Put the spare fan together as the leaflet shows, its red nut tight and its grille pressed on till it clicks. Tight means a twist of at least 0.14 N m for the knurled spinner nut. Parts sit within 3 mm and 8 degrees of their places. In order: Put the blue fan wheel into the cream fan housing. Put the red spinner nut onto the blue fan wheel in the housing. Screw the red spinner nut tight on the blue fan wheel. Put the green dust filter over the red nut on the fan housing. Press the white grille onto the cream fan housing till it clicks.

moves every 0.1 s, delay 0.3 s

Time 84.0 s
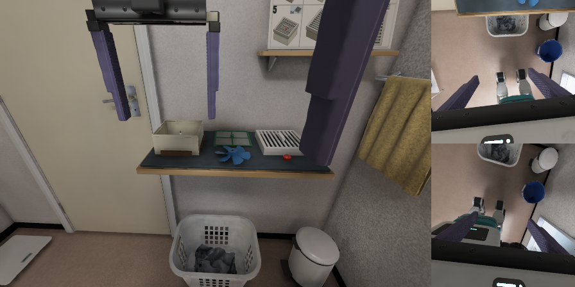C527 R534516278500600500600500506128e597480250 L480522318500600500600500506128e430490274 E497527

hold
R500498500 L500498500
R500494500e500494500 L500494500e500494500
R500487500e500486500 L500487500e499486500
R500482500e500481500 L500481500e499481500
R500477500e499479500 L500477500e501479500
R500474500e498478500 L500475500e503478499
R500477500e499479500 L500477500e502479499
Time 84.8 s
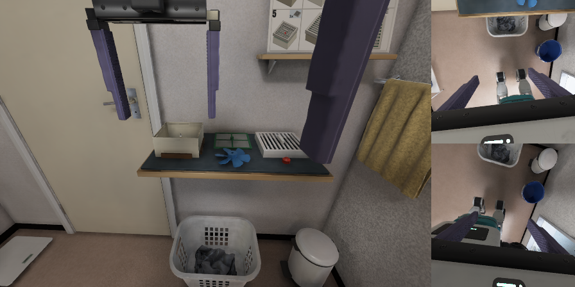C527 R534515278500600500600500506128e597481250 L480522318500600500600500506128e430491274 E497527

R500480500e500480500 L500480500e500480500
R500481500e500480500 L500481500e500480500
R500480500e500480500 L500480500e500480500
R500480500e500480500 L500479500e500480500
R500480500e500480500 L500480500e500480500
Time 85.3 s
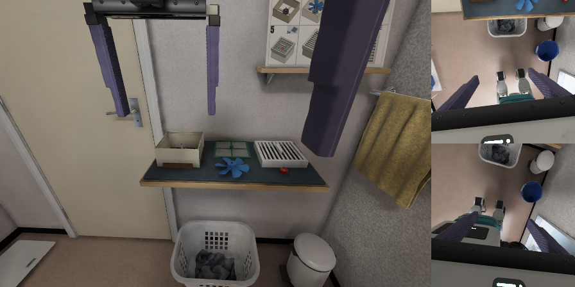C527 R534514278500600500600500506128e596480250 L480521318500600500600500506128e431490273 E497527

R500481500e500480500 L500481500e500480500
R500481500e500480500 L500481500e499480500
R500481500e500480500 L500481500e499480500
R500480500e500480500 L500480500e500480500
R500480500e500480500 L500480500e500480500
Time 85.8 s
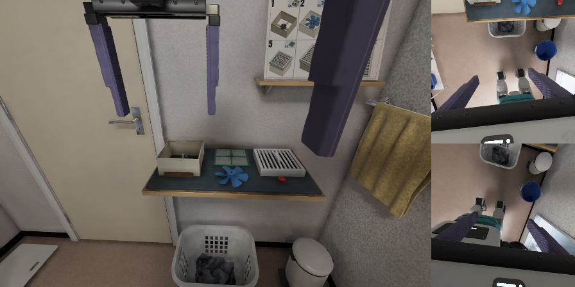C527 R534514278500600500600500506128e596480250 L480521318500600500600500506128e431490273 E497527

R500482500e501480500 L500482500e499481501
R500486500e503482501 L500486500e496482501
R500492500e502488501 L500492501e497488501
hold
L500500500
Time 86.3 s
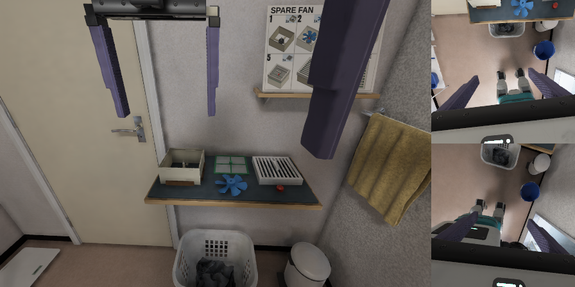C527 R534515278500600500600500506128e597480250 L480521318500600500600500506128e431490274 E497527

hold
hold
hold
B502500498
B510500490
B523500479
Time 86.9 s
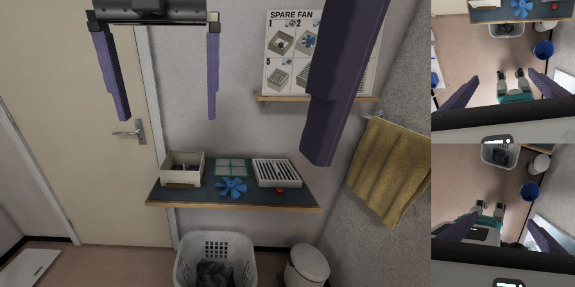C527 R534516278500600500600500506128e597480250 L480523318500600500600500506128e430490274 E497527

B535499468
R501501504 B545498459
L501501502 B553498451
B559497446
B561497443
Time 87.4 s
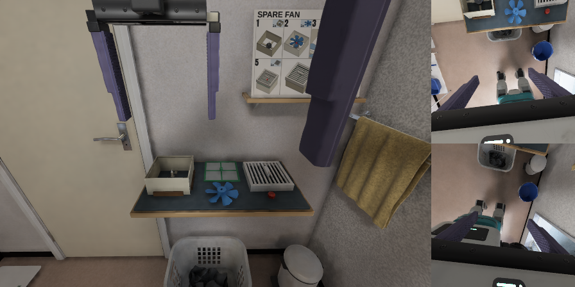C527 R534516278500600500600500506128e597480250 L480522318500600500600500506128e429490270 E497527

B562497443
B560497444
B555497449
B547497455
B538498464
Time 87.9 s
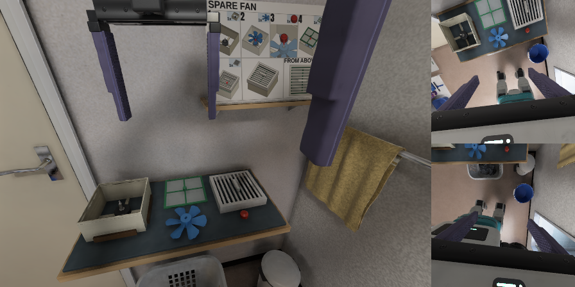C527 R534516278500600500600500506128e597480249 L480523318500600500600500506128e429490269 E497527

B528499474
B516500485
L499499498
hold
R499499498
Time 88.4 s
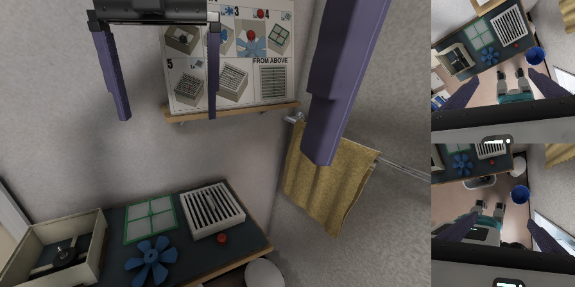C527 R534516278499600500600501506128e597480250 L480523318500600500600500506128e430489272 E497527

hold
hold
hold
hold
hold
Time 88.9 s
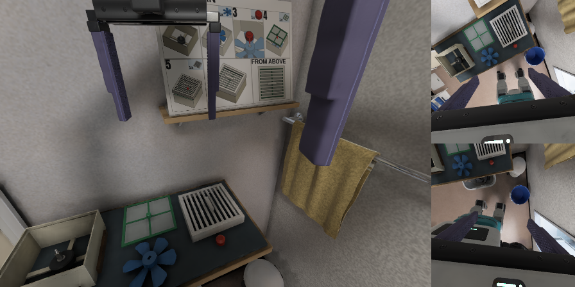C527 R534516278500600500600500506128e597480250 L480523318500600500600500506128e430489274 E497527

hold
E506503
E527516
E558535
E587553
E602562
E597559
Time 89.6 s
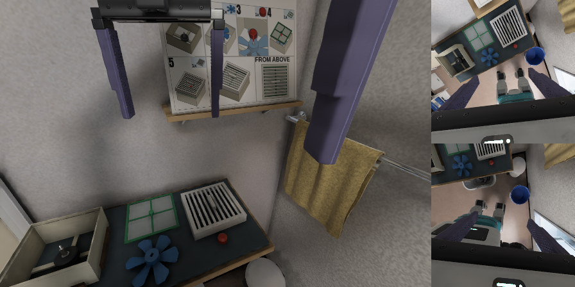C528 R536515277500600500600500503128e598479247 L483522319500600500600500503128e432489276 E499528

E571543
hold
hold
hold
hold
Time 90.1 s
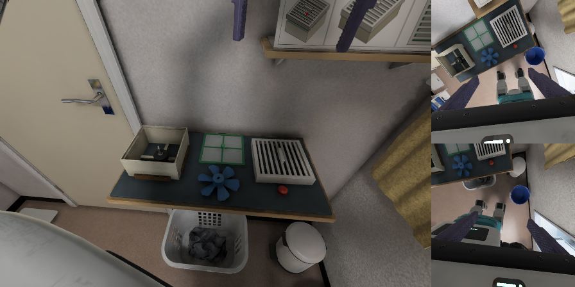C545 R555509257500600500590500456128e596473202 L527516318500600500590500456128e462483304 E526545

hold
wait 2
L497510501500495500460e491499502
L494522503500489500460e483499505
L491534506500483500460e477503510
L489543507500478500460e475507514
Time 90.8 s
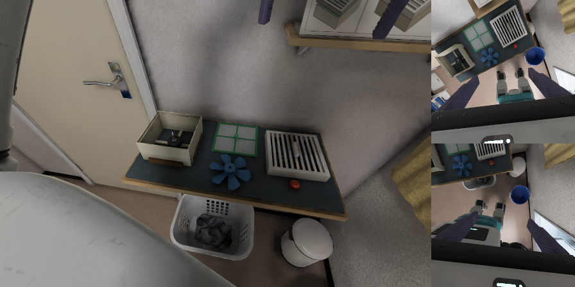C547 R556508254500600500587500451128e594472197 L532515317500600500587500451128e466482307 E529547

L488547508499477500464e476510515
L488547508499477500500e478511513
L487547507500476500500e480511512
L487547507500476500500e482514513
L488547508500476500500
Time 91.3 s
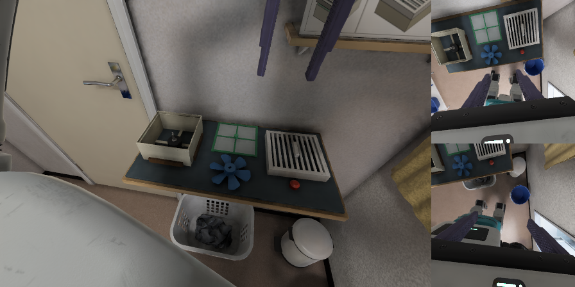C547 R556508254500600500587501451128e594472197 L527535320500600500599500483058e454485313 E529547

L488547508500476500500
L488546508500477499500
L488547507500477499500
L487547507500476500500
L488547508500476500500e495510506
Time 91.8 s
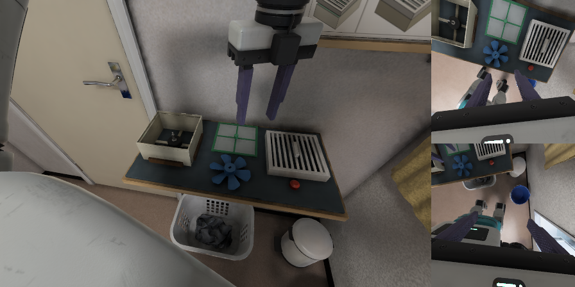C547 R556508254500600500587501451128e594472197 L520561324499600500596501529058e445492319 E529547

L488547508500477500500
L489545507500477500500
L492541505500479500500
L495534503500483500500
L498524501500489500500e500514506
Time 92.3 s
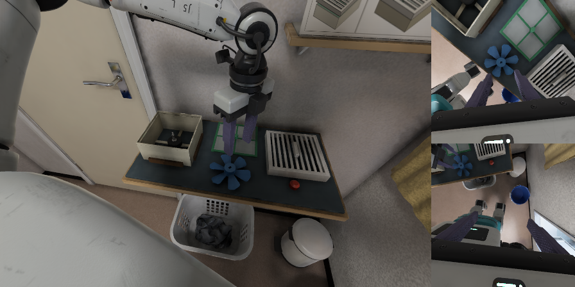C547 R556509254500600500587500451128e594472197 L513588328500600500573500568058e441499324 E529547

L499514500501493499500e498513505
L499506500
L500501500500499500500
hold
hold
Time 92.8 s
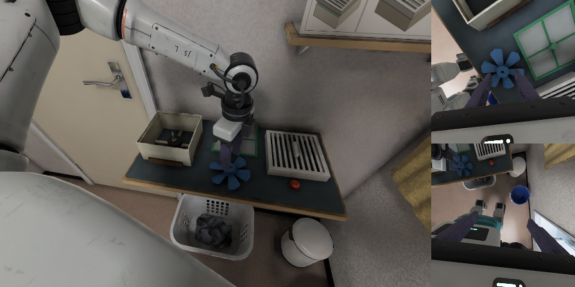C547 R556508254500600500587501451128e594472197 L510604330500600500551500586058e442506327 E529547

L500507501
L500514500
L500517500
L500517500e503511504
L500514500e499514505
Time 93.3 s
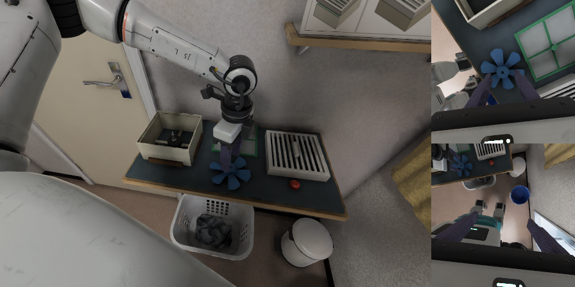C547 R556508254500600500587500451128e594472197 L510606330500600500550500587058e442507327 E529547

L500508500e498512504
L500504500
hold
hold
hold
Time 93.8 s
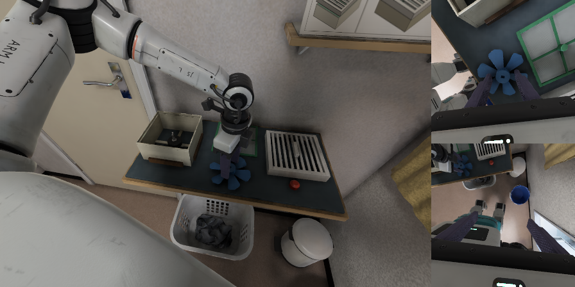C547 R556508254500600500587500451128e594472197 L510614330500600500550500587058e443514330 E529547

L500500500500500500460
L500500500500500500460
L500500500500500500460
hold
L500500500500500500463
hold
L500494500500501500500
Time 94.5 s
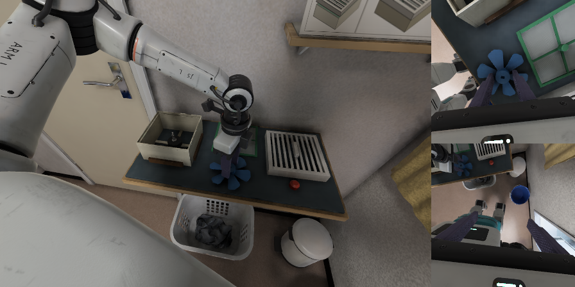C547 R556509254500600500587500451128e594472197 L510614330500600500550500587037e443514330 E529547

L500483500500503500500
L498470501500507500500
L495459503500511500500
L488456508500515500500
L477462514500519501500
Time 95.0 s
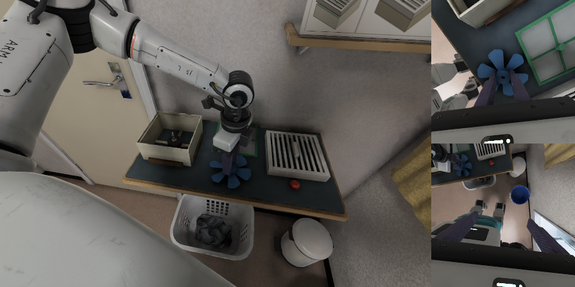C547 R556509254500600500587500451128e594472197 L511611330500600500552500585034e442513329 E529547

L468471519500519501500
L462481524500516500500e464502492
L459490526500515501500e465504491
L458496527500514501500e467508491
L458498527500513501500
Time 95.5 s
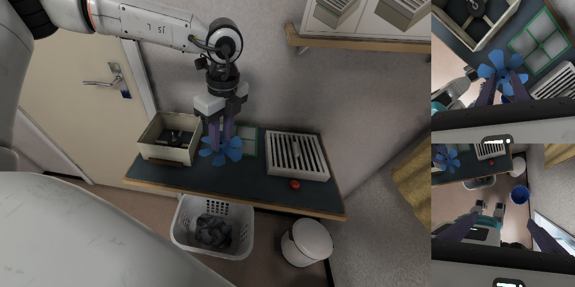C547 R556509254500600500587501451128e594472197 L501590336500600500575500566034e428508326 E529547

L458500527500513501500
L458500527500514501500
L458501527501515501500
L464507522501514501500
L476518514500513501500e490509496
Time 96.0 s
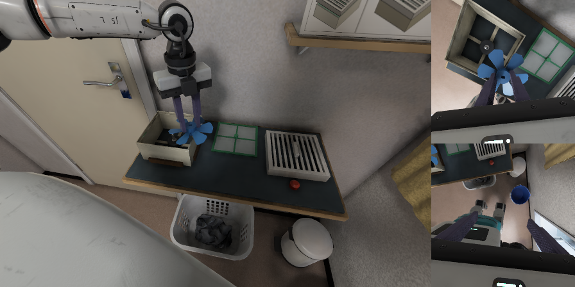C547 R556508254500600500587501451128e594472197 L478587350500600500590500544034e409513320 E529547

L488522508500511501500e496506499
L497517504501507500500e498505500
L500510500e499503500
L500504499500501500500
hold
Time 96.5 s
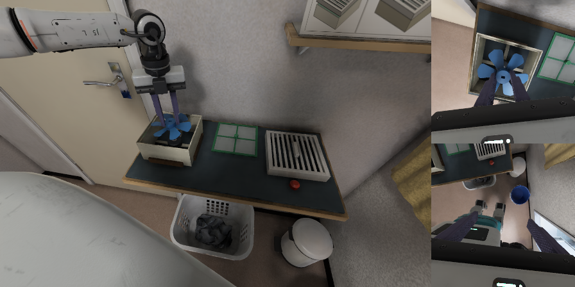C547 R556508254500600500587501451128e594472197 L462593360500600499598500520034e401519317 E529547

hold
L501500500
L501502500
L500504499
L500505499
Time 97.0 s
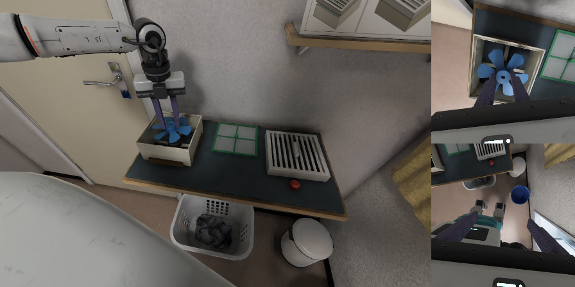C547 R556508254500600500587500451128e594472197 L461596360500600500599500517034e401520317 E529547

L500506499
L500506500
L500506500
L500505500
L500505500
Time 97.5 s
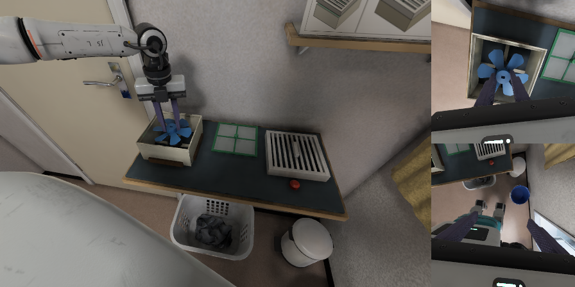C547 R556508254500600500587500451128e594472197 L462599360500600500599500517034e401520318 E529547

L500505500
L500505500
L500506500
L500506500
L500505500e498506500
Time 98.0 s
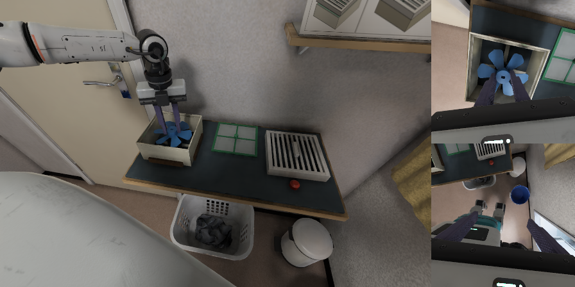C547 R556508254500600500587500451128e594472197 L462602360500600500598500517034e401521318 E529547

L500505500
L500506500
L500506500
L500505500
L500505500
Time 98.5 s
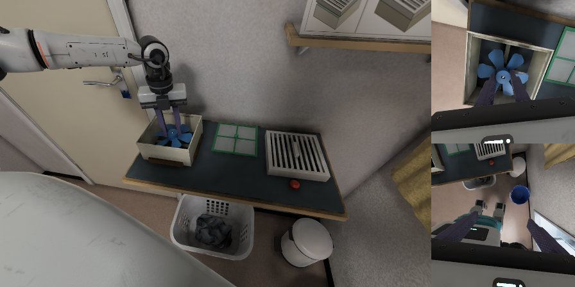C547 R556509254500600500587500451128e594472197 L462605360500600500599500517034e401524318 E529547

L500504500
L500501500
L500499500
hold
hold
L500500500500499500520
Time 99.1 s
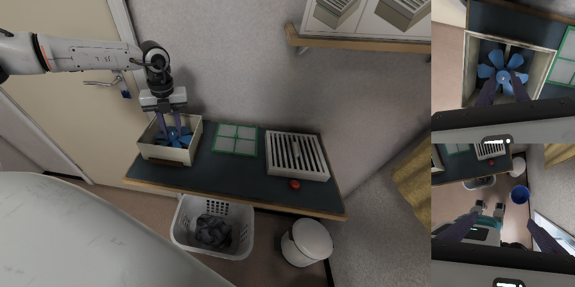C547 R556509254500600500587500451128e594472197 L461607360500600500599500517034e401524319 E529547

hold
hold
hold
hold
L501491500500498500500
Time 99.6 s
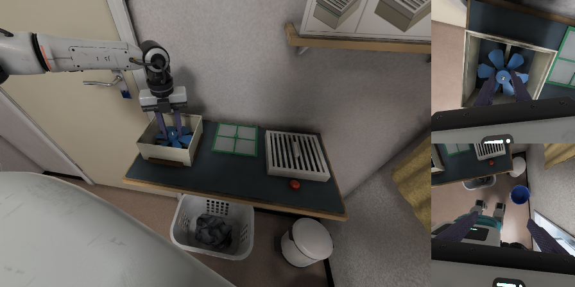C547 R556509254500600500587500451128e594472197 L461607360500600500598500518049e401524319 E529547

L501479500500494500500
L507468497500483500500
L517463492500471500500
L530472486500466500500
L541488481500467500500e525485511
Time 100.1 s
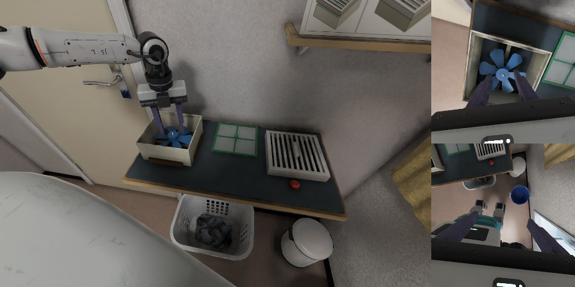C547 R556509254500600500587500451128e594472197 L462601360500600500597500526054e401523318 E529547

L548498479500469500500e532484513
L549500479500470500500e536485513
L549501479500470500500e538489512
L549501478500470499500e539489509
L548503478500469499500e541490507
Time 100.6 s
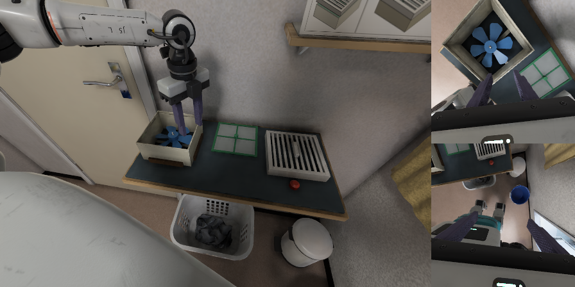C547 R556509254500600500587500451128e594472197 L482591351499600500564500577054e411515322 E529547

L548504479500469499500e543491505
L549505479499470499500e545493503
L548506479500470499500
L548507479500470499500
L548508478500470499500
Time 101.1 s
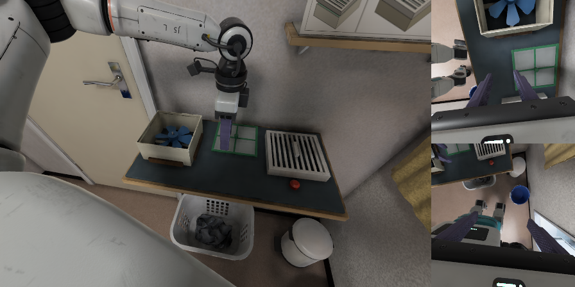C547 R556508254500600500587500451128e594472197 L509593339499600500511500599054e435509327 E529547

L548509479500470499500
L548509479501470499500
L548509479501470499500e548502484
L547509479500470499500e547503481
L541513482500471499500e540509483
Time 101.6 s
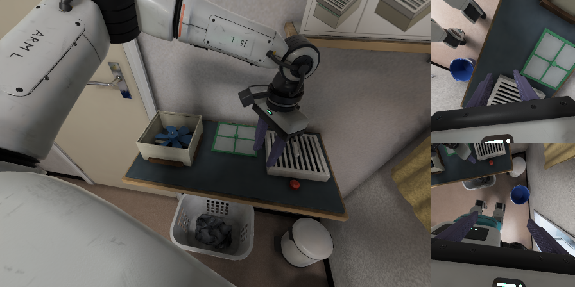C547 R556508254500600500587500451128e594472197 L536597327499600499455500589054e462508326 E529547

L532517486500474499500
L519517492500480499500
L507515498501488499500
L501510500501494499500
L500504500500498500500
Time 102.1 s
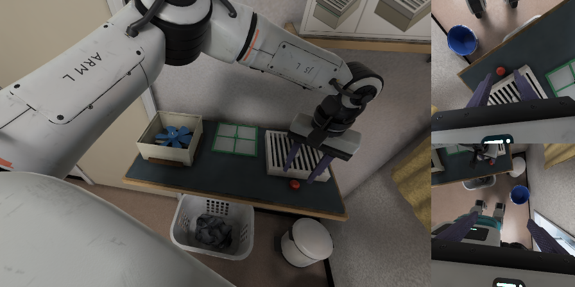C547 R556508254500600500587500451128e594472197 L558605317500600499416500554054e486513317 E529547

hold
hold
L500506500
L500514500
L500518500
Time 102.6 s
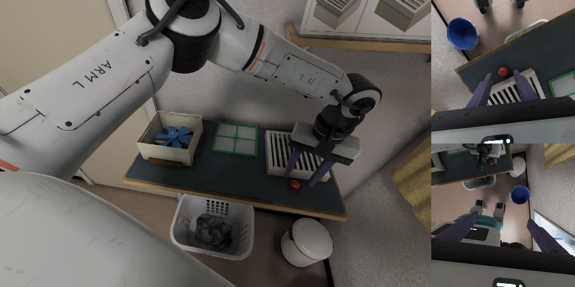C547 R556508254500600500587500451128e594472197 L559608317500600500411500546054e488515316 E529547

L500518500
L500514500
L500510500
hold
L500501500
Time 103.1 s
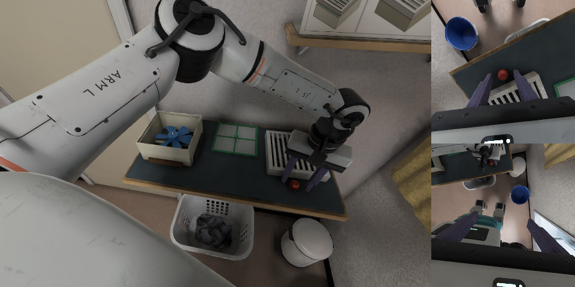C547 R556508254500600500587500451128e594472197 L559616317500600500412500547054e490519316 E529547

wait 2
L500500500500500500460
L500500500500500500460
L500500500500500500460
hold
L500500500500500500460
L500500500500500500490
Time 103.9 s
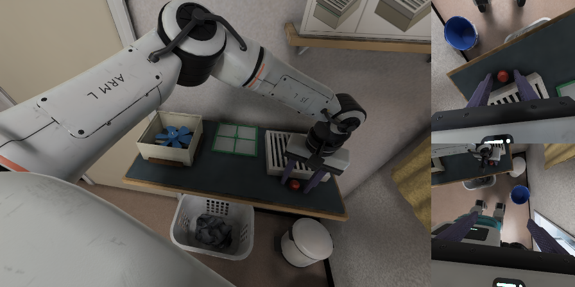C547 R556508254500600500587500451128e594472197 L559618317500600500412500547054e490520316 E529547

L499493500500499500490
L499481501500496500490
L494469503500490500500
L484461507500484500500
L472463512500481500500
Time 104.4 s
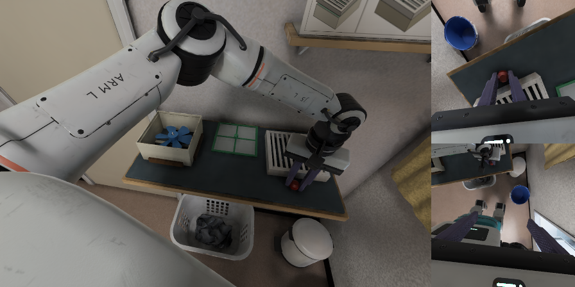C547 R556508254500600500587500451128e594472197 L559616317500600500411500546026e490520316 E529547

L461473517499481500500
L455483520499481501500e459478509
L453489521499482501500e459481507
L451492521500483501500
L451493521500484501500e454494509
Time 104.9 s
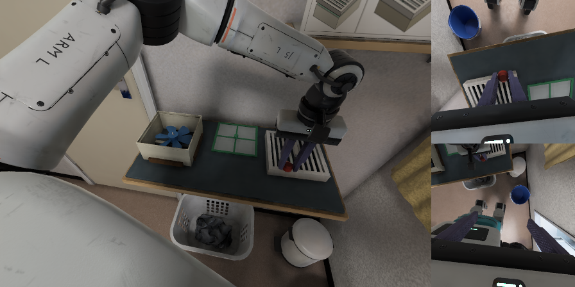C547 R556508254500600500587501451128e594472197 L547599323501600500402501519026e476506319 E529547

L451493522500484501500e452501509
L452493522499483501500e451506507
L451494522499483501500e451511505
L451496522500483501500e451515503
L451497522500483501500e453514499
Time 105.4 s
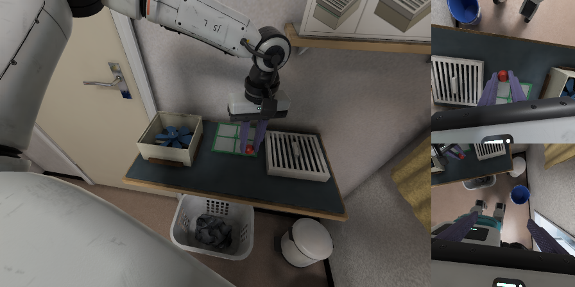C547 R556509254500600500587501451128e594472197 L520594334501600500401501486026e450500324 E529547

L451498522500484501500e455516496
L451498522500484501500e458516493
L451500521500483501500e461518492
L451500522500483501500e463519490
L451501522500483501500
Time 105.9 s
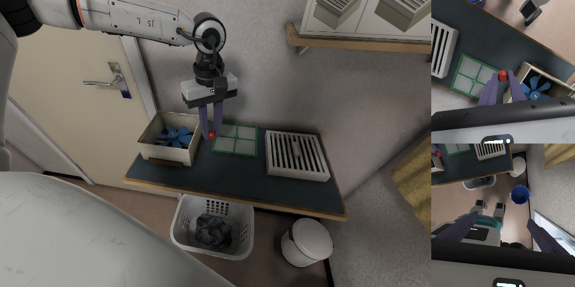C547 R556509254500600500587501451128e594472197 L493591346501600500411501454026e423507324 E529547

L457506519500483501500
L468516515500484501500
L480521509500487501500e489516497
L491518504501491501500
L497512501
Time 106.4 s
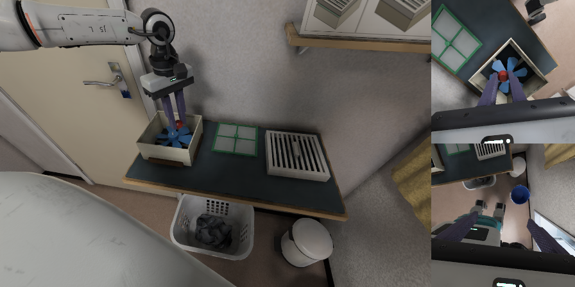C547 R556508254500600500587501451128e594472197 L467592358501600500431500428026e403517318 E529547

L500505500500499500500
hold
hold
L501501500
L501502499
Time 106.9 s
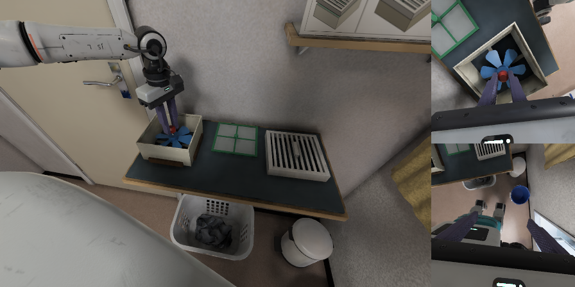C547 R556508254500600500587501451128e594472197 L461600360500600500442500419026e400522318 E529547

L501504499
L500505500
L500506500
L500506500
L500505500
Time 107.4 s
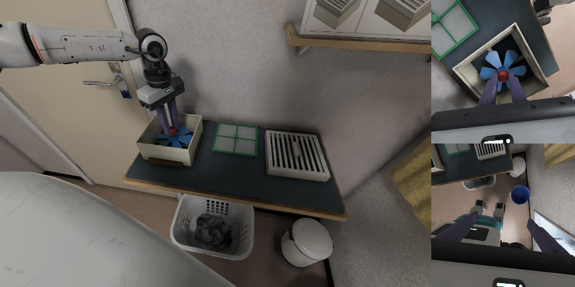C547 R556508254500600500587500451128e594472197 L462601360500600500442500419026e401522318 E529547

L500503500
hold
hold
L500502500500515500500
L500502500500532500500
L500502500500544500500
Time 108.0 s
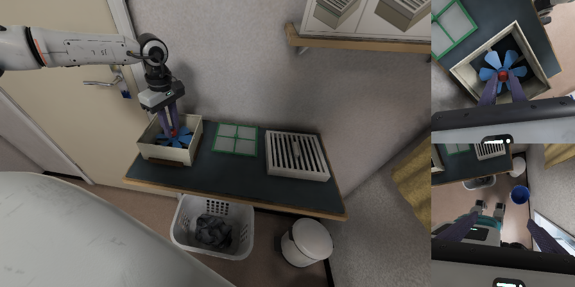C547 R556508254500600500587500451128e594472197 L461603360500600500442500419026e401523318 E529547

L500502500500551499500e500500500
L500502500500554499500
L500502500500555500500
L500502500500555500500
L500502500500555499500
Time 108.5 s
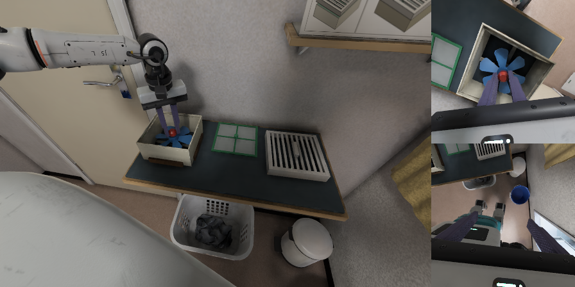C547 R556509254500600500587500451128e594472197 L461604360500600500405500467026e401523318 E529547

L500502500500555499500e499499499
L500502500500555500500
L500502500500555500500
L500502500500555499500
L500502500500555500500
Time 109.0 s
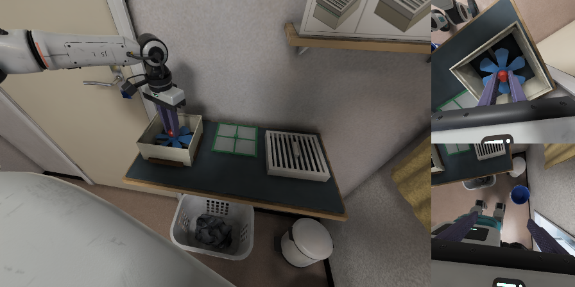C547 R556509254500600500587500451128e594472197 L461604360500600500424500565026e400524318 E529547

L500502500500555500500
L500502500500555500500e499499499
L500502500500554500500
L500502500500554500500
L500502500500555500500
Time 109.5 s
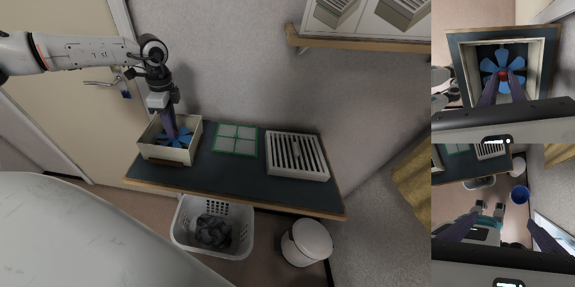C547 R556509254500600500587500451128e594472197 L462604360500600500519500598026e400526318 E529547

L500502500500555500500e500500500
L500502500500555500500
L500502500500555500500
L500502500500554500500
L500502500500550500500e500499500
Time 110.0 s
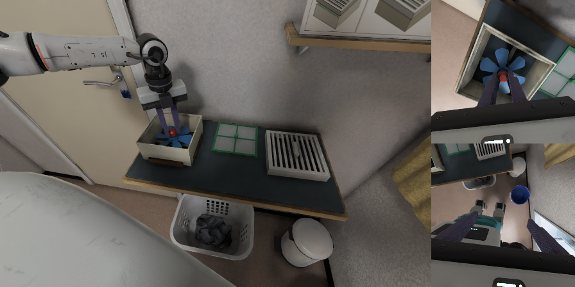C547 R556508254500600500587501451128e594472197 L461603360500600500594500534026e400525318 E529547

L500502500500544500500
L500502500500532500500
L500502500500519500500
L500502500500509500500
hold
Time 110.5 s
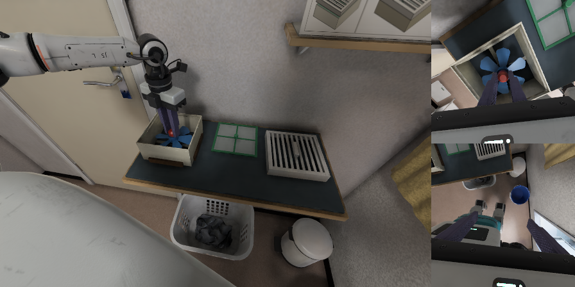C547 R556509254500600500587500451128e594472197 L461604360500600500582500442026e400526318 E529547

hold
L500500500
hold
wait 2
L500500500500500500514
L500500500500500500511
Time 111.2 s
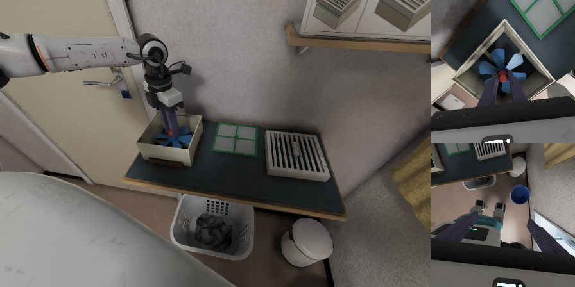C547 R556508254500600500587500451128e594472197 L461604360500600500570500429026e400526318 E529547

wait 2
L500500500500499500500
L500501500500487500500
L500502500500472500500
L500501500500459500500
L500500500500451500500
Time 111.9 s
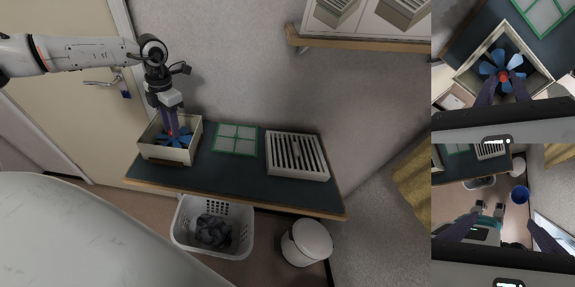C547 R556508254500600500587500451128e594472197 L461604360500600500571500429037e400526318 E529547

L500500500500447500500e501496500
L500500500500446500500
L501499500500446500500
L500500500500446500500
L500500500500446500500
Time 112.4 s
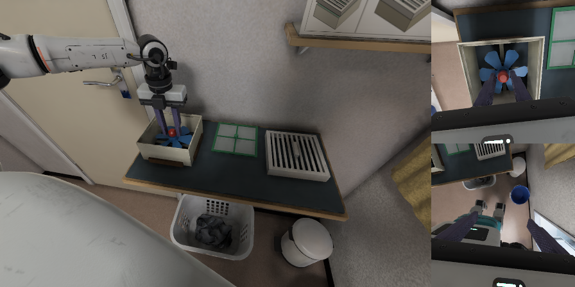C547 R556508254500600500587500451128e594472197 L461604360500600500600500500037e400526318 E529547

L500500500500446500500e499497499
L500500500500445500500
L500500500500445499500
L500501500500446500500
L500500500500446500500e501497500
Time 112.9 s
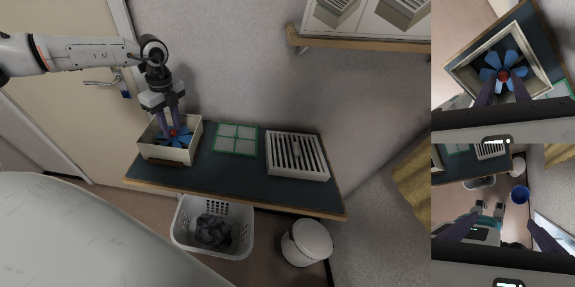C547 R556508254500600500587500451128e594472197 L461604360500600500551500586037e400526318 E529547

L500500500500446500500
L500499500500446500500
L500500500500446500500
L500500500500446500500e499497499
L500500499500446500500
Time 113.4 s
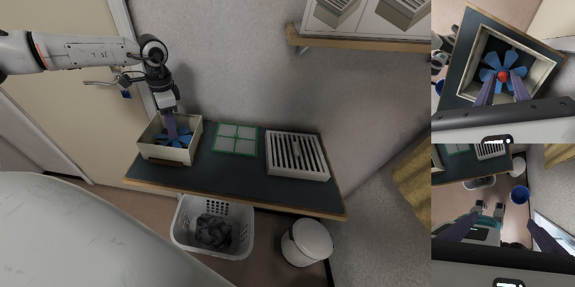C547 R556508254500600500587501451128e594472197 L461604360500600500451500587037e400525318 E529547

L500500500500446500500
L500500500500446500500e501497500
L500500500500446500500
L501499500500449500500
L500500500500455500500
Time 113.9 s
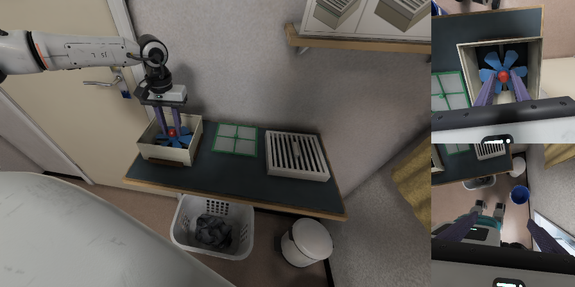C547 R556509254500600500587500451128e594472197 L461604360500600500400500502037e400525318 E529547

L499500500500467500500
L500500500500479500500
L500500500500490500500
hold
hold
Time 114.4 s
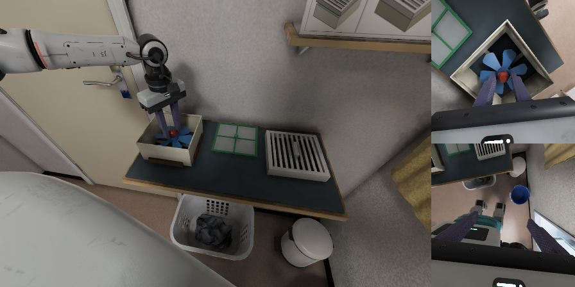C547 R556508254500600500587500451128e594472197 L461604360500600500435500424037e400524318 E529547

L500500500499500500463
hold
hold
hold
hold
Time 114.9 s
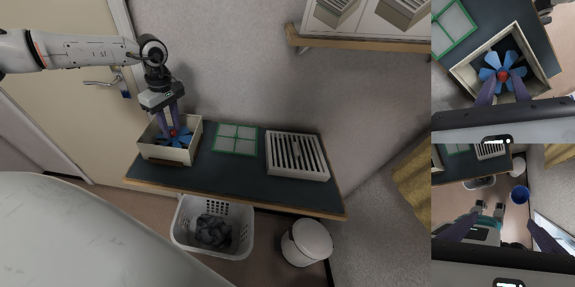C547 R556508254500600500587500451128e594472197 L461604360500600500442500418037e400524318 E529547

hold
L500500500501501500500
L500500500501513500500e501497500
L500500500500528500500
L500500500500540500500
L500500500500549500500
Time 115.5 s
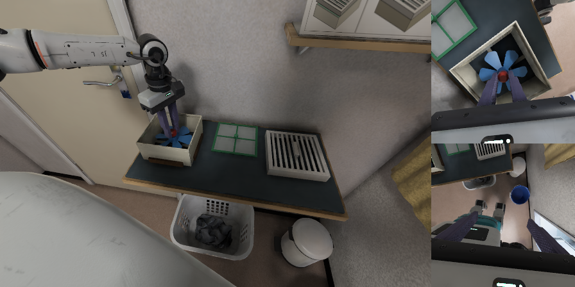C547 R556508254500600500587500451128e594472197 L461604360500600500439500420027e400524318 E529547

L500500500500554500500
L500500500500554499500e500500500
L500500500500554499500
L500500500500554500500
L500500500500554500500
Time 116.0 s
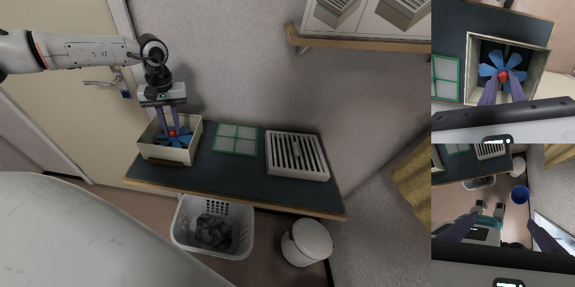C547 R556508254500600500587500451128e594472197 L461604360500600500400500495027e400525318 E529547

L500500500500555499500e500500500
L500501500500555499500
L501501500500554500500
L501501500500554500500
L501501500500554500500e500500500
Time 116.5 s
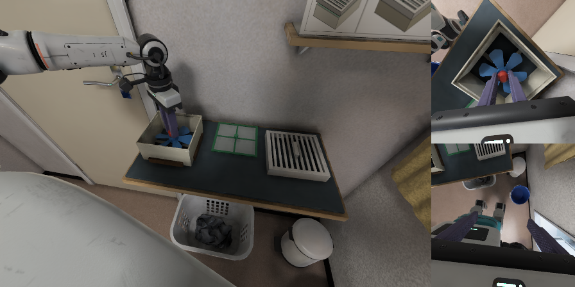C547 R556508254500600500587500451128e594472197 L461604360500600500445500584027e400525318 E529547

L500501500500554500500
L500501500500555499500
L500501500500555499500e500500500
L500501500500554500500
L500501500500554500500
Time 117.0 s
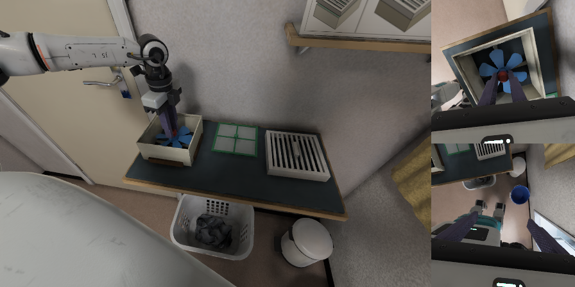C547 R556508254500600500587500451128e594472197 L461604360500600500544500590027e400526318 E529547

L500501500500554500500
L500501500501554500500e500500500
L500501500500554500500
L500501500500551500500
L500501500500545500500
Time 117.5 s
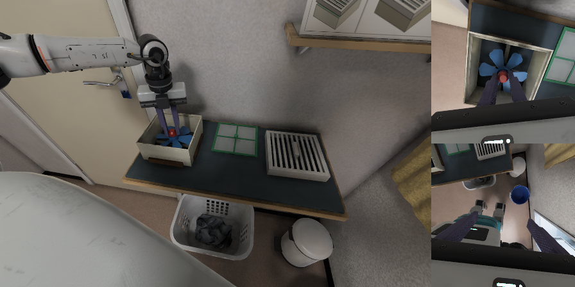C547 R556509254500600500587500451128e594472197 L461604360500600500600500507027e400527318 E529547

L500501500500533500500
L500501500500521500500
L500501500500511500500
hold
hold
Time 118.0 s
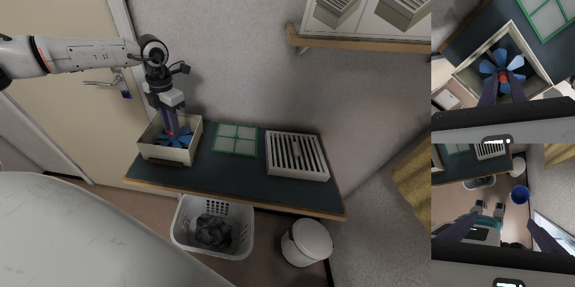C547 R556509254500600500587500451128e594472197 L462604360500600500574500433027e400527318 E529547

L500501500500499500514
L500501500500499500510
hold
hold
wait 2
L500499500500499499500
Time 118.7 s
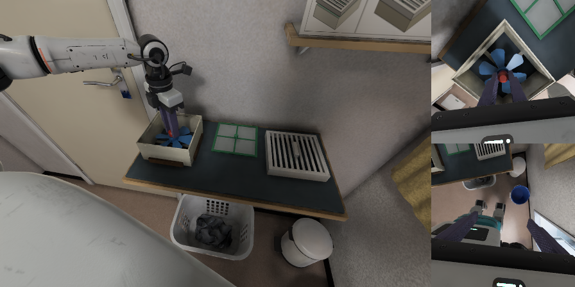C547 R556509254500600500587500451128e594472197 L462604360500600500570500428032e400527318 E529547

L500499500500488499500e498496498
L500500500500472500500
L500500500500459501500
L500500500500450500500
L500500500500447500500
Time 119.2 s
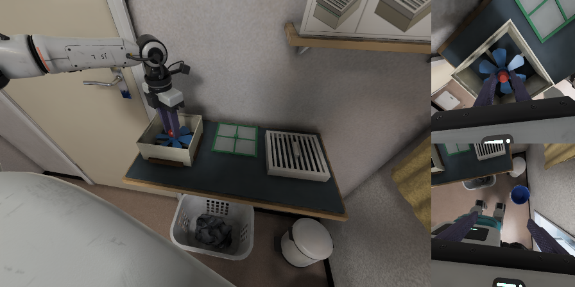C547 R556508254500600500587500451128e594472197 L462604360501600500579499439037e400527318 E529547

L500500500500446500500e501496500
L500500500500446500500
L500500500500446500500
L500500500499446500500
L500500500500446500500
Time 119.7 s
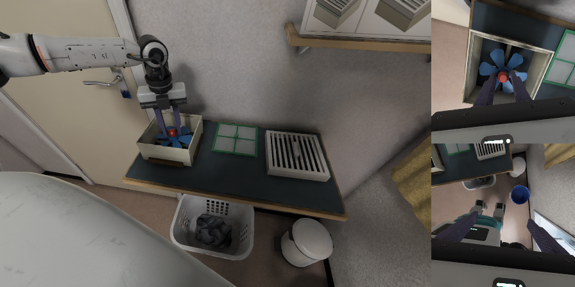C547 R556508254500600500587500451128e594472197 L462604360500600500595500531037e400526318 E529547

L500500500500446500500e499498499
L500500500500445500500
L500500500500445500500
L500500500500446500500e499498499
L500500500500446500500
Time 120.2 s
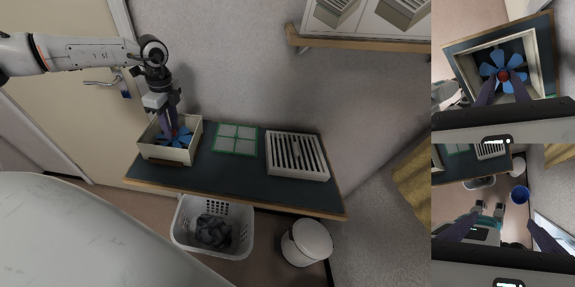C547 R556508254500600500587500451128e594472197 L461604360500600500521500598037e400526318 E529547

L500500500500446500500
L500500500500446500500e499498499
L500500500500446500500
L500500500500446500500
L500500500500446500500e501496500
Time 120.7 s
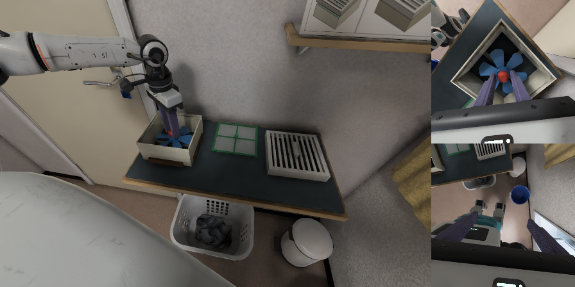C547 R556508254500600500587500451128e594472197 L461604360500600500426500568037e400525318 E529547

L500500500500446500500
L500500500500446500500
L499501500500449500500
L500500500500455500500
L501500500500467500500
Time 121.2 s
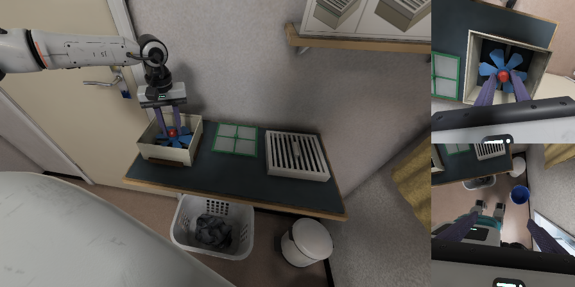C547 R556509254500600500587500451128e594472197 L462604360500600500404500471037e400524318 E529547

L500500500500479500500e503495501
L500500500500490500500
hold
hold
L500500500499500500463
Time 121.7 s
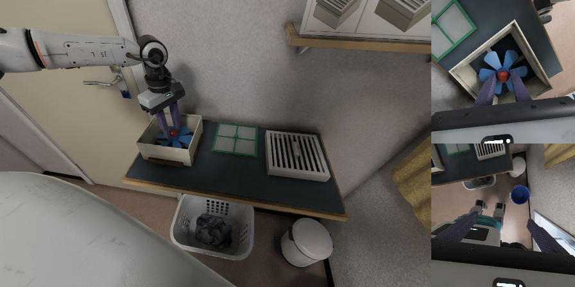C547 R556509254500600500587500451128e594472197 L461604360500600500441500419037e400523318 E529547

hold
hold
hold
L500500500500501500500
L500500500501513500500
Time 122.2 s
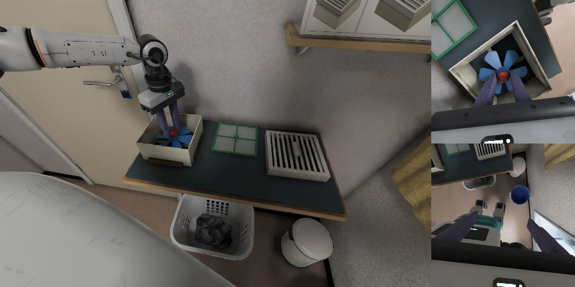C547 R556508254500600500587500451128e594472197 L461604360500600499442500418027e401523318 E529547

L500500500501528500500
L500500500500541500500
L500500500500549500500
L500500500500553500500
L500500500500554500500
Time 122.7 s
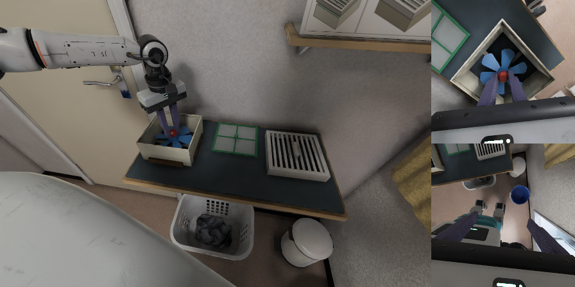C547 R556508254500600500587500451128e594472197 L462604360500600500421500439027e400523318 E529547

L500500500500554500500e500499500
L500500500500554500500
L500500500500555500500
L500500500500555499500
L500500500500554499500e499499499
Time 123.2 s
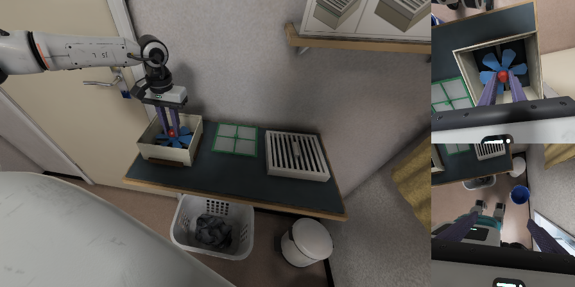C547 R556509254500600500587500451128e594472197 L461604360500600500406500535027e400525318 E529547

L500500500500554500500
L500500500500554500500
L500500500500554500500
L500500500500554500500
L500500500500555500500e499499499
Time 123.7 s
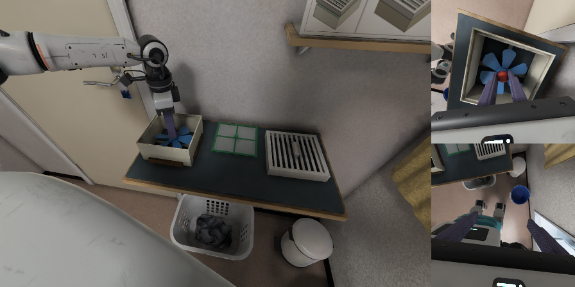C547 R556509254500600500587501451128e594472197 L461604360500600500484500599027e400525318 E529547

L500500500500555500500
L500500500500554500500
L500500500500554499500
L500500500500554499500e500499500
L500500500500554500500
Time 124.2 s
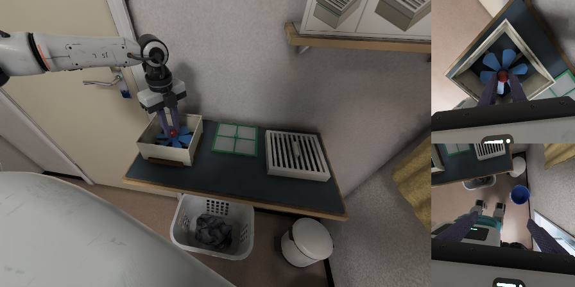C547 R556508254500600500587501451128e594472197 L461604360500600500577500564027e400526318 E529547

L500500500501554500500
L500500500500551499500
L500500500500545500500
L500500500500533500500e499498499
L500500500500521500500
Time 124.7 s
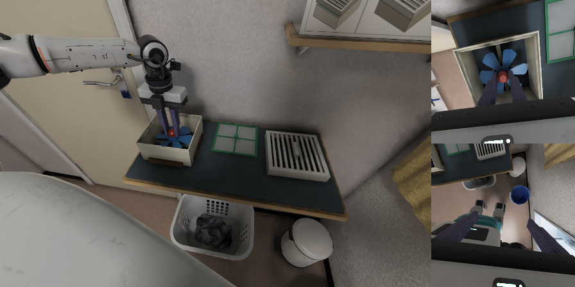C547 R556509254500600500587500451128e594472197 L462604360500600500594500467027e400527318 E529547

L500500500500511500500
hold
hold
L500500500500500500515
L500500500500500500510
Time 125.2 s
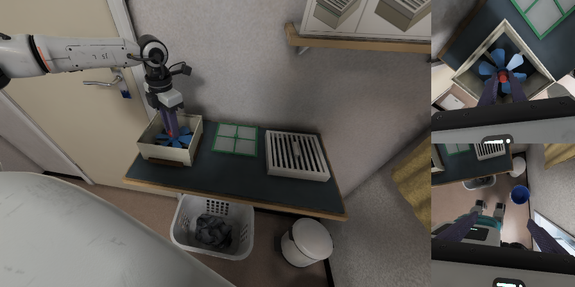C547 R556508254500600500587500451128e594472197 L462604360500600500570500429027e400527318 E529547

hold
hold
hold
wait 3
L500500500500499500500
L500500500500487500500
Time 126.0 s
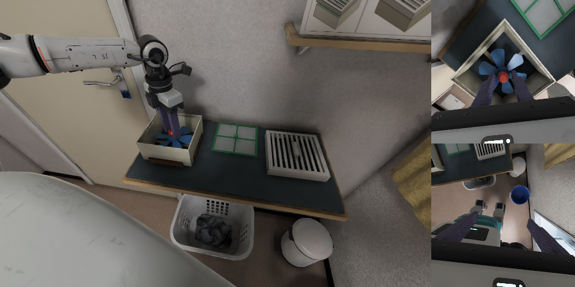C547 R556508254500600500587500451128e594472197 L461604360500600500570500429042e400527318 E529547

L500500500500472500500
L500500500500459500500
L500500500500451500500e499498499
L500500500500447500500
L500500500500446500500
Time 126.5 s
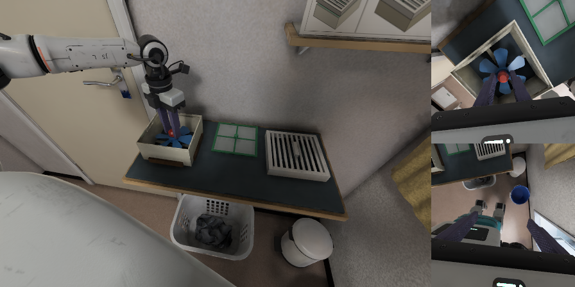C547 R556508254500600500587500451128e594472197 L462604360500600500583500445037e400527318 E529547

L500501500500446500500e500499500
L500500500500446500500
L500499500500445500500
L500500500500445500500e501497500
L500500500500446500500
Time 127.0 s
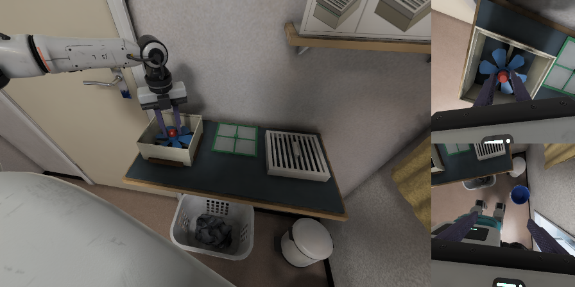C547 R556509254500600500587500451128e594472197 L461605360500600500592500540037e400526318 E529547

L500500500500446499500
L500500499500446499500
L500500500499446500500e502497501
L500500500499446500500
L500500500500446500500
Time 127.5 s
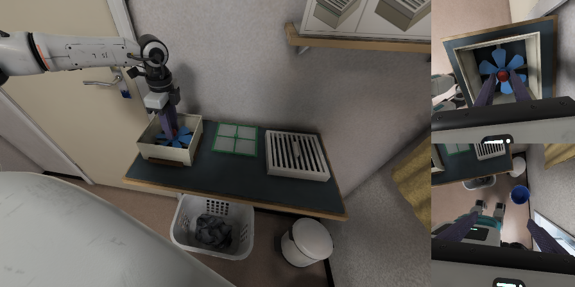C547 R556508254500600500587501451128e594472197 L461604360500600500511500599037e400526318 E529547

L500500500500446500500
L500500500500446500500e501497500
L500500500500445500500
L500500500500446500500
L500500500500446500500
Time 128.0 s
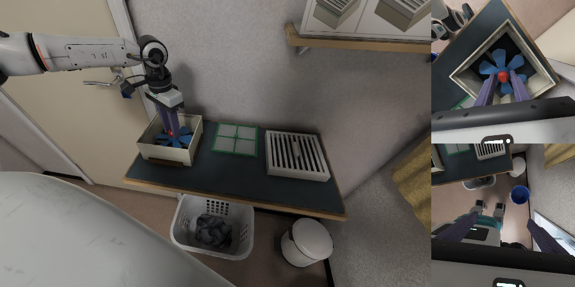C547 R556509254500600500587500451128e594472197 L462604360500600500420501560037e400525318 E529547

L500500500500446500500e502497501
L500500500500450500500
L500500500500455500500
L500501499499466500500
L500500500499479500500
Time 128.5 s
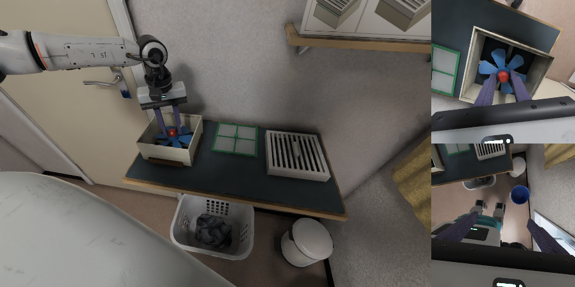C547 R556508254500600500587500451128e594472197 L461604360500600500408500461037e400524318 E529547

L500500500500490500500
L500500500
hold
hold
L500500500500500500463
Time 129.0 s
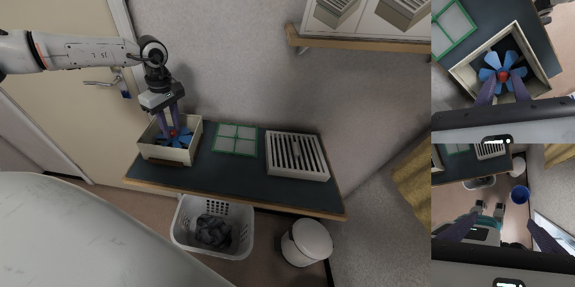C547 R556509254500600500587500451128e594472197 L462605360501600500442500418037e400524318 E529547

hold
hold
hold
hold
hold
L500500500500506500500
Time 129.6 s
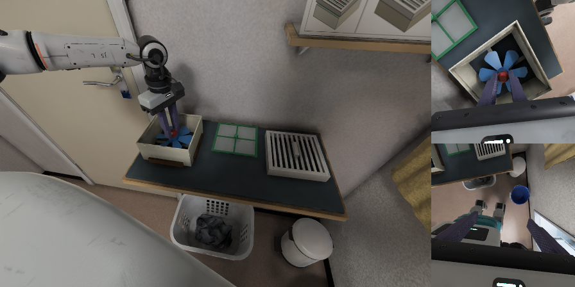C547 R556509254500600500587500451128e594472197 L461605360501600500442500418027e400524318 E529547

L500500500500520500500e501497500
L500500500500535500500
L500500500500546500500
L500500500500552500500
L500500500501554500500
L500500500501554500500e500500500
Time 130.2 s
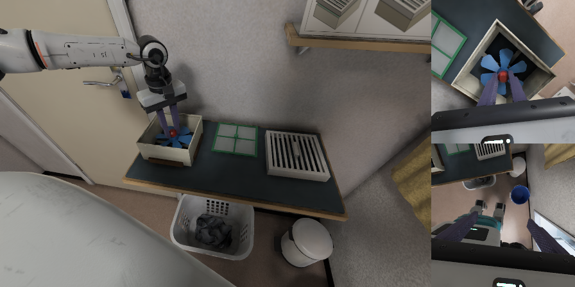C547 R556509254500600500587500451128e594472197 L461604360501600500416500446027e400524318 E529547

L500499500500554500500
L500499500500554500500
L500499500500554500500
L500499500500554500500e500500500
L500499500500554500500
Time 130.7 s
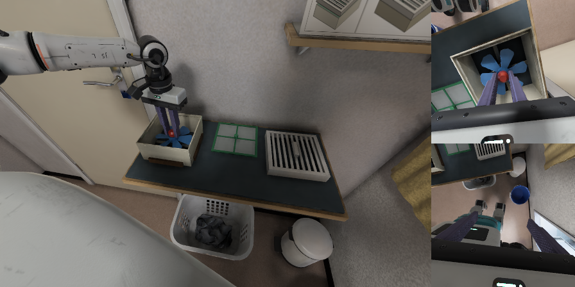C547 R556509254500600500587500451128e594472197 L461605360500600500411500545027e400525318 E529547

L500499500500554500500
L500499500500554500500e500499500
L500499500500555500500
L500499500500555499500
L500499500500554499500
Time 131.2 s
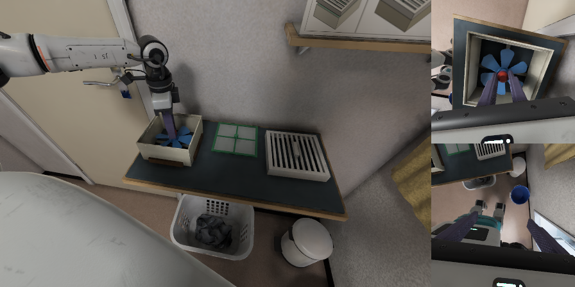C547 R556509254500600500587500451128e594472197 L461605360500600500493500600027e400526318 E529547

L500499500501554500500e501497500
L500499500501553500500
L500499500500551500500
L500499500500548500500
L500499500500544500500
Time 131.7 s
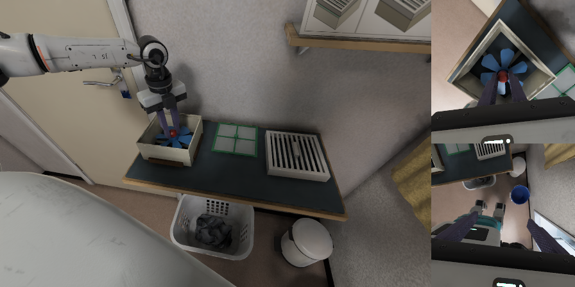C547 R556509254500600500587500451128e594472197 L461605360500600500583500556027e400526318 E529547

L500499500500541500500
L500499500500538500500
L500499500500534500500e499498499
L500499500500529500500
L500500500500525500500
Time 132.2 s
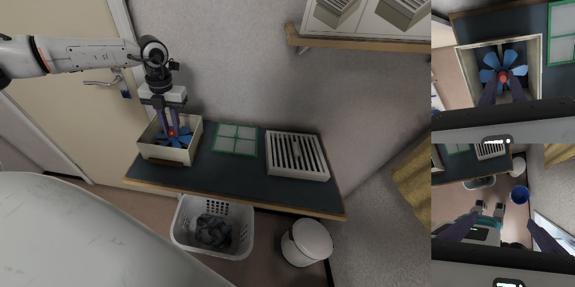C547 R556508254500600500587500451128e594472197 L461604360500600499597500475027e400527318 E529547

L500500500500520499500
L500500499500514500500
L500500499500509500500
L500500500500506500500
hold
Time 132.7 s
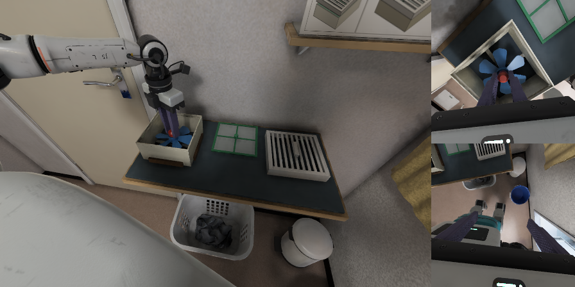C547 R556508254500600500587500451128e594472197 L461604360500600499575499434027e400527318 E529547

hold
L500500500500503500500
L500500500500506500500
L500500500500506500500
L500500500500504500500
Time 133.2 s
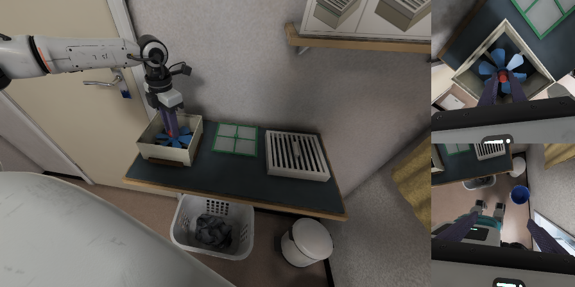C547 R556508254500600500587500451128e594472197 L461604360500600499570500428027e400527318 E529547

hold
L500500500500501500500
hold
L500500500500501500500
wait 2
L500500500500501500518
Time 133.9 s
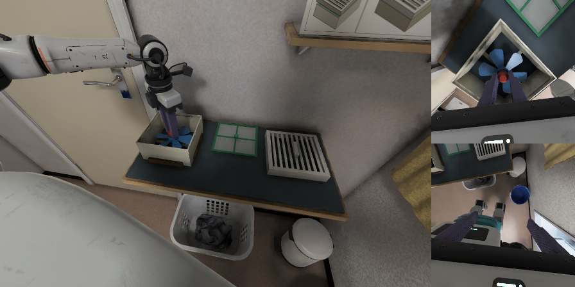C547 R556508254500600500587500451128e594472197 L461604360500600500564500423026e400527318 E529547

hold
hold
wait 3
L500494500500499500500
L500482500500497500500
L508474501500493500500
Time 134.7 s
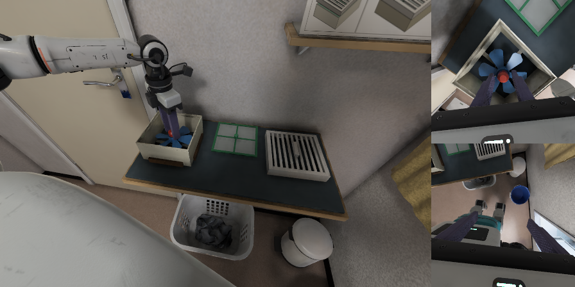C547 R556508254500600500587500451128e594472197 L461604360500600500564500423044e400527318 E529547

L523471503500488500500e518484509
L537477505500485500500
L546489506500486500500
L550499507500487500500
L551503508500487500500
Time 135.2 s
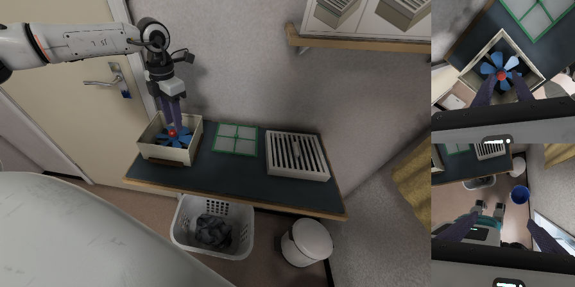C547 R556508254500600500587500451128e594472197 L466594361500600500572500430044e403523320 E529547

L552505507500487500500
L551508507501487500500e549498510
L550513507501486499500e548501507
L548516507501486499500
L541521507501487499500
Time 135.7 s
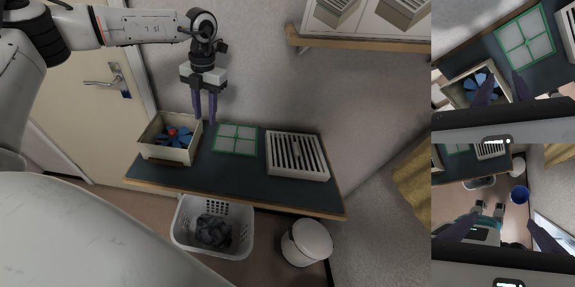C547 R556508254500600500587500451128e594472197 L493593365499600499587500452044e428519329 E529547

L530525505501488499500
L518524503501490499500
L507518502500494500500
L501511501500497500500
hold
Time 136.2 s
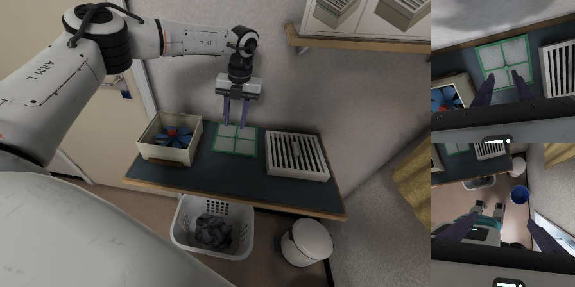C547 R556509254500600500587500451128e594472197 L517603368500600500597500476044e452524332 E529547

hold
hold
L500500501
hold
hold
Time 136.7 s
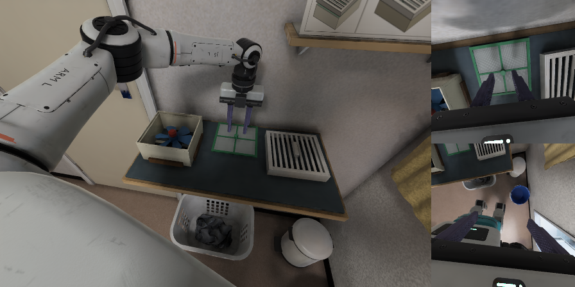C547 R556509254500600500587500451128e594472197 L519608368500600499598500482044e455527332 E529547

L500510500
L500520500501500499500
L500521500
L500515500500500500500
L500508500
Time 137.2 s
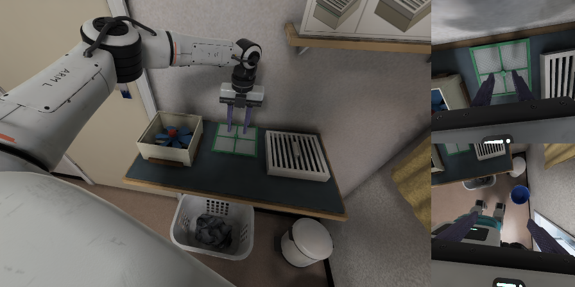C547 R556509254500600500587500451128e594472197 L519610369500600500598500482044e455528332 E529547

hold
hold
hold
L500499500500500500460
L500500500500500500460
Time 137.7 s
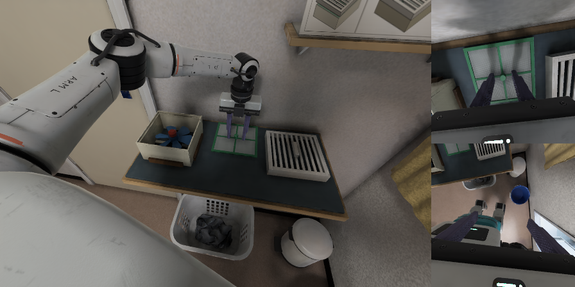C547 R556509254500600500587500451128e594472197 L519617368500600500598500482044e455531332 E529547

L500500500500500500460
hold
L500500500500500500468
hold
hold
hold
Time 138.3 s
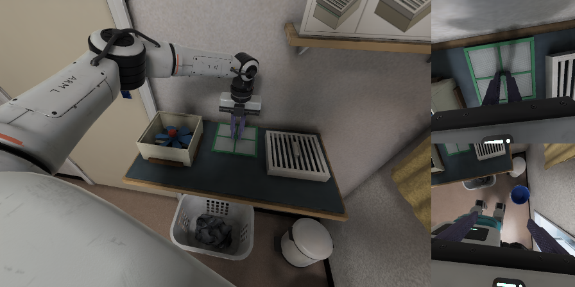C547 R556509254500600500587500451128e594472197 L519617368500600500598500482015e455531332 E529547

L500494500
L500485500
L499472500
L497461499
L491456498
L480460497e479477498
L468469496e467480497
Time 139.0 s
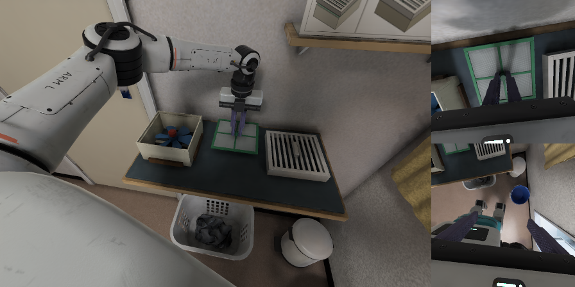C547 R556509254500600500587500451128e594472197 L519610368500600500598500481015e454528332 E529547

L460479494499501500500
L455488493
L453495493
L452499493
L452500494
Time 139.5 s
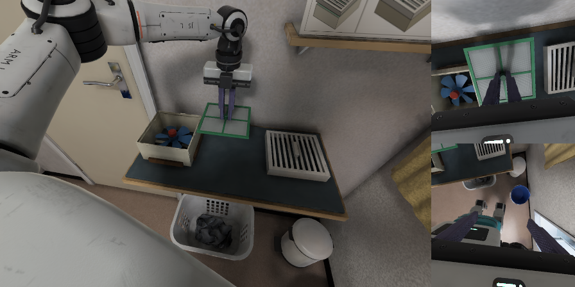C547 R556508254499600500587501451128e594472197 L505591367501600501598499481015e439517330 E529547

L453500494
L453500494e462503484
L457501494
L464503494
L474505496
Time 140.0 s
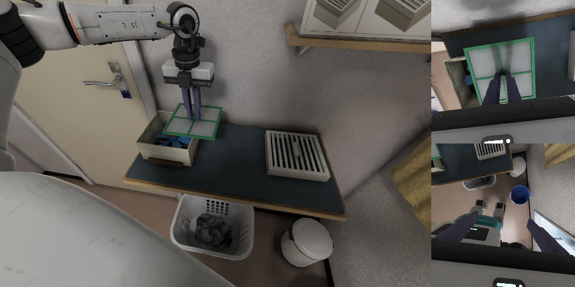C547 R556508254499600500587501451128e594472197 L479589363501600500598499481015e414519324 E529547

L485507498500500501500
L494506499
L498503500
hold
hold
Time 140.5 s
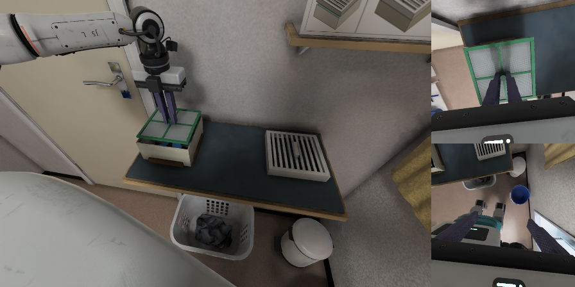C547 R556508254500600500587500451128e594472197 L462592360501600500598500481015e400522317 E529547

hold
L501501501501500498500
L502503502503500496500
L502504501503500495500
L501504500
L501504500
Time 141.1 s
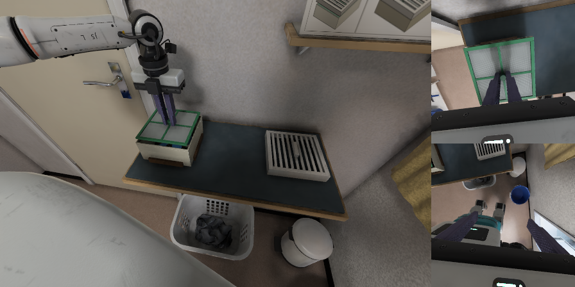C547 R556509254500600500587500451128e594472197 L461593360501600501598499481015e399523317 E529547

L500504500
L499503500
L498502499
L498501498
L498501498
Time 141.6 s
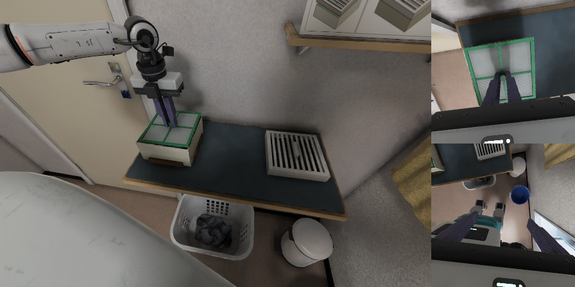C547 R556509254500600500587500451128e594472197 L462595361505600503598495481015e397525315 E529547

L498501499499500501500
L499503500498500502500
L500504500498500503500
L500505500498500503500
L500504500499500503500
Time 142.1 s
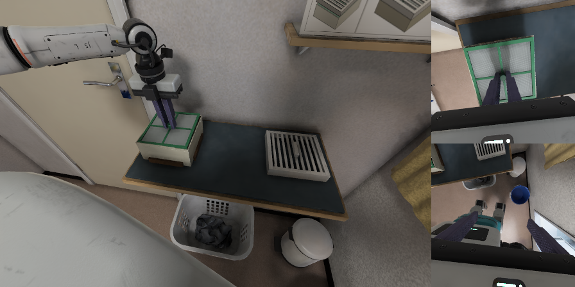C547 R556509254500600500587500451128e594472197 L461596360505600503598495481015e396525315 E529547

L501503501
L501502501
hold
hold
L500500500
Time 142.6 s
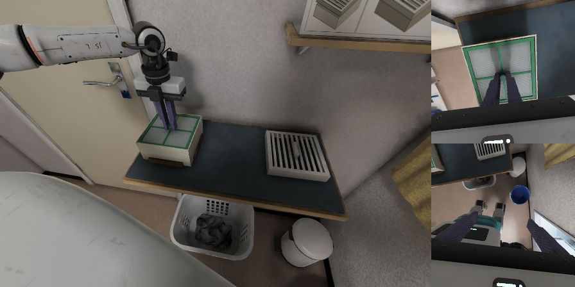C547 R556509254500600500587500451128e594472197 L461598360500600500598500481015e399524318 E529547

hold
hold
hold
L500500500500500500523
hold
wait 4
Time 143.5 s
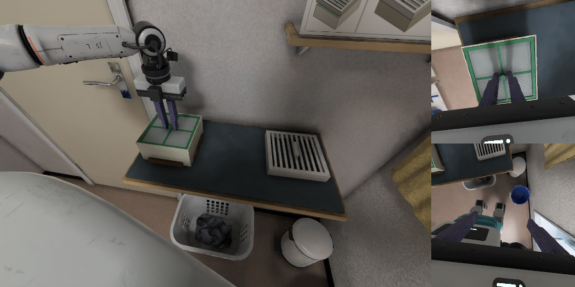C547 R556508254500600500587500451128e594472197 L461598360500600500598500481033e400524318 E529547

L500496501
L501487501501500500500
L509480500503500499500
L525480497505500499500
L540484495507500499500
L548492494508499499500
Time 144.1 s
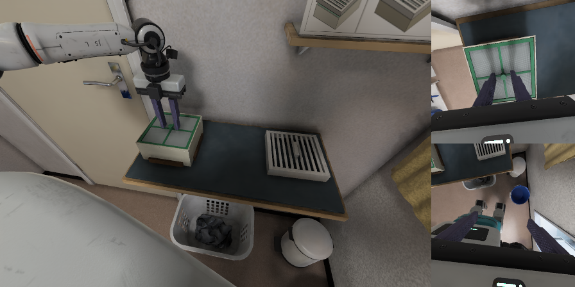C547 R556508254500600500587500451128e594472197 L461595360500600501598500481038e399524317 E529547

L550498493507499498500e531488514
L550500494507500498500e534487513
L550500494507500498500e537489512
L550501493507500498500e539491511
L550501493507499498500
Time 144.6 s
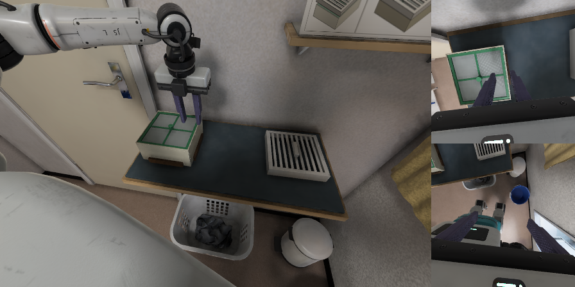C547 R556509254500600500587500451128e594472197 L483589358502599513598500482038e411518323 E529547

L550502494507499498500
L550503494507500498500
L551503493508500498500
L550504493508500498500
L550504494507500498500
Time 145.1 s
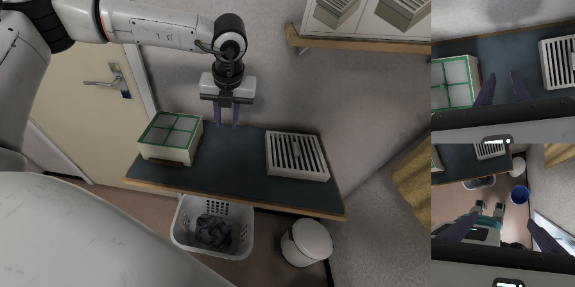C547 R556509254500600500587500451128e594472197 L510589354504596527599501483038e434513329 E529547

L550505494507500498500e549500492
L549505493508500498500
L549505493508500498500
L549505493507500498500
L546507495507500498500
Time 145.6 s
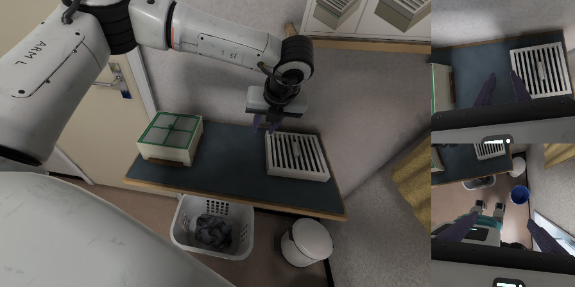C547 R556509254500600500587500451128e594472197 L539592351506592540599501484038e461513327 E529547

L536512496507500498500
L524515498506500499500
L511514500504500499500
L503510501
L499505501501500499500
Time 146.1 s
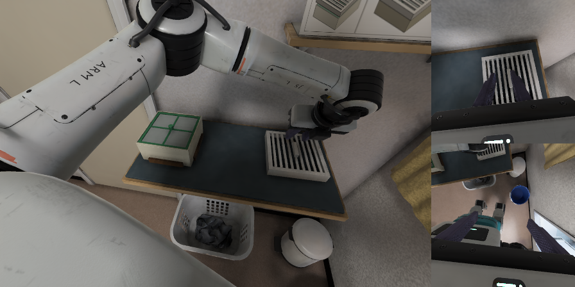C547 R556509254500600500587500451128e594472197 L564596347508585552599500484038e486519318 E529547

L499501500
L500500500
hold
L500504500
L500513500
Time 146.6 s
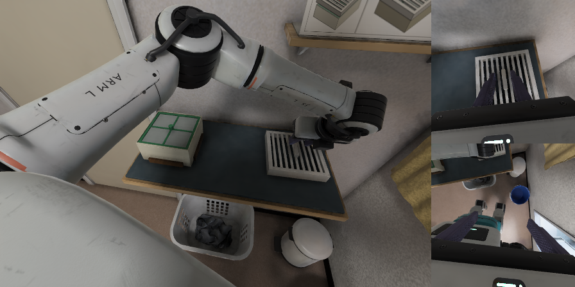C547 R556509254500600500587500451128e594472197 L566600347508583555599500485038e489521317 E529547

L501519500
L501518499
L500513500
hold
hold
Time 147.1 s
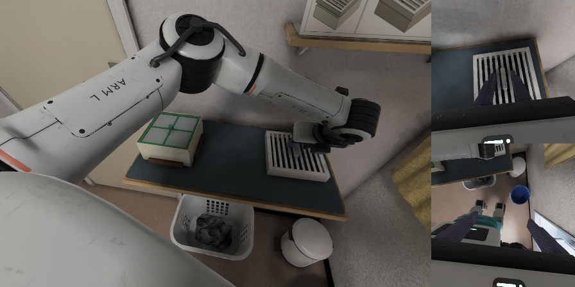C547 R556509254500600500587500451128e594472197 L567605347509583555599500485038e490524317 E529547

L500500500
hold
L500500500500500500462
hold
hold
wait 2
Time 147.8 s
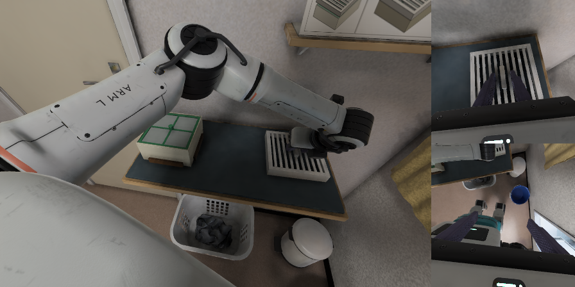C547 R556509254500600500587500451128e594472197 L567609347509583555599500485038e491526317 E529547

hold
L499496498
L497487495
L489479493500497500500
L472476494500489500500
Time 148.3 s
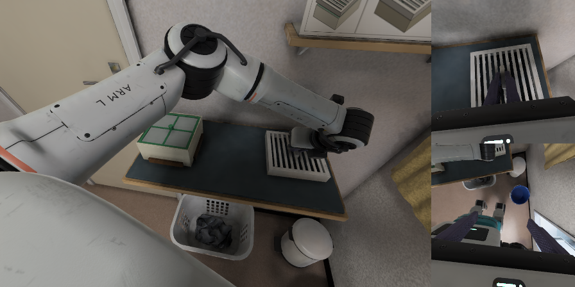C547 R556509254500600500587500451128e594472197 L567609347509583555599500485011e491526317 E529547

L457476496500482501500
L450478499499480501500
L449480500500479501500
L448481500500478501500
L448481499500479500500
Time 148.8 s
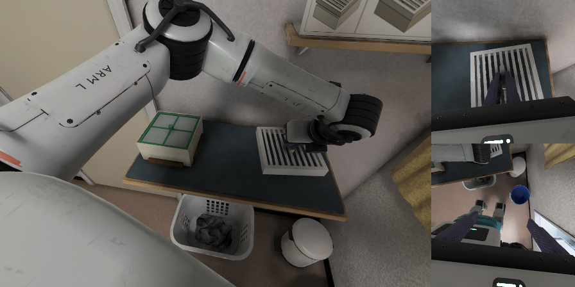C547 R556509254500600500587501451128e594472197 L555598344501583556600500500011e485518319 E529547

L448480499500480500500e472482505
L449481500500481501500
L449482501499482501500
L448484501499480501500
L447486503500477501500
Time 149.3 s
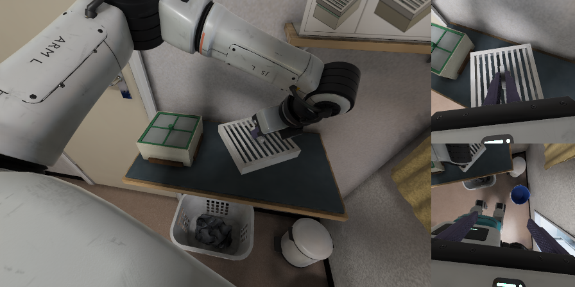C547 R556509254499600500587501451128e594472197 L527587344480583552593499537011e470508323 E529547

L447490505500475501500
L448495509500474501500
L449499514500475501500
L450500517500477501500e469504502
L452499519500479501500e469503500
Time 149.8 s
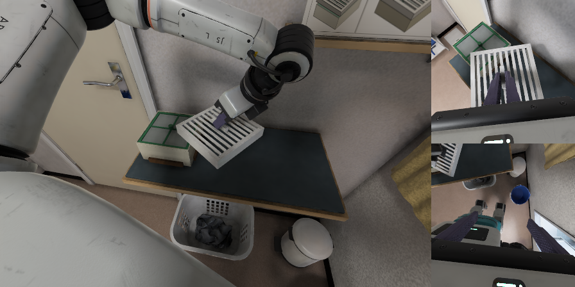C547 R556509254500600500587501451128e594472197 L498579345461583540571500571011e452504326 E529547

L454499521500480500500e471504499
L458502522501482500500
L467508518501486501500
L477513513500490501500
L489514507
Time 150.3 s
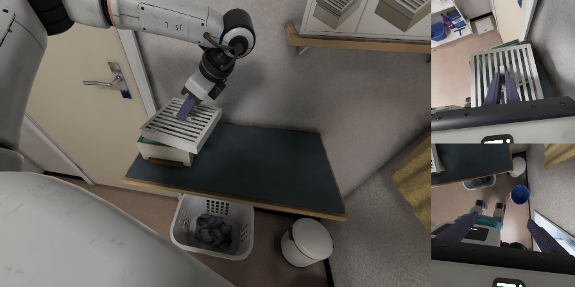C547 R556508254500600500587501451128e594472197 L471579355448583519534500594011e435506326 E529547

L497510502
L500505500
hold
hold
hold
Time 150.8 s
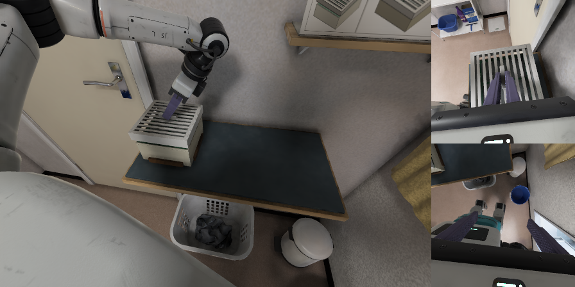C547 R556508254500600500587500451128e594472197 L460585360445583510519500598011e429511327 E529547

L501501499
L502503498501500500500
L502504499
L500505500
L500505500
L500505500
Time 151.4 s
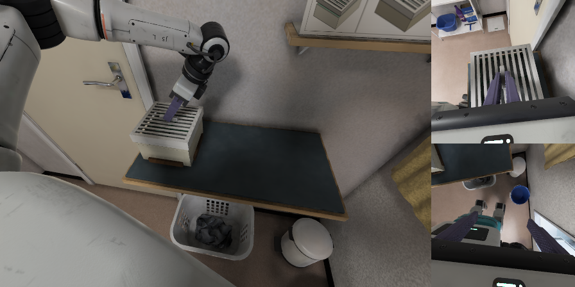C547 R556508254500600500587500451128e594472197 L461586360445583511519499598011e430511327 E529547

L500505500
L500506500
L500506500
L500505499
L500505499
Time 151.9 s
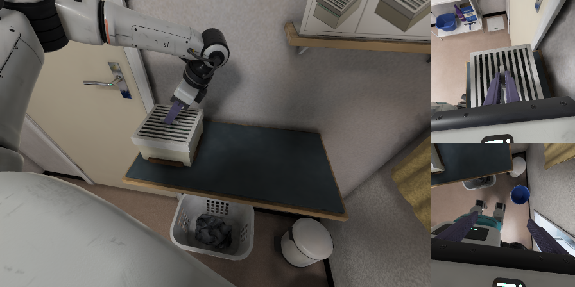C547 R556508254500600500587500451128e594472197 L461589360445583511519499598011e430512328 E529547

L500506500
L501506500
L501504499
L501502499
L501500499
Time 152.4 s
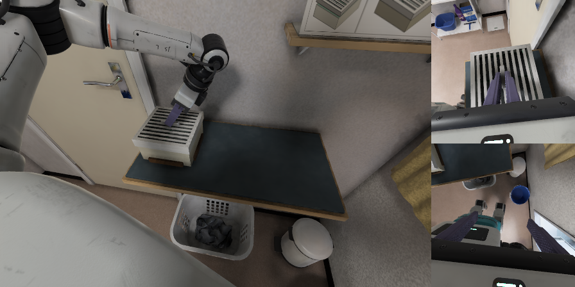C547 R556508254500600500587500451128e594472197 L461591361445583511519499598011e430514328 E529547

hold
hold
L501500499499500500534
hold
hold
L501500499500500499500
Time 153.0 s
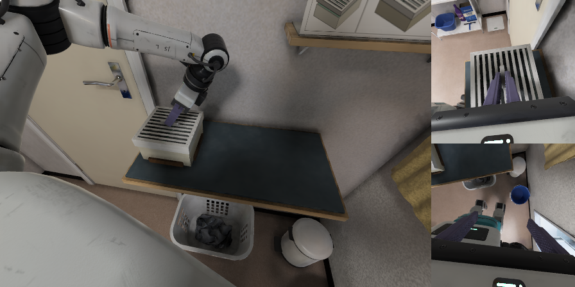C547 R556508254500600500587500451128e594472197 L461591360445583511519499598011e430513328 E529547

hold
hold
L500496500
L500488500
L503479497500500499500
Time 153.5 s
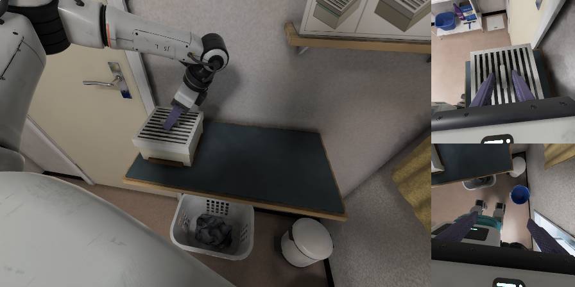C547 R556508254500600500587500451128e594472197 L461591360445583511519499598045e430513328 E529547

L510471489499500495500
L518470479497500490500e490484492
L525476471497500486500
L528481467497499484500
L529483466496499484500
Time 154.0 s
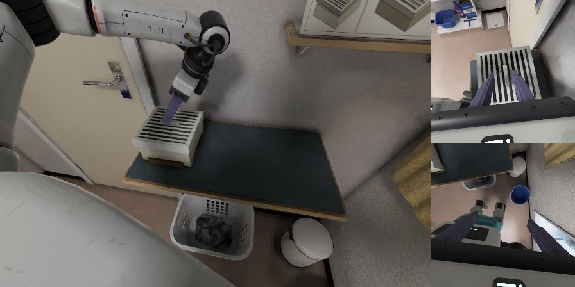C547 R556508254500600500587500451128e594472197 L464581357450586510519499598045e428510327 E529547

L528484468496500485500
L524486473496500487500
L519489479497500490500
L513493486498500493500
L507496492498500496500
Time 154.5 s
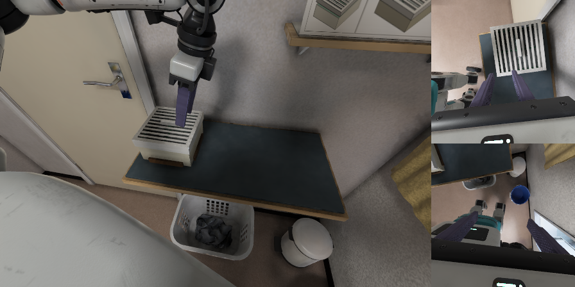C547 R556509254500600500587500451128e594472197 L479570339477597505519499598045e421506323 E529547

L503499497499500498500
hold
L500500500
Le499497498
hold
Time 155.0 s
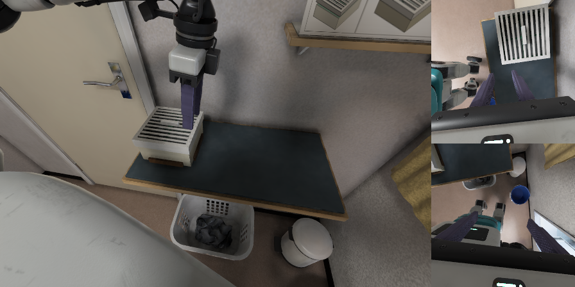C547 R556509254500600500587500451128e594472197 L484567334486599503519500598045e419505322 E529547

hold
hold
hold
hold
hold
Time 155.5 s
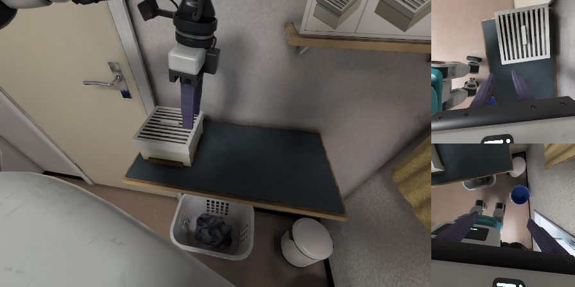C547 R556508254500600500587500451128e594472197 L484567334486599503519500598045e419504321 E529547

hold
hold
hold
hold
hold
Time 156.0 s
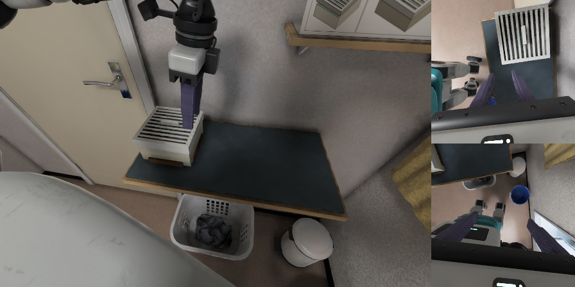C547 R556508254500600500587500451128e594472197 L484567334486599503519500598045e419504321 E529547

done
